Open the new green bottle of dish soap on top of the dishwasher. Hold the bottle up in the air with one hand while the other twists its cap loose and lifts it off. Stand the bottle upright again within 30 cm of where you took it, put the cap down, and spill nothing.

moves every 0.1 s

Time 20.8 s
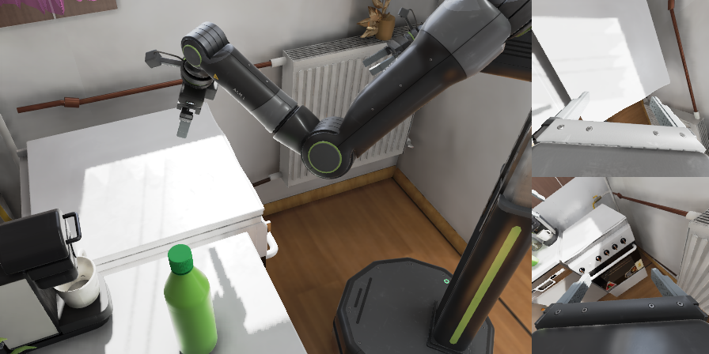C544 R573679553415550485502532595110e686632534 L456653459471590532511470595110e529635409

R501499499500500500460 L501499499
R497499498498500500460 L502499497501497500500
R490498496496501499460 L503500494503493500500
R480497492491502498500 L504501487506487500500
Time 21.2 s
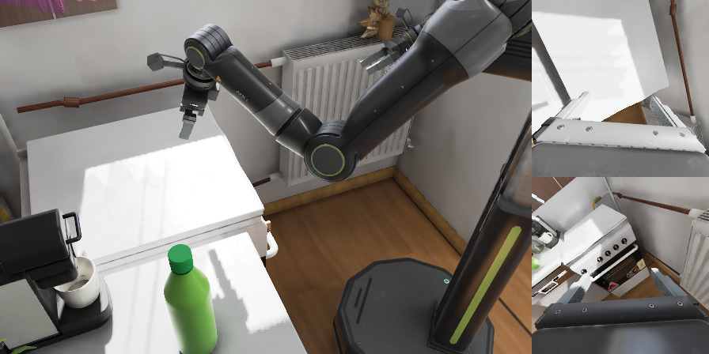C544 R570679552415550483504537593105e684633534 L457653458468589533503467594110e531636408

R469496488486504496500 L506501480509479500500
R458494484481506492460 L509501474513471500500
R450492482478507489473 L511502469516466500500
R445490482477510487500 L512502465518463500500
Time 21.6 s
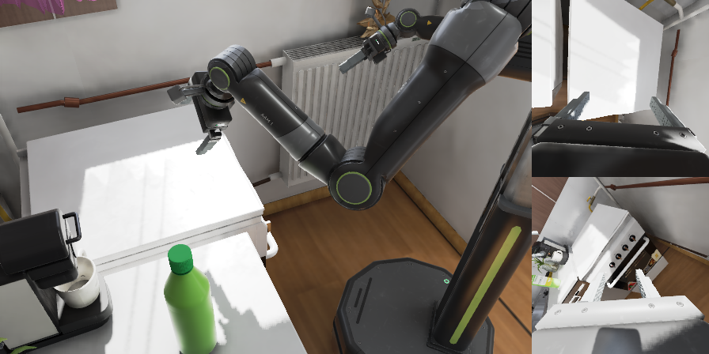C544 R550676545420554476519561577056e666644532 L461654446453582532462448577110e540641396

R444489483476512484500 L512501464519462500500
R446487482476514482500 L513501464520463500500
R447485482477516481500 L514502463520463500500
R449482480477518479500 L515502461521463501500
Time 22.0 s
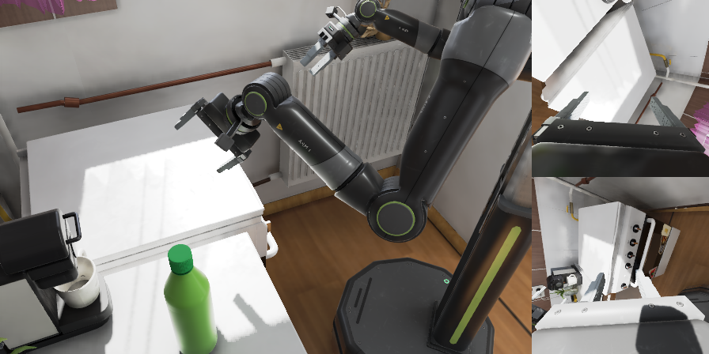C544 R525671537430566471552574543056e634653528 L467654429436573524432432525110e555645381

R451479478477519476500 L516501460522463501500
R453477476479520475500 L517501459522463501500
R455475474480521474500 L518502459523464501500
R459472472482522472500 L518503459524464502500
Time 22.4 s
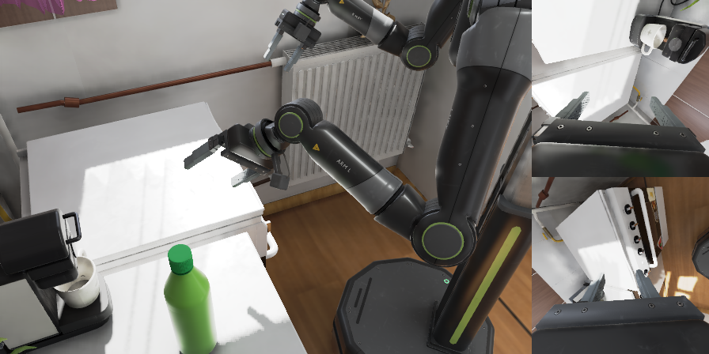C544 R504660526450580467585553500056e599648524 L474656411425566509436433462110e570643368

R462470471485523471500 L518503458524464503500
R504502502500501499500 L500498507497505500500
hold
R499501503
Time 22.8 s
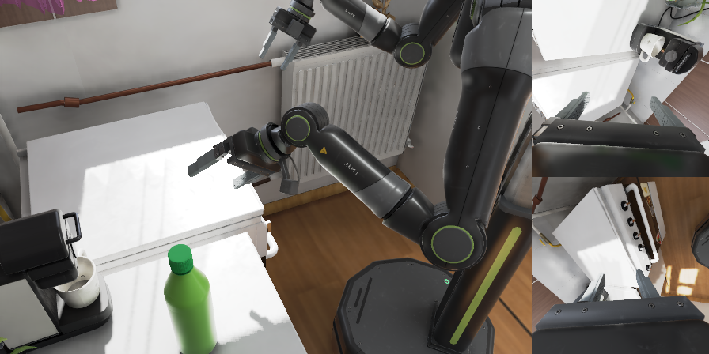C544 R503660525451580467586552498056e594646523 L474655410425565508438433459110e573643366

hold
R502499500
hold
R500498500498500499500 L503498499501498500500
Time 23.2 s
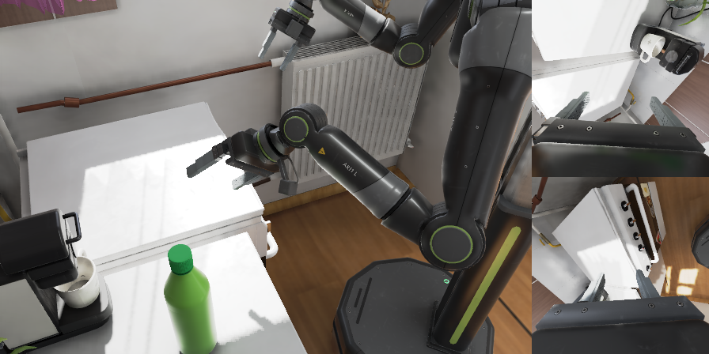C544 R503660525451580467586552498056e594646523 L474656410425565508438434458110e573643366

R497496500497501497500 L503499496502496501500
R493492499496502494500 L504500491505493501500
R489489498494503491500 L505500487508489501500
R483485495493507486500 L507500483510485501500
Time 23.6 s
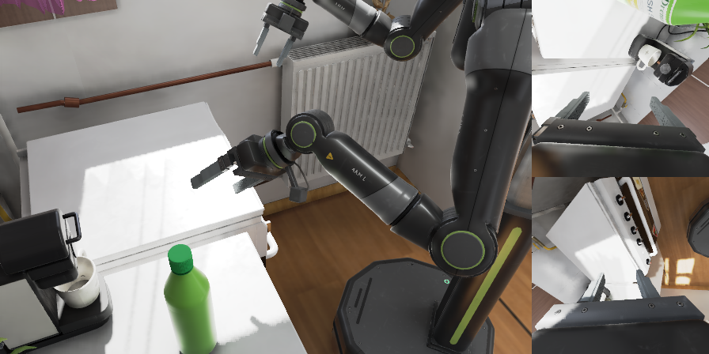C544 R499656523457582463590544493056e587642527 L476656404423564504446437444110e575641363

R500501503500500500500 L500499503500500500500
hold
hold
hold
hold
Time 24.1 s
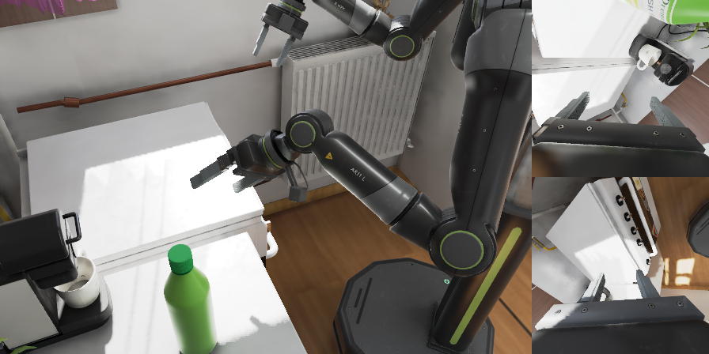C544 R500657523457582463590544492056e587642527 L476656405423564505444437447110e575642363

hold
R501500498
R502500495
R503500494
R502500496
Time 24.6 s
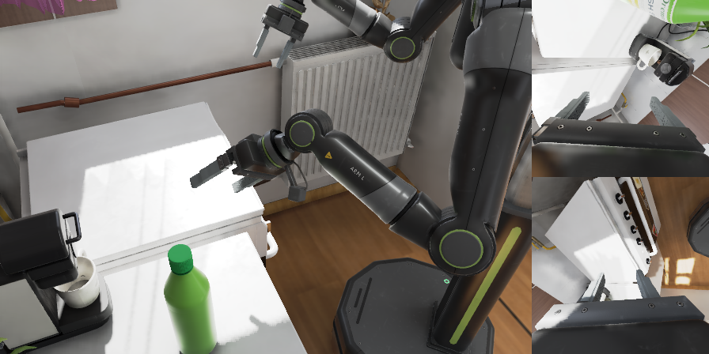C544 R500657521457582463590544492056e587643524 L475656405423564505444437447110e575641363

R502500502 L502499502
R505502503 L504499504502501499500
R509505500499501500500 L507498507505503497500
R515510497498502499500 L511497513509506494500
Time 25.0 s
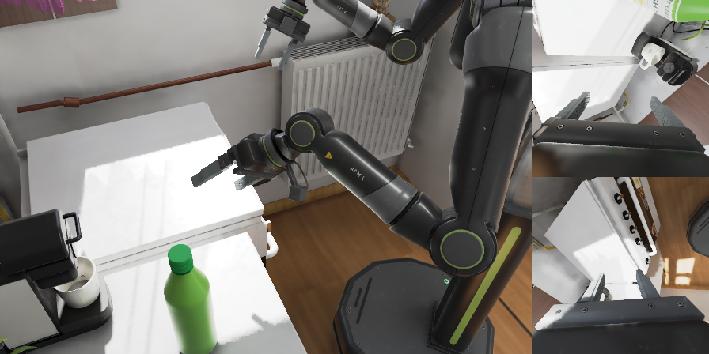C544 R501658521457582463590543492056e589644524 L477656407425565509441440446110e575640361

R520512496498502499500 L516496518513509492500
R522512495498501499500 L522494522517511488500
R519510495498501499500 L527492525520512485500
R513507496498501499500 L529490526521512483500
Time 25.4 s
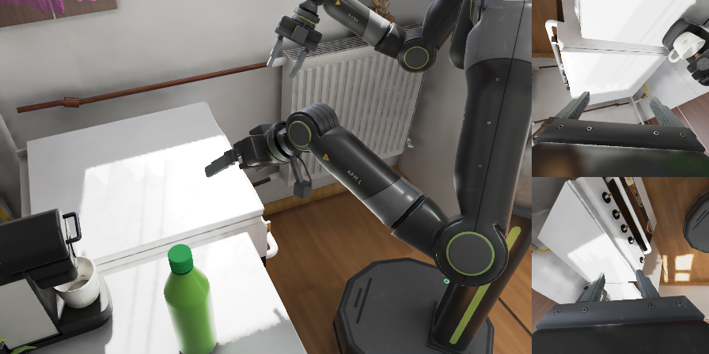C544 R510663519457582461590542488056e597647519 L485654416440572536424465444110e572632350

R508504498 L530487527522512482500
L531485526522511482500
R502500501 L531483524522510482500
L528483521520508483500
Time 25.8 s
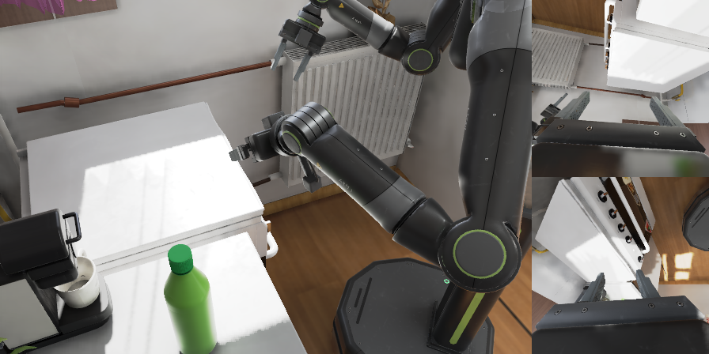C544 R511665519458582461590541487056e599648519 L498648427468567567412505453110e569622341

L524484516518506485500
L521485513515505488500
L516488510511504491500
L511492507507503494500
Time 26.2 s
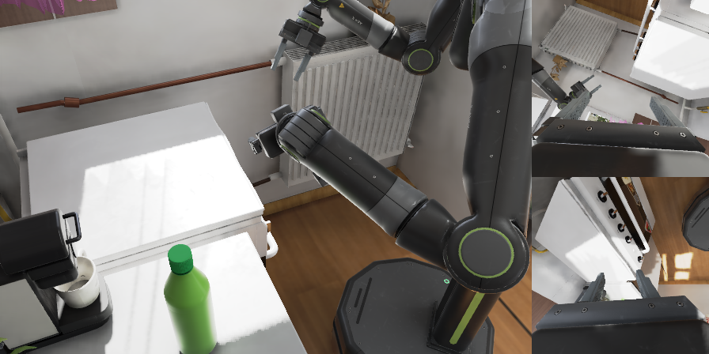C544 R511665519458582461590541488056e599648519 L507642433486554583412532464110e569619339

L507495504505502496500
L504497502
hold
hold
hold
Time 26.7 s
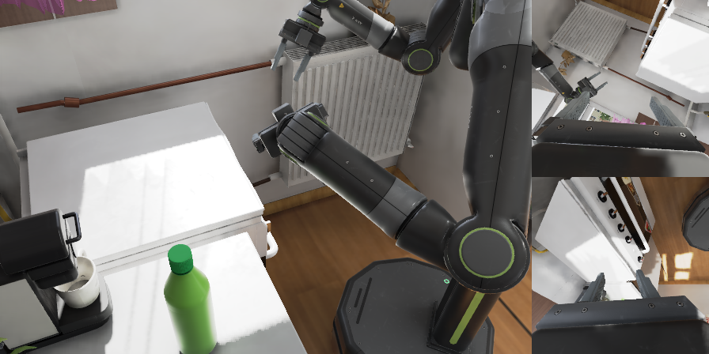C544 R511665519458582461590541488056e599648519 L508641434489551585413537467110e569619339

L502499501
hold
R503499501
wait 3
L498498497498498500500
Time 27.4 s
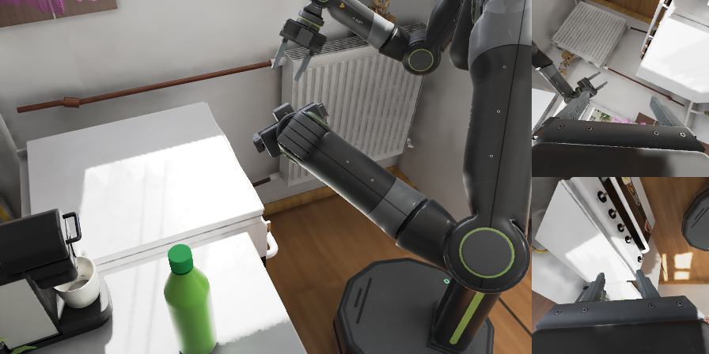C544 R512665519458582461590541487056e599648519 L508641434489551585413537467110e569620339

L493497494494494499500
L487494489490489498500
L482492482486485497500
L478489475482479497500
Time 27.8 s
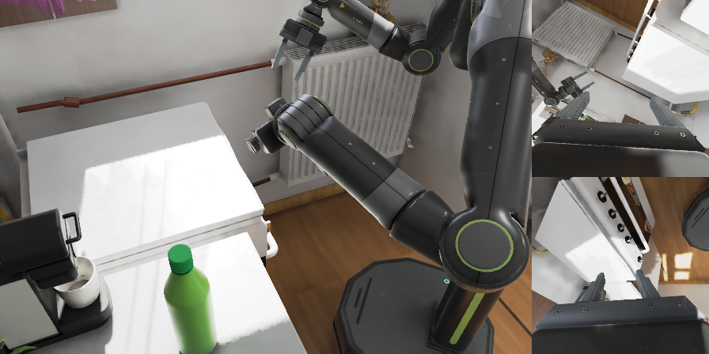C544 R512665519458582461590541487056e599648519 L502639429479563574421533449110e564612335

L475485470481474498500
L475483467483471499500
L477481464485469501500
L479478461488468504500
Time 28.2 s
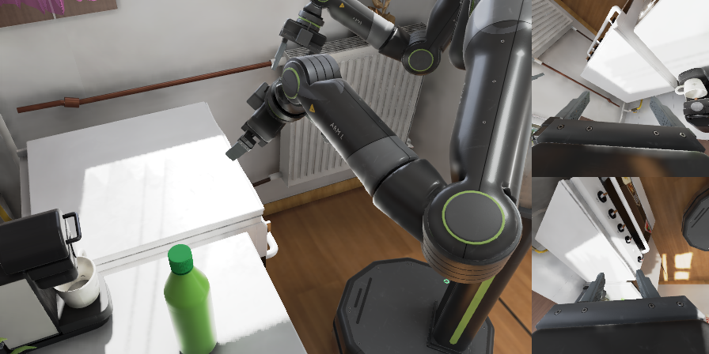C544 R512665519458582461590541487056e599648519 L491631414455580540451516414110e555598331

R502499501 L482476458490467506500
L486475456491466507500
L488474455492466509500
L491473454493466510500
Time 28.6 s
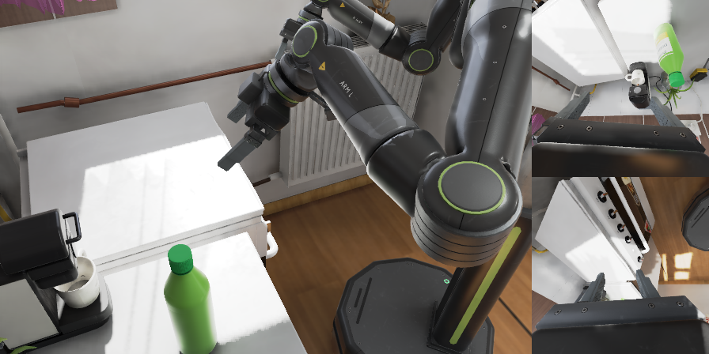C544 R512664519458582461590541487056e599648519 L483620395435576500500500400110e550588329

L495472453494467511500
L498474456495470511500
L500477461496473510500
L501481468498477508500
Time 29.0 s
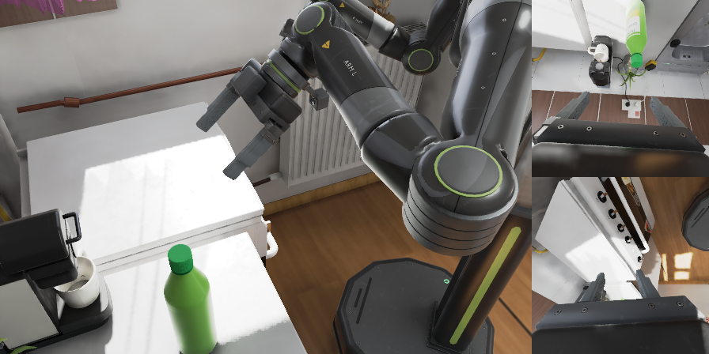C544 R512665519458582461590541487056e599648519 L481609376432564464545497411110e547584329

L502485475498482507500
L502490482498488505500
L502494489499493503500
L503496494499496501500
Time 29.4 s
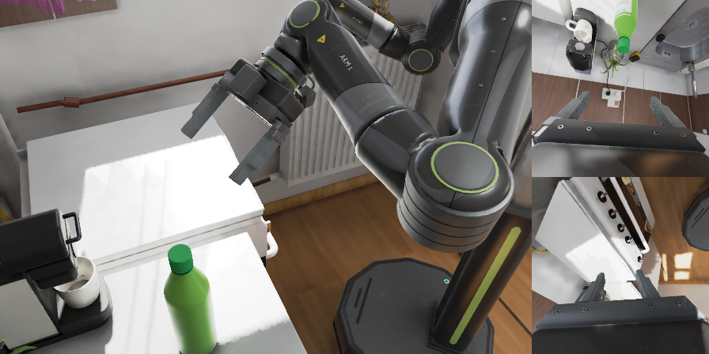C544 R512665519458582461590541487056e599648519 L481604367435557449562500421110e547583330

hold
L502499501500500500500
hold
hold
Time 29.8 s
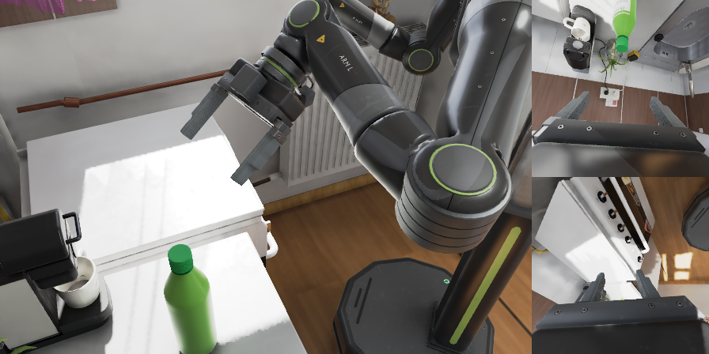C544 R512665519458582461590541487056e599648519 L481604367436557448563500422110e546584330

R501502500 L502501500
R501506500e498506500 L502506500e500507500
R502511501e498513501 L502511500e500512500
R502515501e498517501 L502515500e499517500
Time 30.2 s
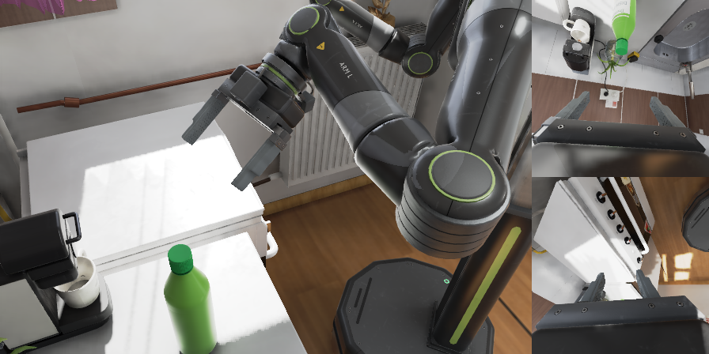C544 R512668519458582461590541487056e599651519 L481608367436557449563500422110e547586330

R501519501e498519500 L501518501e500523501
R501524500e499520500 L501523501e501529502
R501526500e500520499 L502525500e502532502
R502522500e499519500 L502522500e501527502
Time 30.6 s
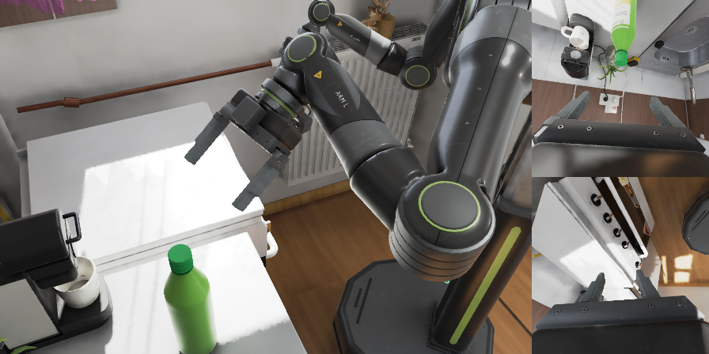C544 R512678519458582461590541488056e600660519 L481618367436557449562500422110e547598330

R502519501e498519501 L502519500e500523501
R501519501e498519501 L502518501e499522501
R501520501e498519500 L502518501e499523501
R501519500e498519500 L502518500e499521501
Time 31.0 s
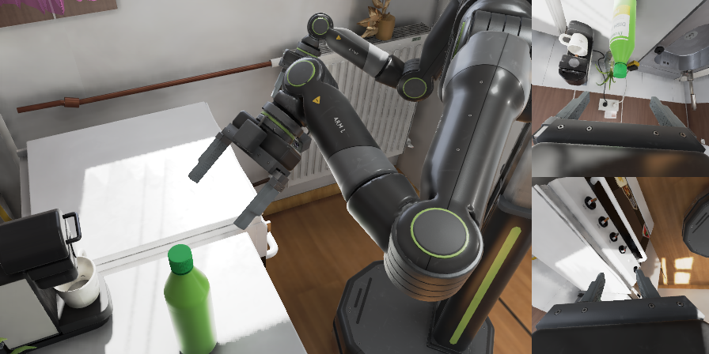C544 R512687519458582461590541488056e600669519 L481627367436557449562500422110e547607330

R502519500e498519500 L502519500e500521500
R502518500e498519501 L502518500e499521500
R501519501e498519501 L502518500e499522501
R501519501e498519501 L502518501e499521501
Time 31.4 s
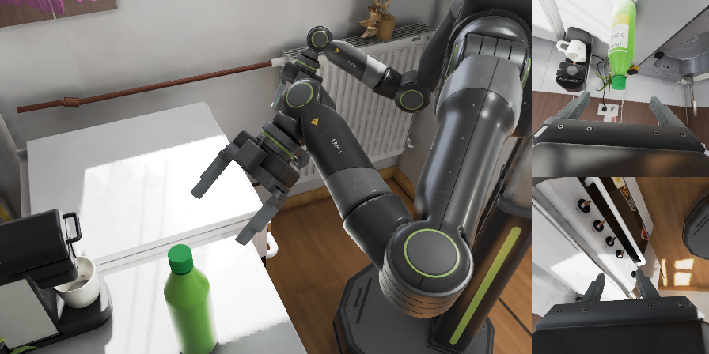C544 R512696519458582461590541488056e600678519 L481636367436557449563500422110e547616330

R501519501e498520501 L502519501e499522501
R501519500e498520500 L501519500e499522501
R501519500e498520500 L501519500e500522501
R502521500e499520500 L502520500e500524501
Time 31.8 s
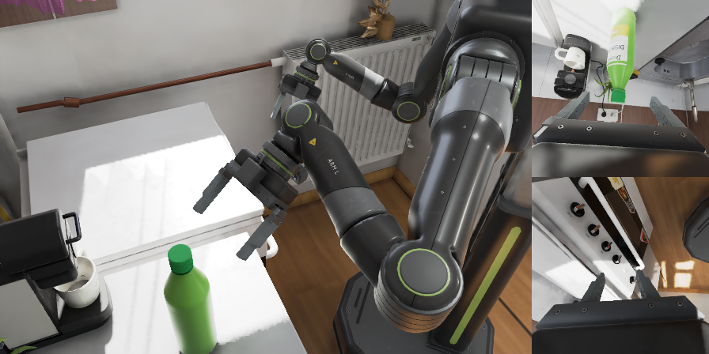C544 R512705519458582461590541487056e599688519 L481645367436557449563500422110e547625330

R502520501e499520501 L502519500e500523501
R501519501e498519501 L502518501e500522501
R501520501e498519500 L502519501e500523501
R501519500e498519500 L501519500e500522501
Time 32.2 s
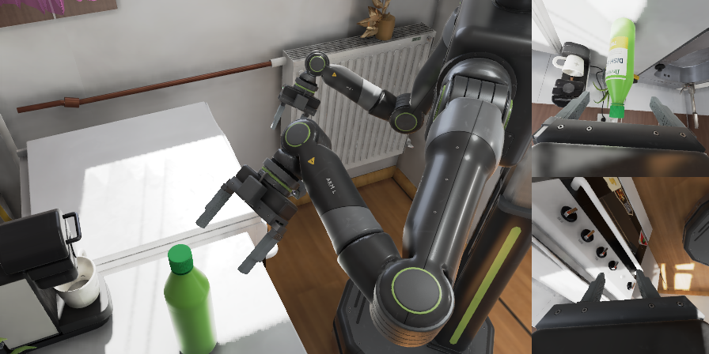C544 R512715519458582461590541488056e600697519 L481654367436557449562500422110e547634330

R501519500e498519500 L501518500e500521500
R501517500e498519501 L502516500e499518500
R502513500e497519501 L502513500e498512499
R501508501e497513501 L502508501e498508499
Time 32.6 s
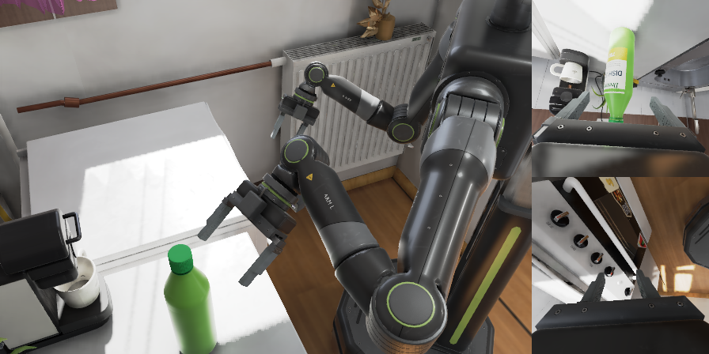C544 R512722519458582461590541487056e599706519 L481662367436557448563500422110e547641330

hold
hold
R502500500
hold
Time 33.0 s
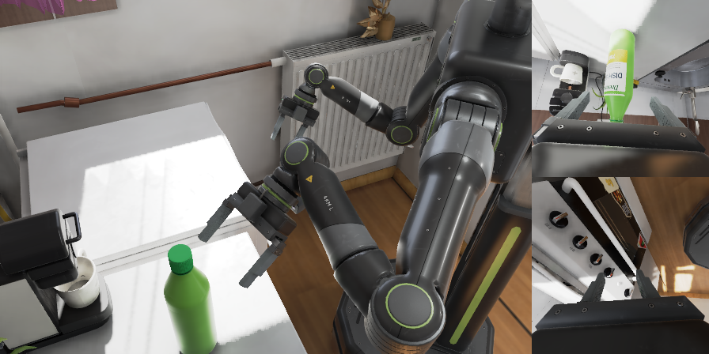C544 R512723519458582461590541487056e599707519 L481663367436557449563500422110e546642330

hold
L496504496500500500494
L490510491
L481517484
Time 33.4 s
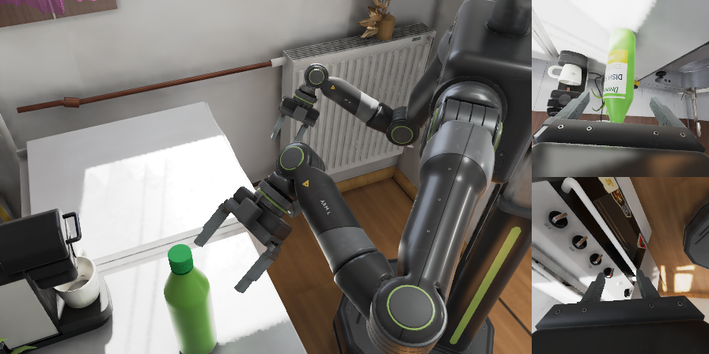C544 R512723519458582461590541487056e599707519 L478665365436557448563500422110e547643329

L475522480
L476521481
L481517484
L487512489
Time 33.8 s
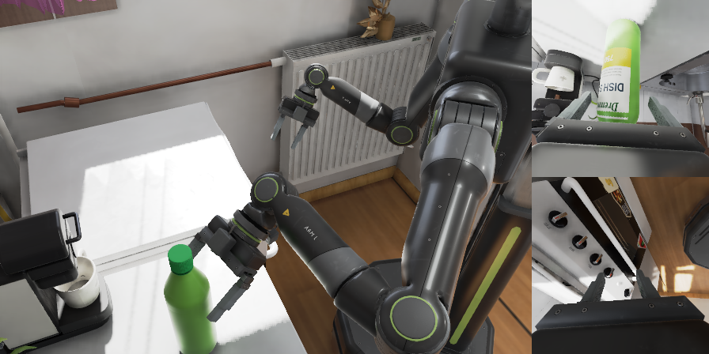C544 R512723519458582461590541488056e599707519 L468675357436558448563499422104e550649330

L493507494
L498502498
hold
L501499500
hold
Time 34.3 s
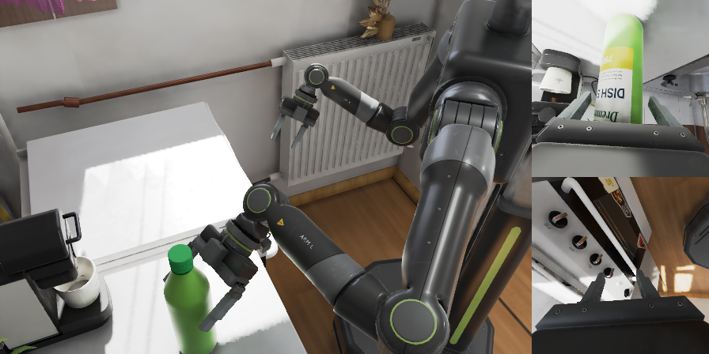C544 R512723519458582461590541487056e599707519 L465677355436557449563500422104e551651330

L502499500500500500461
R499495500499501500500 L501499500
R497489499498502500500
R495481499497502501500
R492474498495503501500
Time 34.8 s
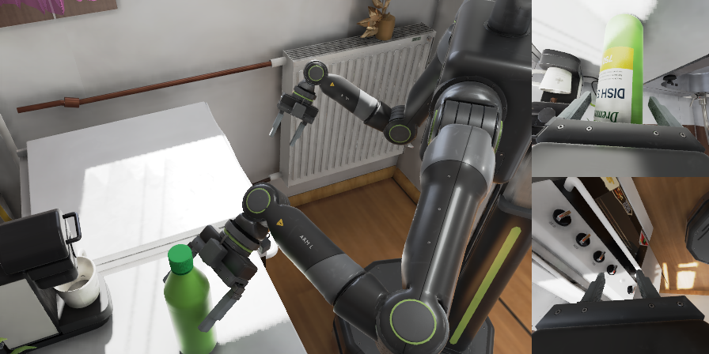C544 R510719518456580460590541484056e597706520 L465677355436557449563500422104e551651330

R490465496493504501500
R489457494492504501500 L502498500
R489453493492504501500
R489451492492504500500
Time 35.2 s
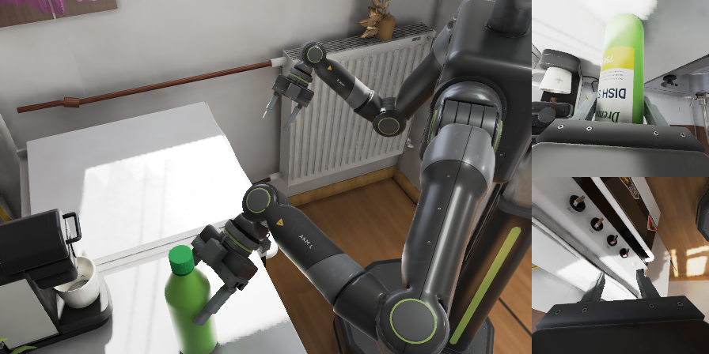C544 R505701516452575454588540474056e589702525 L465677355436558449563500422074e551650330

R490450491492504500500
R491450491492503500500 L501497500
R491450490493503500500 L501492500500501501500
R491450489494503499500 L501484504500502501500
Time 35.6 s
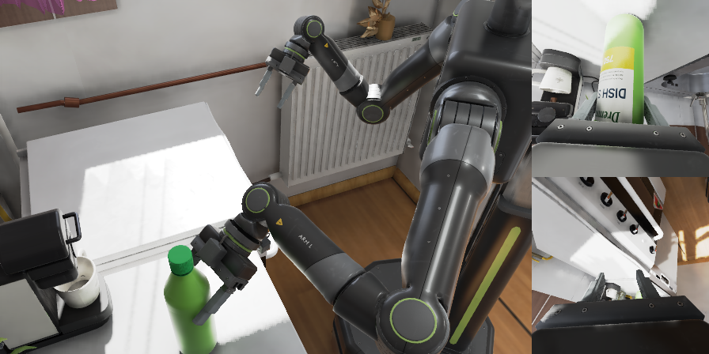C544 R500679512450570448586536465056e577694530 L465676355436557449562500422074e550648330

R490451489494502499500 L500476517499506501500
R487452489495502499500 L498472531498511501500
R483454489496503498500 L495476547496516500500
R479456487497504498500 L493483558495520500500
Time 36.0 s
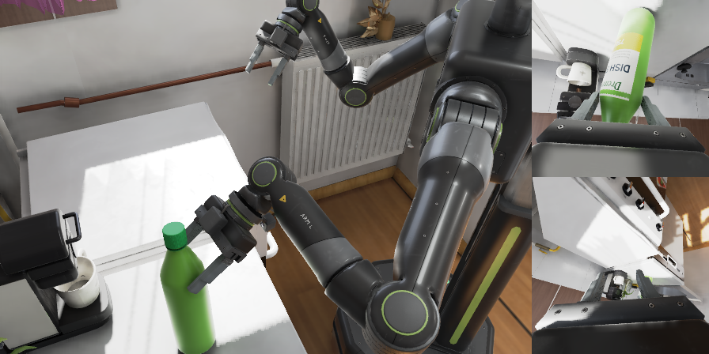C544 R494657506450567445586531459056e562681532 L463665368428556458549497413077e545650333

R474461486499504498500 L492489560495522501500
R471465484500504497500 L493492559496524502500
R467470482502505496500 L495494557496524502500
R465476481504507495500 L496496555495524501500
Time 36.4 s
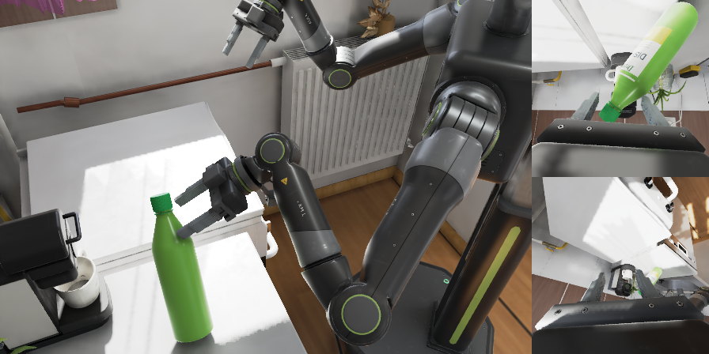C544 R480642499450570449584526453056e549663528 L460662394417552482516491402076e537670349

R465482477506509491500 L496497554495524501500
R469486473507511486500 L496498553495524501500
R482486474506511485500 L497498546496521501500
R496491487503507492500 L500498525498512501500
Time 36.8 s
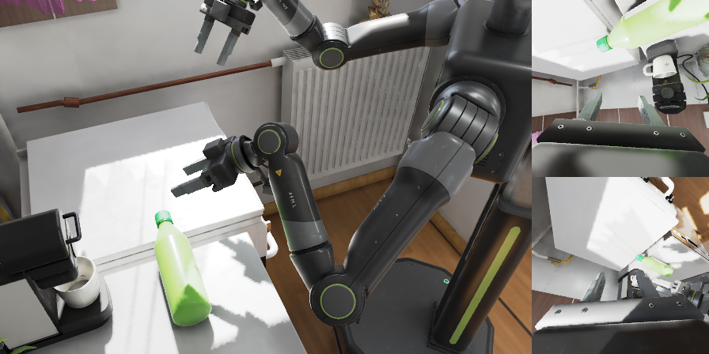C544 R466635488459583463581514443056e540641517 L457662416414551508481484403065e532681364

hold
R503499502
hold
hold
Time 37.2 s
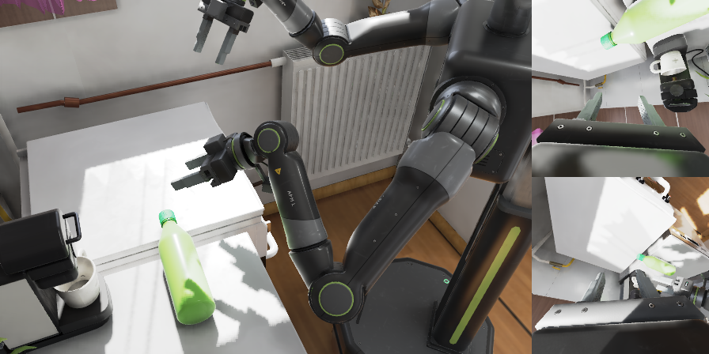C544 R467634487459584464579514441056e540640516 L457661418414551511478483404065e532681365

R501498499500500499500 L501502499498503498540
R500497498501501498500 L501506497496506495540
R499495495501502497500 L501511493493510491540
R498493492502503496500 L500516490490514487540
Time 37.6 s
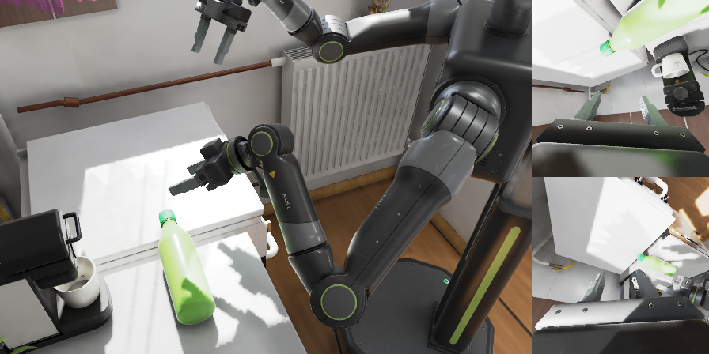C544 R466633486461585465579512440056e539637515 L457664417420558515468479408078e532676359

R498490489503504494500 L500521487487519483527
R498489487503505493500 L500525484485523481500
R499489488504506492500 L501525482485523480500
R501489490504506493500 L502524482485523480500
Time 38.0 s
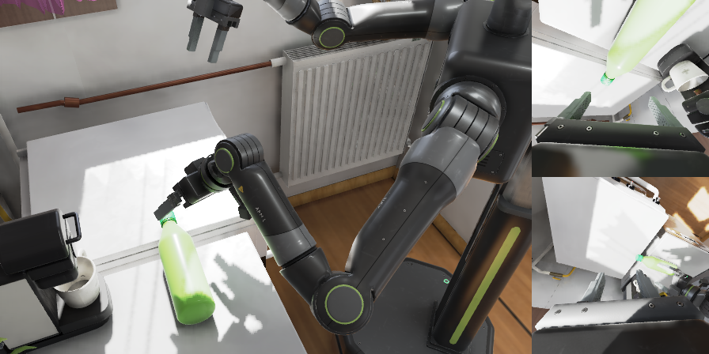C544 R464629480469591473575507434056e538623510 L456676409446581521434475429105e530666351

R503490492504506494500 L501520483485521482500
R504492494504505495500 L501517485487518484500
R505494496503504496500 L501513487490515487500
R505496497502504497500 L501510489492512490500
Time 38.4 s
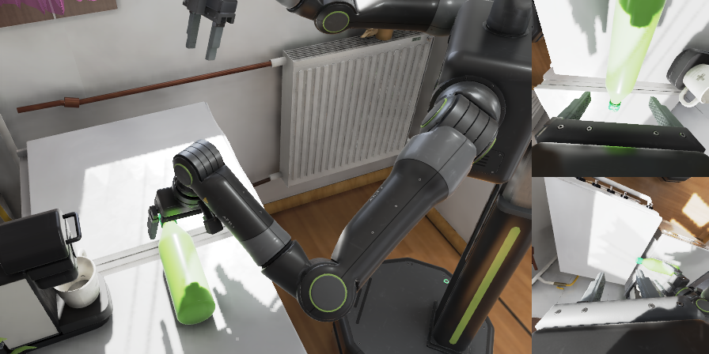C544 R464626477475595480570504429056e539612505 L456684402474595516412484455105e524666357

R505497498 L502506492494508493500
R504497499501501499500 L502503496496504496500
L501500498
L501499499499500500500
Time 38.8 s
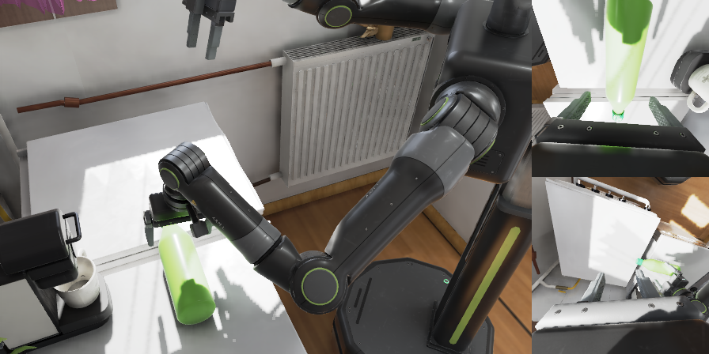C544 R464625476476596483569504427056e539609504 L456686400483598512408488464105e522666361

hold
hold
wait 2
R505500501 L503498501
L503497501
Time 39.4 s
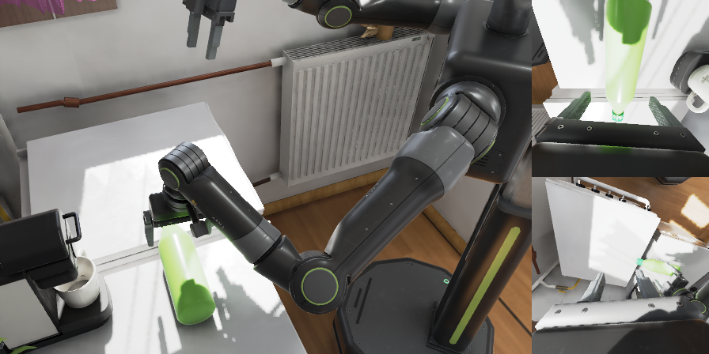C544 R465625476476596483569504427056e539609504 L456686400483598512408488464105e522666361

hold
hold
hold
L501506499498500499500
L500515498495500498500
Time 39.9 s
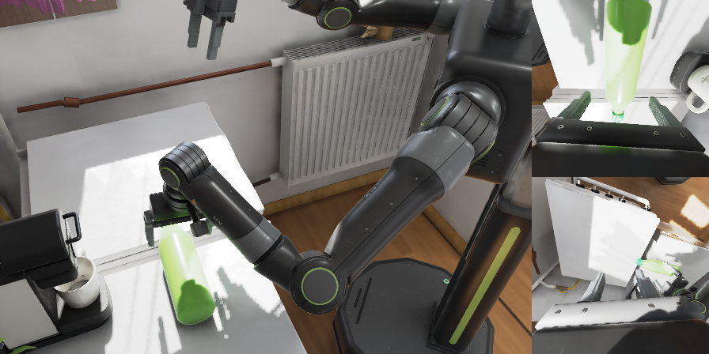C544 R465625476476596483569504427056e539610504 L456687399483598511407488464105e522667361

L499527497492499497500
L498535496490498497500
L499533496490498497500
L500525497491499497500
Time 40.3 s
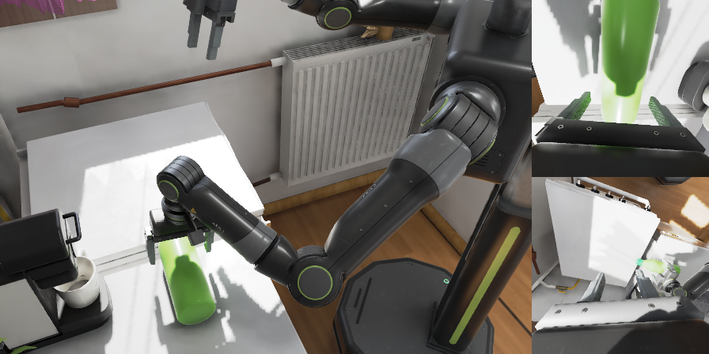C544 R465625476476596483569504427056e539610504 L455701398488599497408488464105e522675370

L500517498494500498500
L500510499496500499500
L501504499
hold
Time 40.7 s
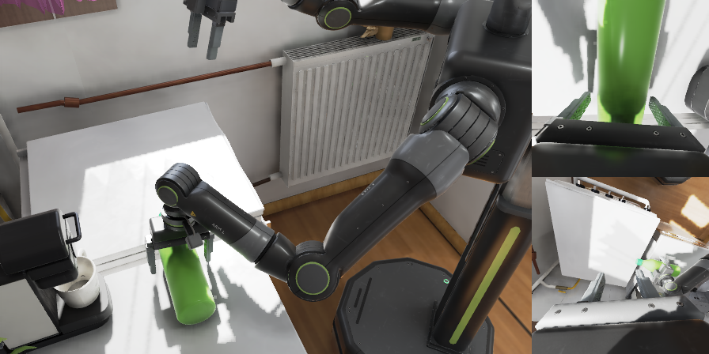C544 R465625476476596483569504427056e539610504 L454707397491599491407488464105e522678375

hold
hold
L501499501500499500460
L501499501500499500460
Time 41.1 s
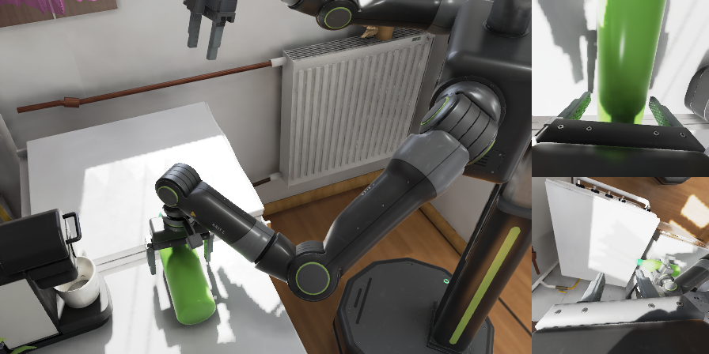C544 R465625476476596483569504427056e539610504 L454707397491599491408488463105e522678375

L501499500500500500460
L501498500500500500460
L502498500500500500473
hold
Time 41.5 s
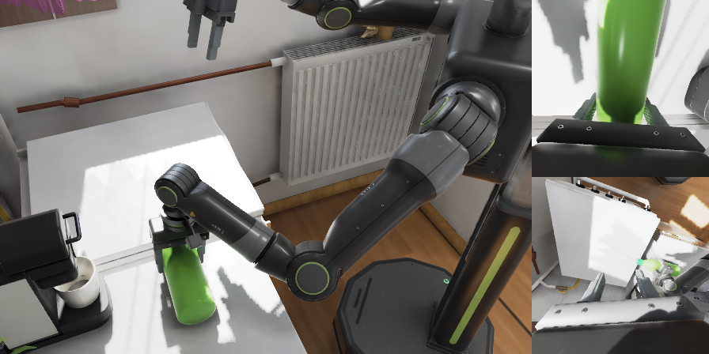C544 R465625476476596483569504427056e539610504 L454707397491599491408488464074e522678375

R504499501
hold
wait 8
L501497501501500501500
L502493502502501502500
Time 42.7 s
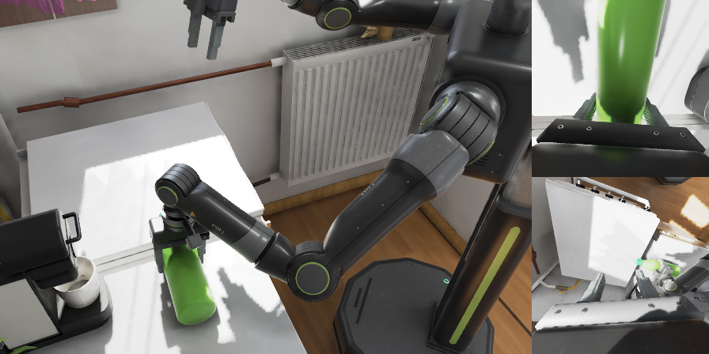C544 R465625476476596483569504427056e539610504 L454707397491599491408488464074e522678374

L502488503505501503500
L502482504507501504500
L502476506509502506500
L503469509512502507500
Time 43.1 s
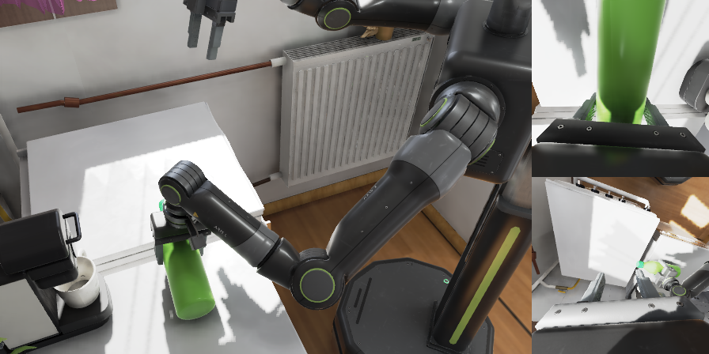C544 R465625476476596483569504427056e539610504 L455700399484599502408486464074e524675367

L503466511514503508500
L503466513515503509500
L503468516515503509500
L503469518515503509500
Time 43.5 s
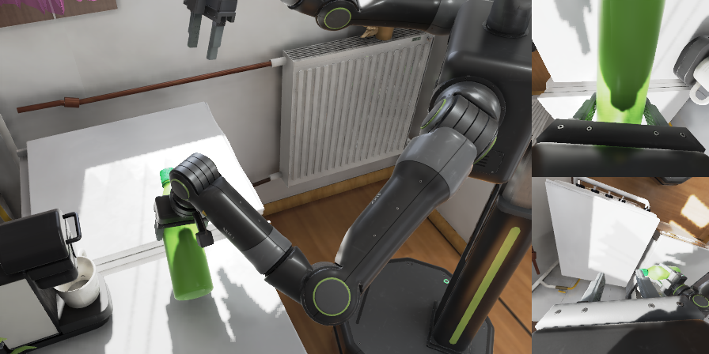C544 R465625476476596483569504427056e539610504 L455686405472592526408482464074e527666355

L503470519516503509500
L504472520516503509500
L504474522515503509500
L503477524515503509500
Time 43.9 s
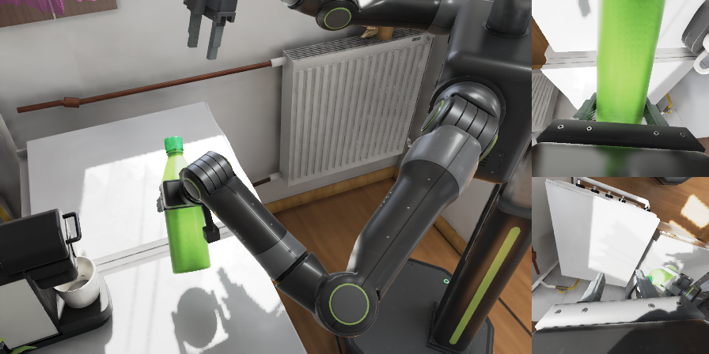C544 R465625476476596483569504427056e539610504 L456675414462578549409479463074e531660346

L502479527515503509500
L502481529515503510500
L503483532516503510500
L502485534516503509500
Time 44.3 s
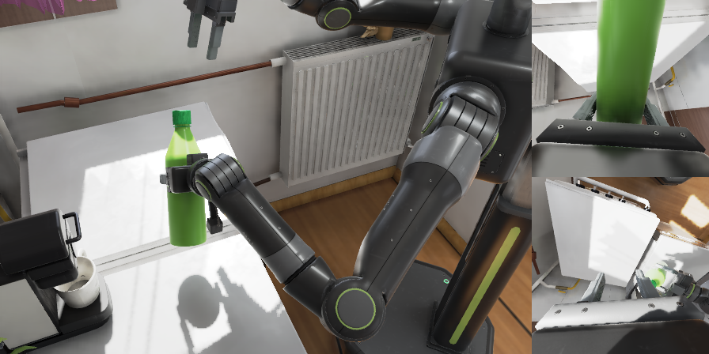C544 R465625476476596483569504427056e539610504 L456667427454558568411475462074e534663346

L501488538515503509500
L501490542515503509500
L500492547516503509500
L499494551515502509500
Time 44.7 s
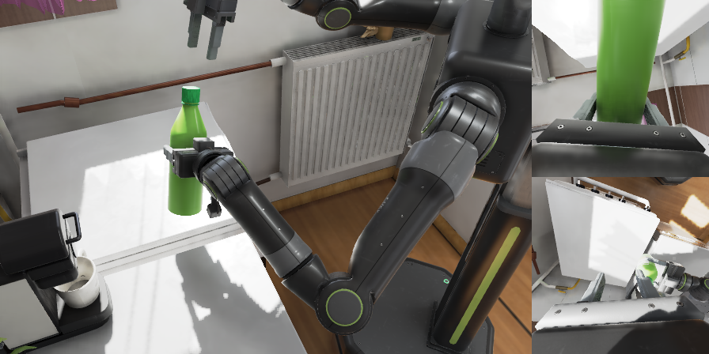C544 R465625476476596483569504427056e539610504 L456663445452532582413473460074e533678359

L498496551513502508500
L498497547511502506500
L498498540508501505500
L499498532505501503500
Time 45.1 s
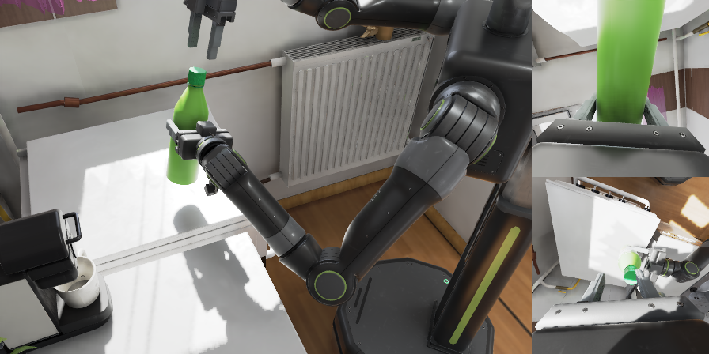C544 R465625476476596483569504427056e539610504 L454663466452513587415471457074e533692382

L499498524503501502500
L499498516
L501498509
hold
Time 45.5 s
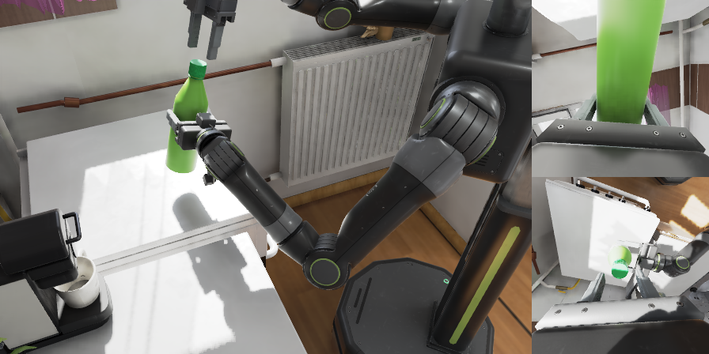C544 R465625476476596483569504427056e539610504 L453663474452510587415471457074e533694391

L502498501500500501500
hold
hold
R502502501 L502495501
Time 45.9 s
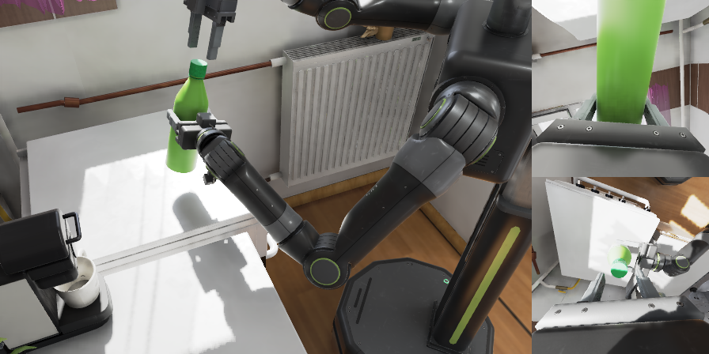C544 R465625476476596483569504427056e539610504 L453663474452509587415471457074e533694391

R501505500 L503492501
R500509500 L504488502
R500510500501500500500 L505487502
R501508500 L504489502
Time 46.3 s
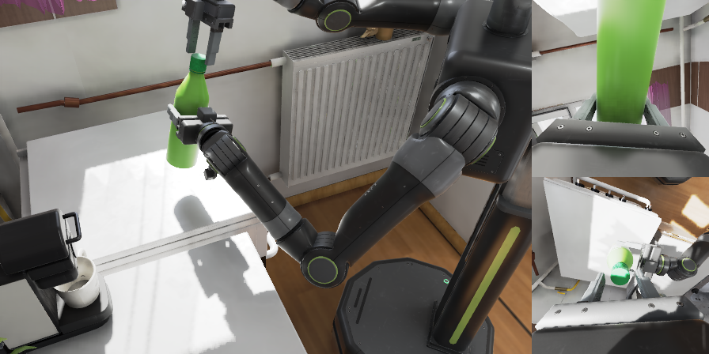C544 R464629476476596483569504427056e539611503 L454659474452509587415471457074e531693392

R502504500 L503493502
R502502501 L503495501
R503500501
hold
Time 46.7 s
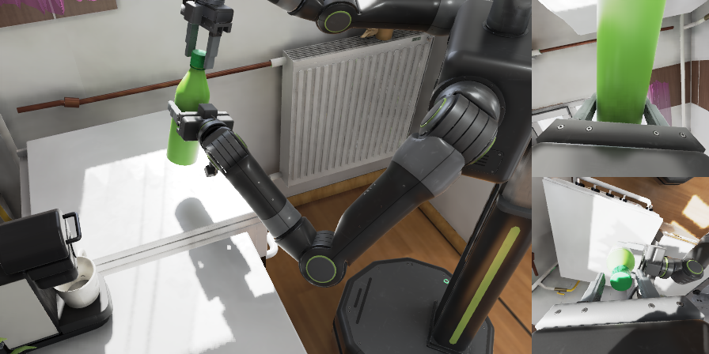C544 R463630475476596483569504427056e539611503 L454658474452509587415471457074e531693392

hold
R504499500500500500472
hold
hold
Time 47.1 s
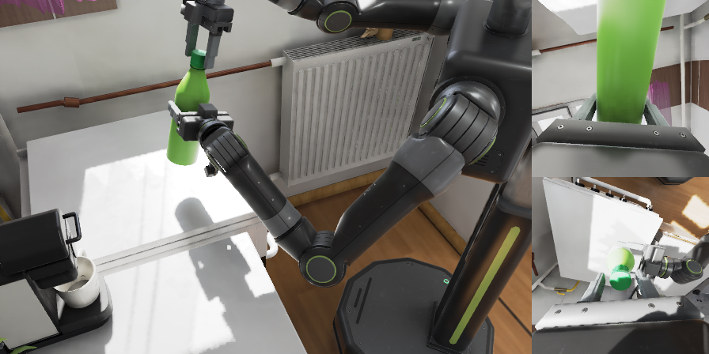C544 R463630475476596483569504427056e539611503 L454658474452509587415471457074e531693392

hold
hold
R504500501500499501500
R504500501502493502500
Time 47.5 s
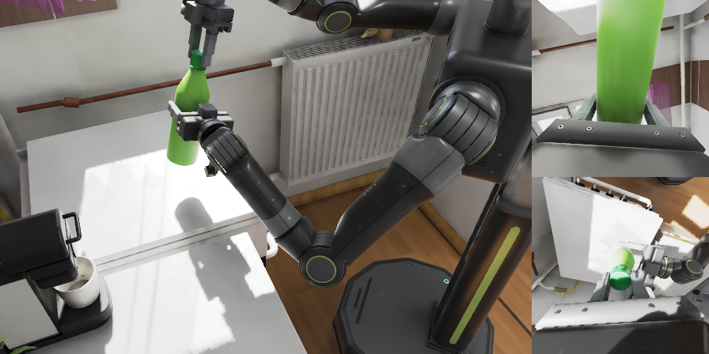C544 R463630475476596483569505428034e539612503 L454658474452509587415470456074e531693392

R504499501504486502500 L502498501
R504499501506476504492
R504499501508466506500
R504500501511457507500
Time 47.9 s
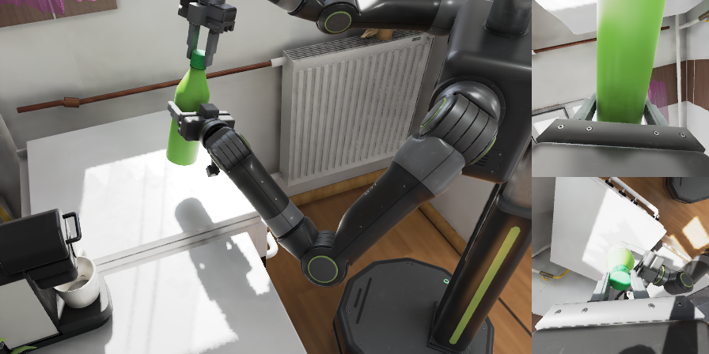C544 R463630475476596483587514453034e539612503 L454658474450509586416470454074e532694392

R504499500512451509500
R504499500512449509500
R504499501511451508500
R504499501511452508500
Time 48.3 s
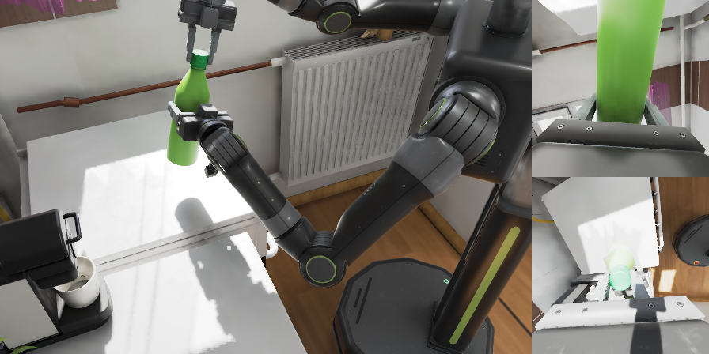C544 R463630475476596484592528528034e539612503 L454658474452510587415471457074e531693392

R504499501511451508500
R505499501512451508500
R505499500512451508500
R504499500511451507500
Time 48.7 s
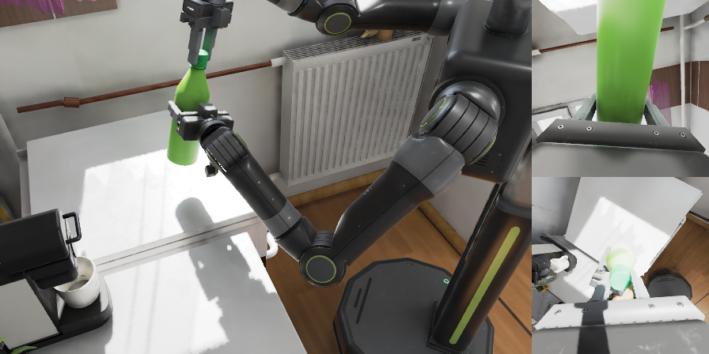C544 R463629475475595484543526586034e539612503 L454658474452510587415471457074e531693392

R504499501511451507500
R505499501512451507500
R505499501512451507500
R506499501512451507500
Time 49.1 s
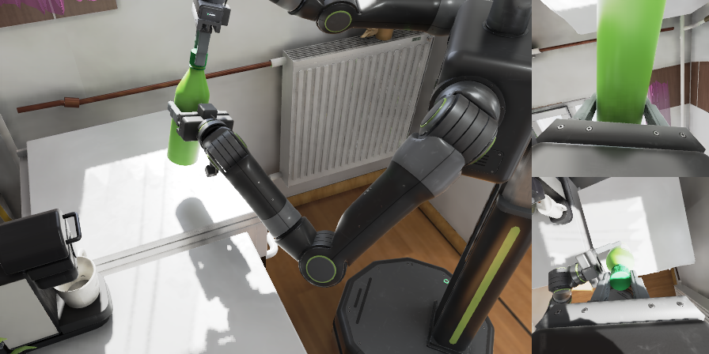C544 R463629475476596484469508595034e539611503 L454658474452510587414472456074e531693392

R506499501512451507500
R505499501512451507500 L502499501500500502500
R505499501512451507500
R505499501512451507500
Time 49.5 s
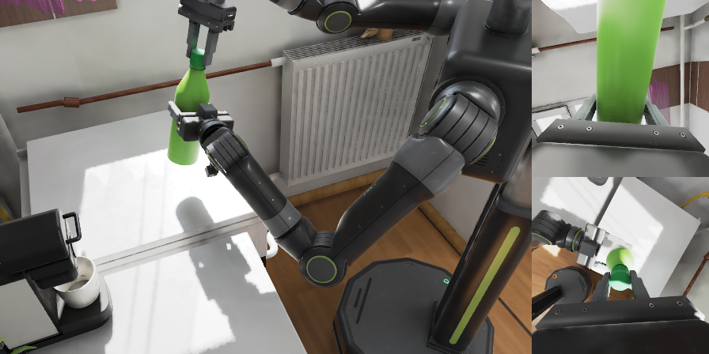C544 R463629475475596483413486547034e539611503 L454658474452509587415472456074e531693392

R505499502512452507500
R505499502512452507500
R505499502513451507500
R505498502513451507500
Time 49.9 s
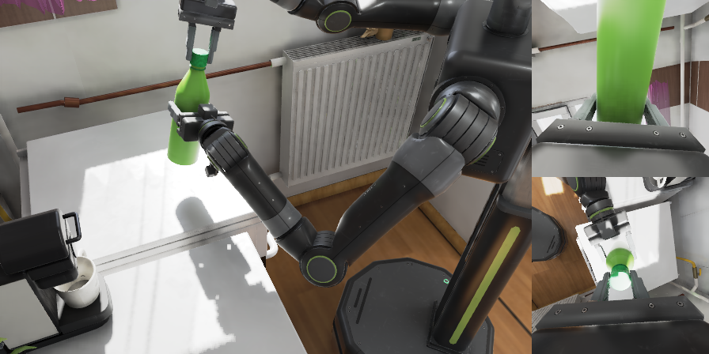C544 R463629475476596483408472473034e539611503 L454658475452509587415472456074e531693392

R505498501513451508500
R505499502513452508500
R505499502512453508500
R504499501510459507500
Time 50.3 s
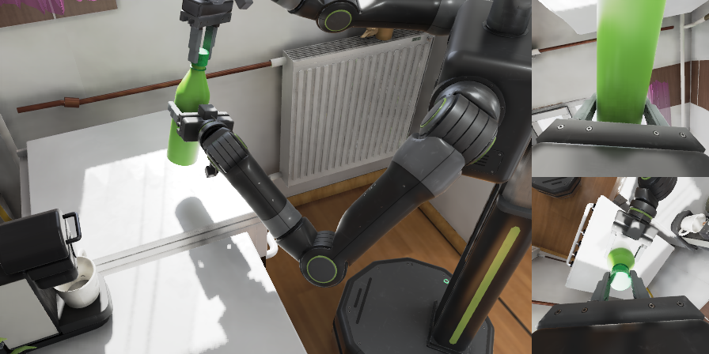C544 R464629475476596484456474414034e539611503 L454658474452509587415471456074e531693392

R504499501508468506500
R504497501505482503500
R504495501
hold
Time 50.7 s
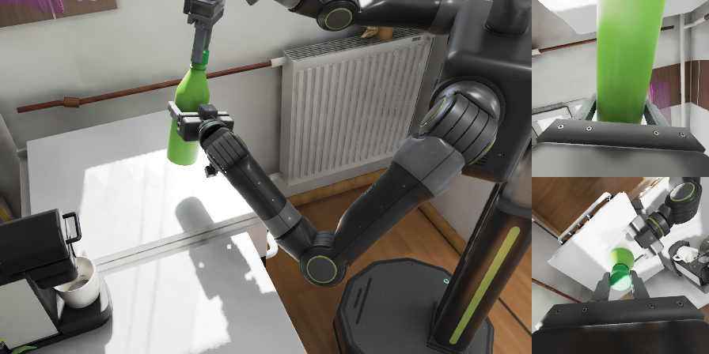C544 R464628476477596484485480403034e539609503 L454658474452509587415471456074e531693392

hold
hold
R504497502 L501499500
R505494502 L501501500
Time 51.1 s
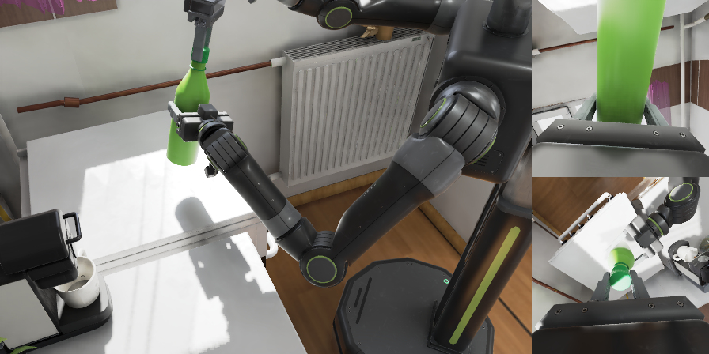C544 R464627476477596484485480403034e539609503 L454658474452509587415471456074e531693392

R506492502 L500504499
R506492502 L500506498
R505493502 L501505495500499500500
R505495501 L502503489500498500500
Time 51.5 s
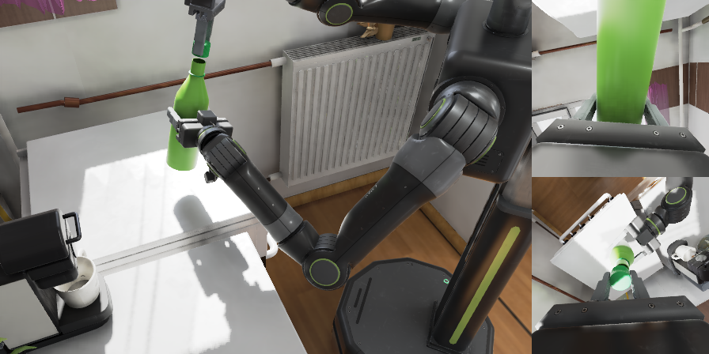C544 R465624476477596484485480403034e540607503 L453661472451509587415471455074e532694391

L503501477501495500500
L504500464501491500500
R504499500 L504499452502487500500
L504499445504484500500
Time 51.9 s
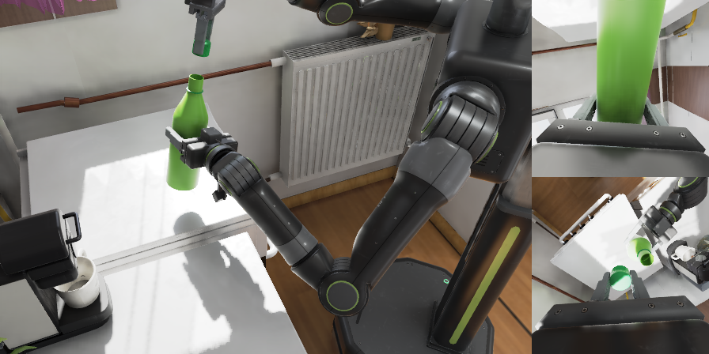C544 R465623476477596484485480403034e540607503 L454662454438507578423474442074e539693375

R505501500497500499500 L505499443504481500500
R507505498493499497500 L505499444504480499500
R510510496487499493500 L504499446505479499500
R512513493482500490500 L504499448505479500500
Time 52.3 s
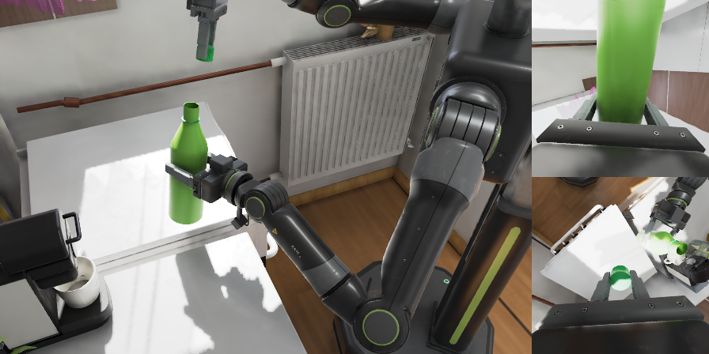C544 R467627474484594470484468407034e539609506 L456663429417504556444479420074e551686354

R514516491477500487500 L505498449505479500500
R516517489473500485500 L505499448505479499500
R517517488472500484500 L505499447505478500500
R517516488472500483500 L505499447505478500500
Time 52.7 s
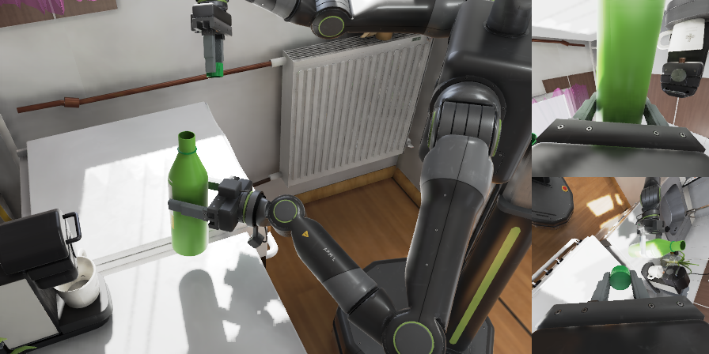C544 R473634469504576435472439426034e538619513 L458663406404503528472486405074e560676340

R517515489472499483500 L505500446505478500500
R517513490472500484500 L506501444504478500500
R517512490472500483500 L507503442504478499500
R516512491472500483500 L508505440505478499500
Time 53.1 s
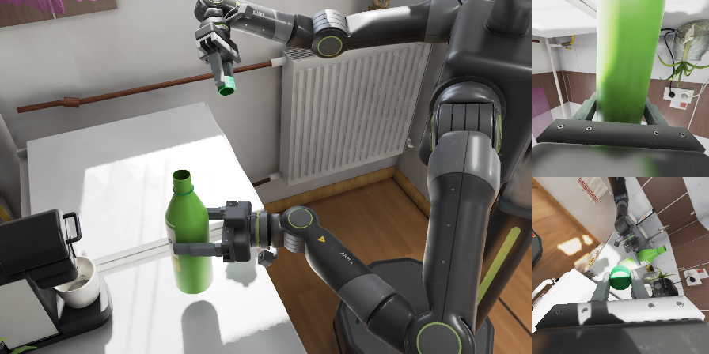C544 R479641464520539410454423456034e539635517 L460665382400504497503493400074e565664331

R515511492473500483500 L508508441504480500500
R515510493474500484500 L508511445503482500500
R514508495476500485500 L508514454503485500500
R512507497478500486500 L507516465502489500500
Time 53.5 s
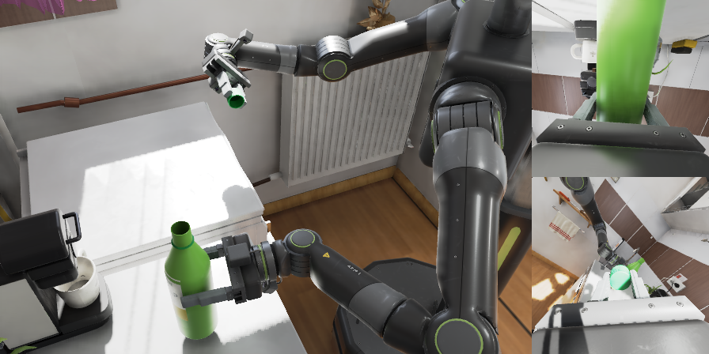C544 R484645461524497403435426486034e543651517 L463671360404505474526498403074e569654326

R510506498482500489500 L505516477501493500500
R508504499487500492500 L503515488501495499500
R506502499491500495500 L502511496
R505501500494500497500 L502507499
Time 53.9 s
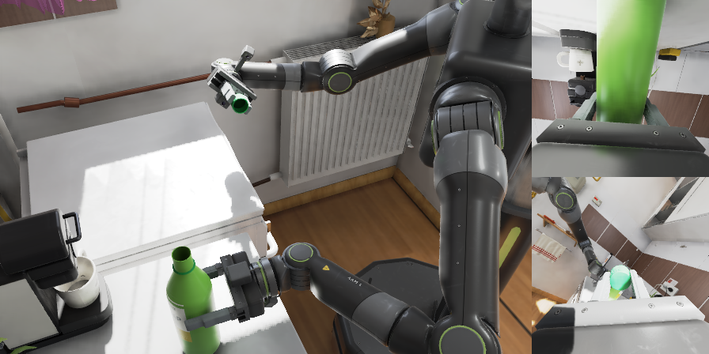C544 R486648460523476406426432500034e547660515 L464677356405506469531499405074e572660327

R504500500497500498500 L502503500
hold
hold
hold
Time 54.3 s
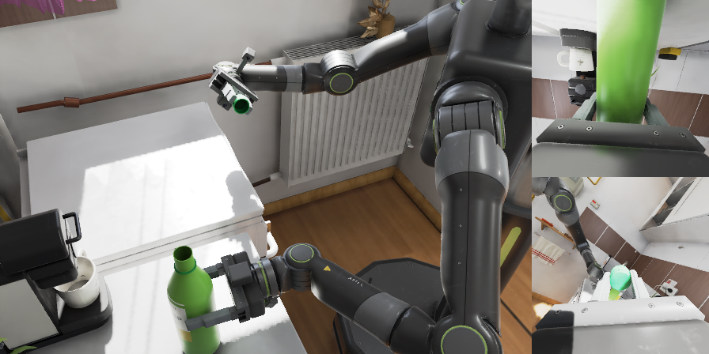C544 R486648460522474406425433501034e547660514 L464677356405505469531499405074e572661328

hold
R502499501
L501502500500500499528
L501500500
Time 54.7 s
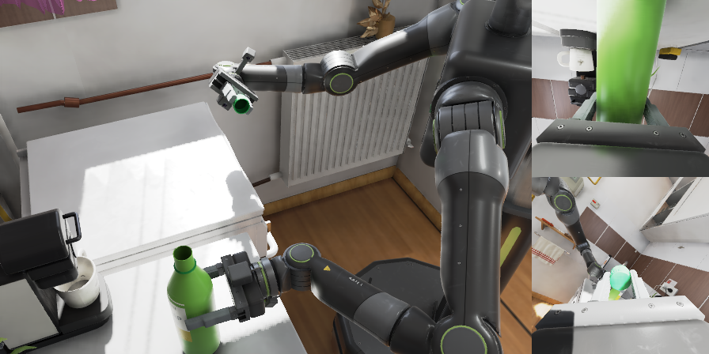C544 R486648460522474406425433501034e547660514 L464677356405506469531499405074e572661328

L502499500
L502498501
L506498502
L513497504
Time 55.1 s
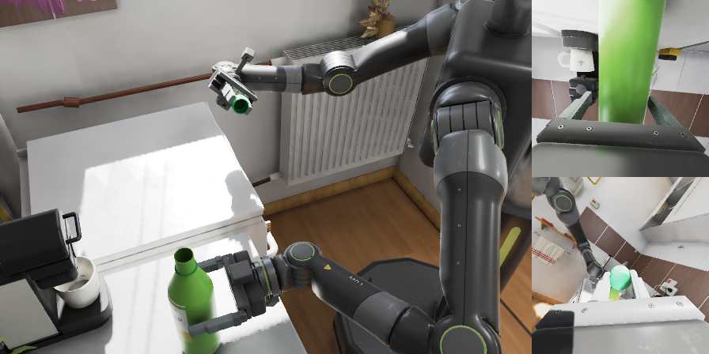C544 R486648460522474406425433501034e547661514 L465677356405506469531499405102e572660327

L523497507
L535497511
L535495525503504501500
L523491546508509503500
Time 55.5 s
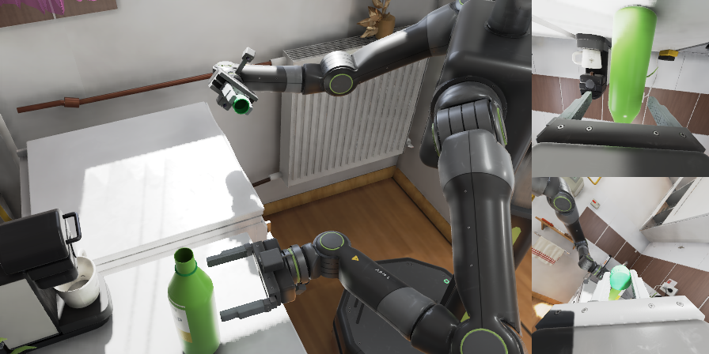C544 R486648460522474406425433501034e547661514 L478675365404507473527502404102e580660326

L507489561513514504500
L494488567516518504500
L490487570518522504500
L492486571520524505500
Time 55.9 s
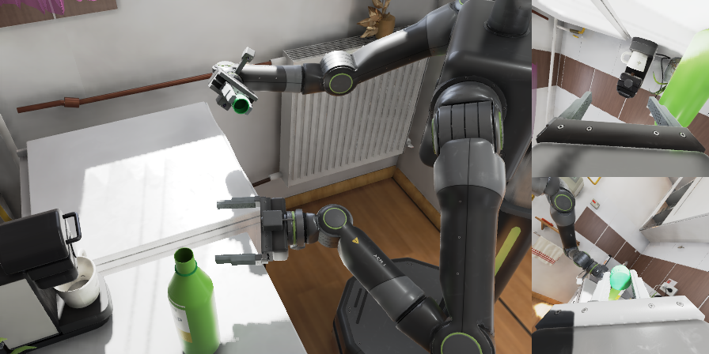C544 R486648460522474406425433501034e547661514 L476670395400503503498528404102e580680338

L497484571522525505500
L504482571522525505500
L512481570522526506500
L520479567522526506500
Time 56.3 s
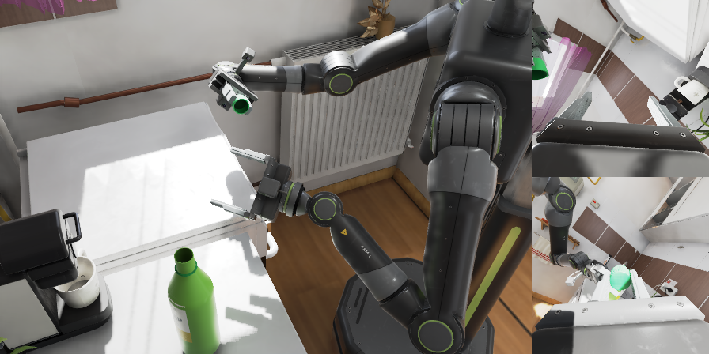C544 R486648460522474406425433501034e547661514 L478663425408488538462556426102e579697357

L525478562520523505500
L525479555517520504500
L523480551514517504500
L517480548512514503500
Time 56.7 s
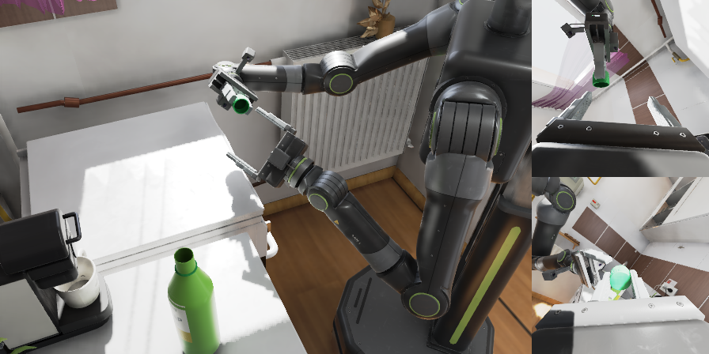C544 R486648460522474406425433501034e547661514 L488654449422471556442568454102e583709384

L508481543509512502500
L497484534505508502500
L488488523502504501500
L488492514501502500500
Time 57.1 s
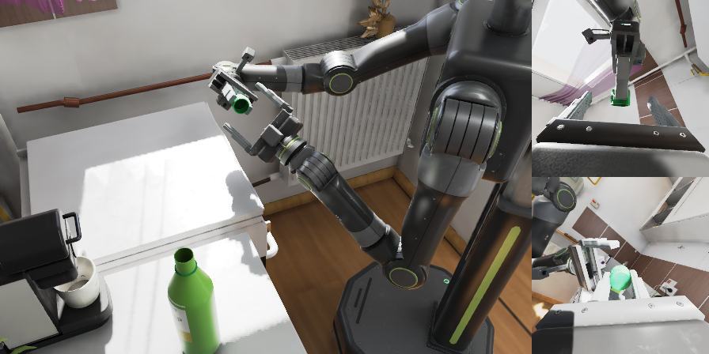C544 R486648460522474406425433501034e547661514 L485648462428466561437570465102e578712403

L492494508
L498496504
hold
hold
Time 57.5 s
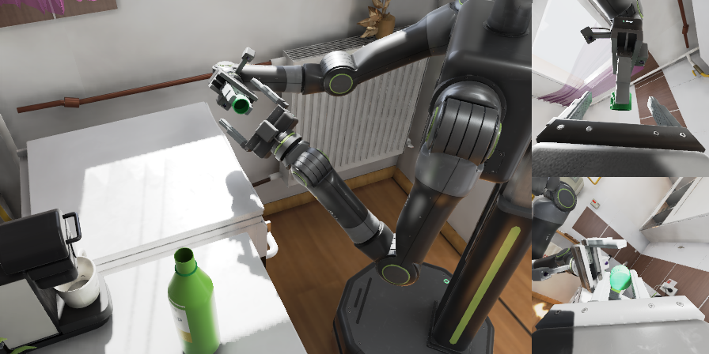C544 R486648460522474406425433501034e547661514 L484647463428466561437570465102e574712405

L501500501
hold
L501499501500500500460
L502500501500500500460
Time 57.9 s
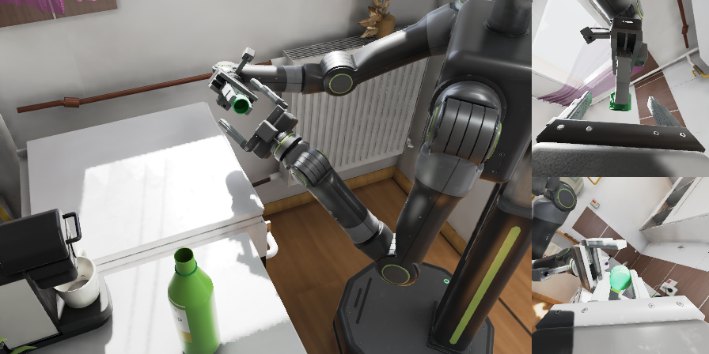C544 R486648460522474406425433501034e547661514 L484647463428466561437570465102e574712405

L503501501500500500460
hold
L502500500500500500460
L501500500500500500460
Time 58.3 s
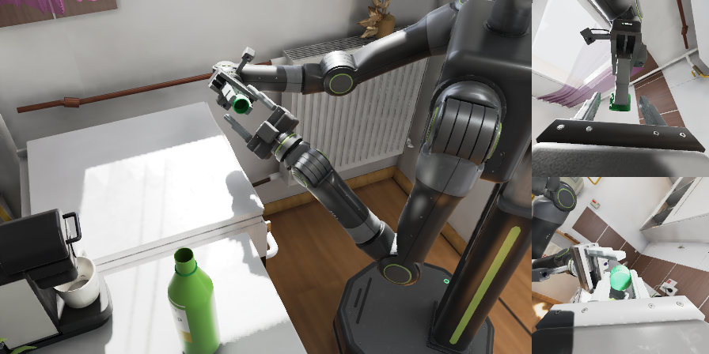C544 R486648460522474406425433501034e547661514 L484648463428466561438570466063e575712405

L501499501500500500460
L501499501500500501471
L502499501
L502499500500500500500
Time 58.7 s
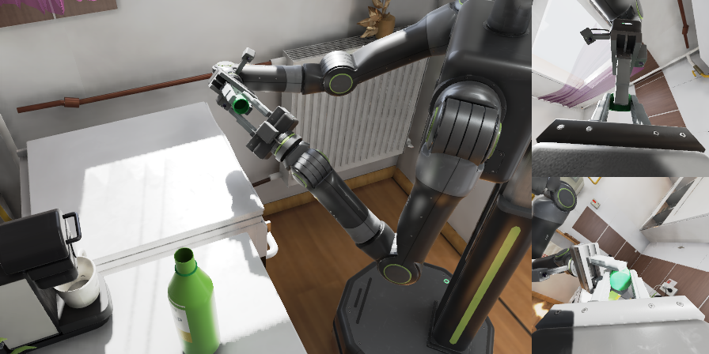C544 R486648460522474406426433501034e547661514 L484648463428465561437570466034e575712405

hold
L501499500500500500492
hold
hold
R503499501500500500522
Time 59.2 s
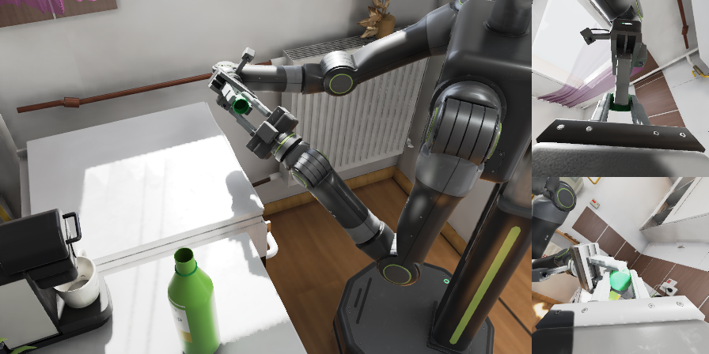C544 R486648460522474406425433501034e547661514 L484648463428466561437570466034e575712405

hold
hold
hold
L502499501
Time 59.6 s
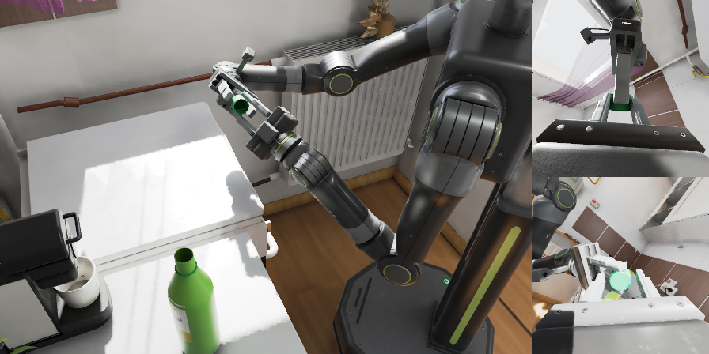C544 R486648460522474406425434501056e547661514 L484648463428466561437570466034e575712405

hold
R502499502 L503500500
R502500508 L507502496
R502502516 L510505491499500500500
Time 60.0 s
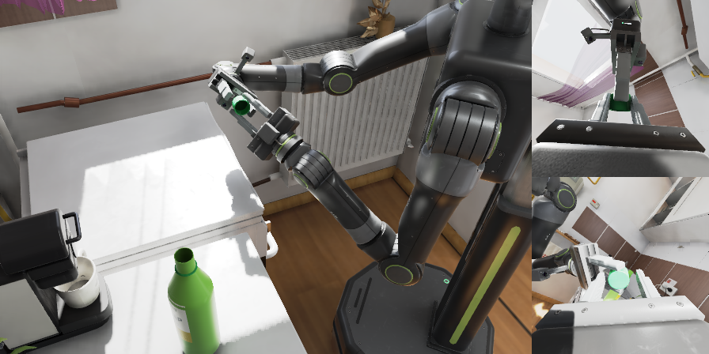C544 R486648461522474406425434501056e547661515 L485648462428466561438570466034e577712404

R505504526 L512511481496499499500
R508504532 L510519470491497496500
R509504529 L504528460484496493500
R509503523 L497534453478494491500
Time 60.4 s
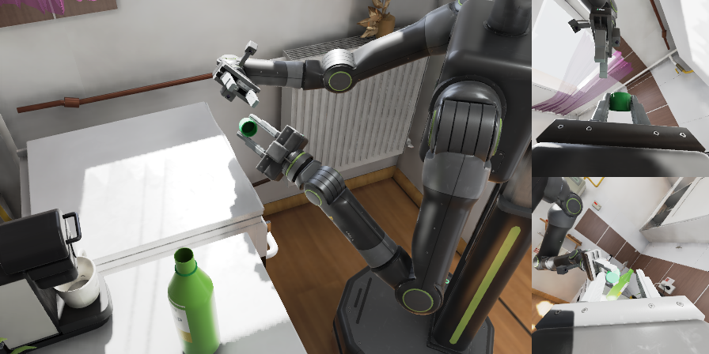C544 R487650474522474406425434501056e549664522 L488657450425480562443568453034e580708381

R507501515 L492536449475492489500
R505500510 L490536450473492487500
L490535452471491487500
L490534452470491487500
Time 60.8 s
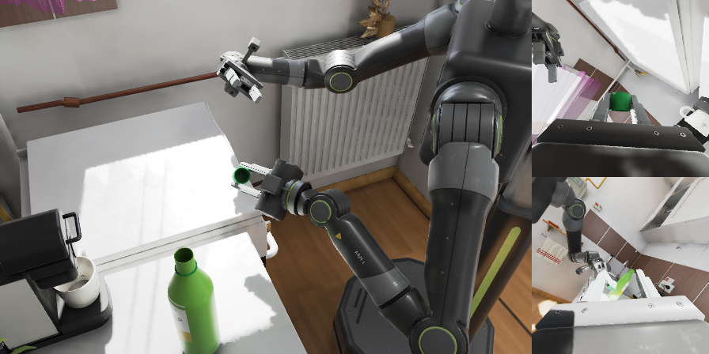C544 R489651478522474406425434501056e550665524 L484673427418519554461551423034e574686345

L491536451471491487500
L492538451472492487500
L493538454474493488500
L494537459477493490500
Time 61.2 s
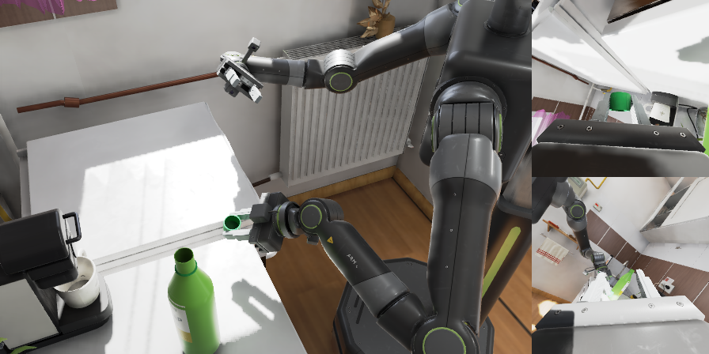C544 R489651478522474406425434501056e550665525 L480690406420552529478519404034e569670333

L496535469482495493500
R503499501 L498531479488497495500
L500524488493498496500
L501518495496498498500
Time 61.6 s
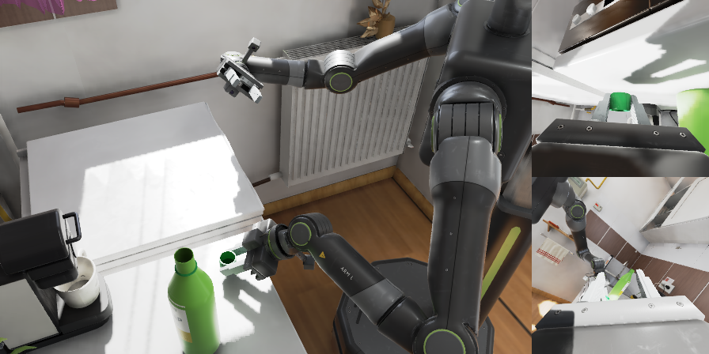C544 R489651478522474406425434501056e550666525 L478704396424564513485501401034e572677337

L501512499
L502508501
L502503501
hold
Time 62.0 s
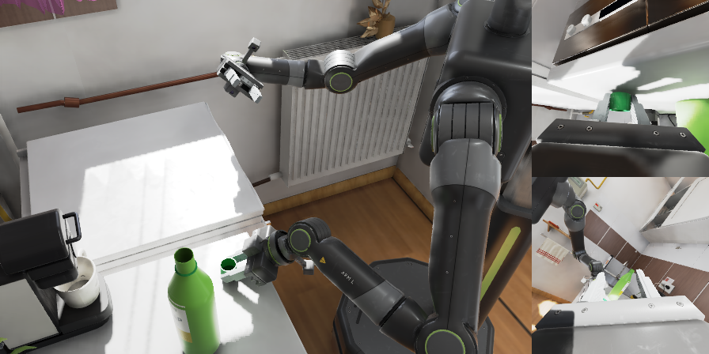C544 R489651478522474406425434501056e550666525 L478709395424564511486500401034e574682341

hold
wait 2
R501498500
hold
hold
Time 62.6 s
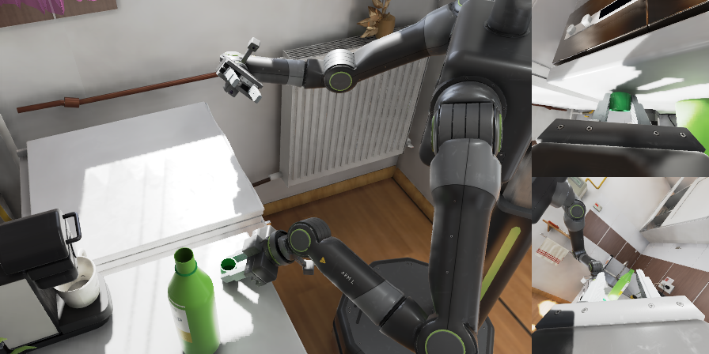C544 R489651478522474406425434501056e550665524 L478709395424564511486500401034e574682341

L501499500500500500526
hold
hold
hold
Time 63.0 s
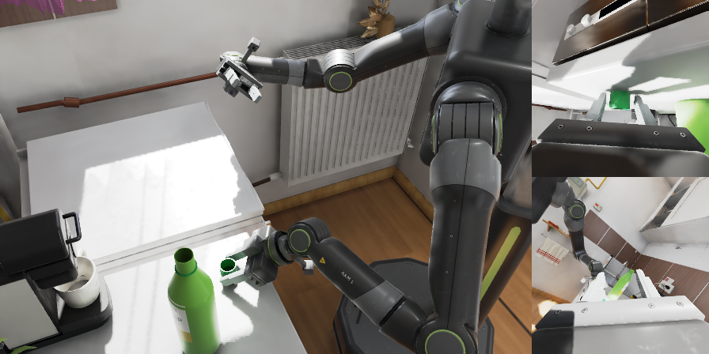C544 R489651478522474406425434501056e550665524 L478709395424564511486500401057e574681341

hold
hold
hold
L501494501
L501487501
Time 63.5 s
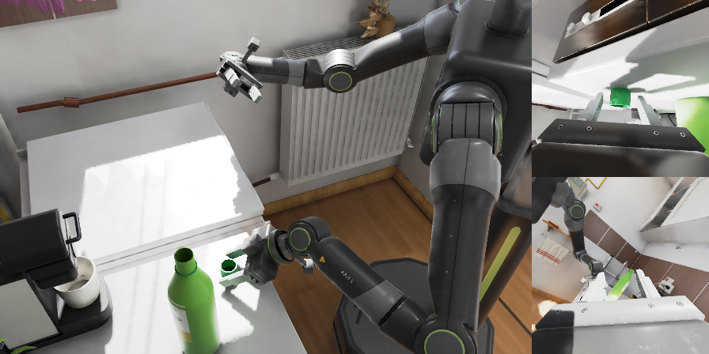C544 R489651478522474406425434501056e550665524 L478707395424564511486500401060e574681340

L501475500
L501462500
L501457500
L501460501
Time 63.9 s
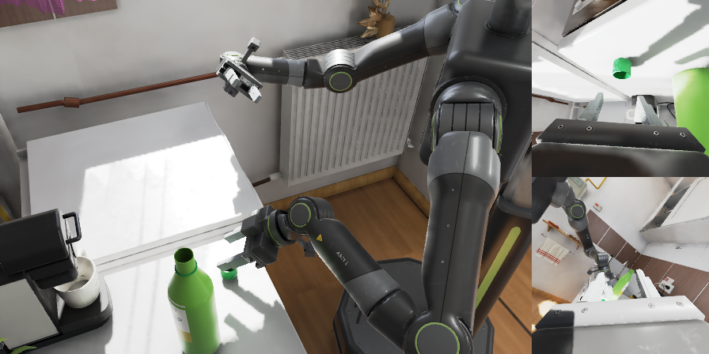C544 R489651478522474406425434501056e550665524 L478691395424564511486500401060e564665332

L502469501
L502479500
L501488500
hold
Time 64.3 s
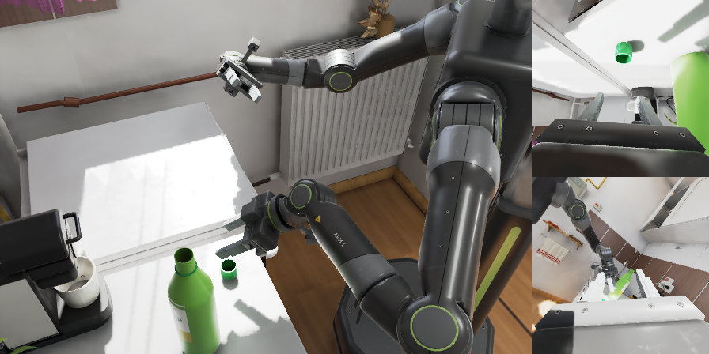C544 R489651478522474406425434501056e550665524 L478684395424564511486500401060e558650327

hold
hold
hold
hold
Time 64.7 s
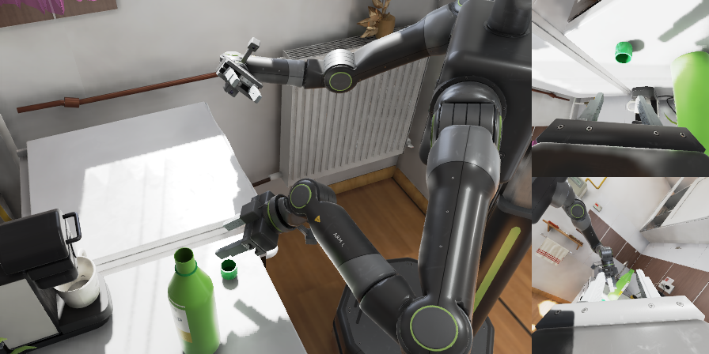C544 R489651478522474406425434501056e550665525 L478684395424564511486500401060e558650327

hold
hold
hold
hold
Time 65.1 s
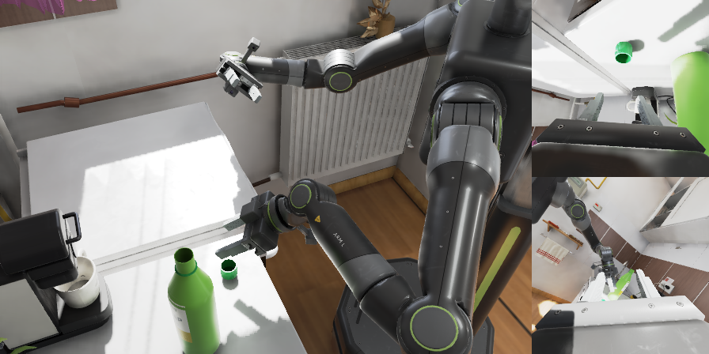C544 R489651478522474406425434501056e550665525 L478684395424564511486500401060e558650327

done
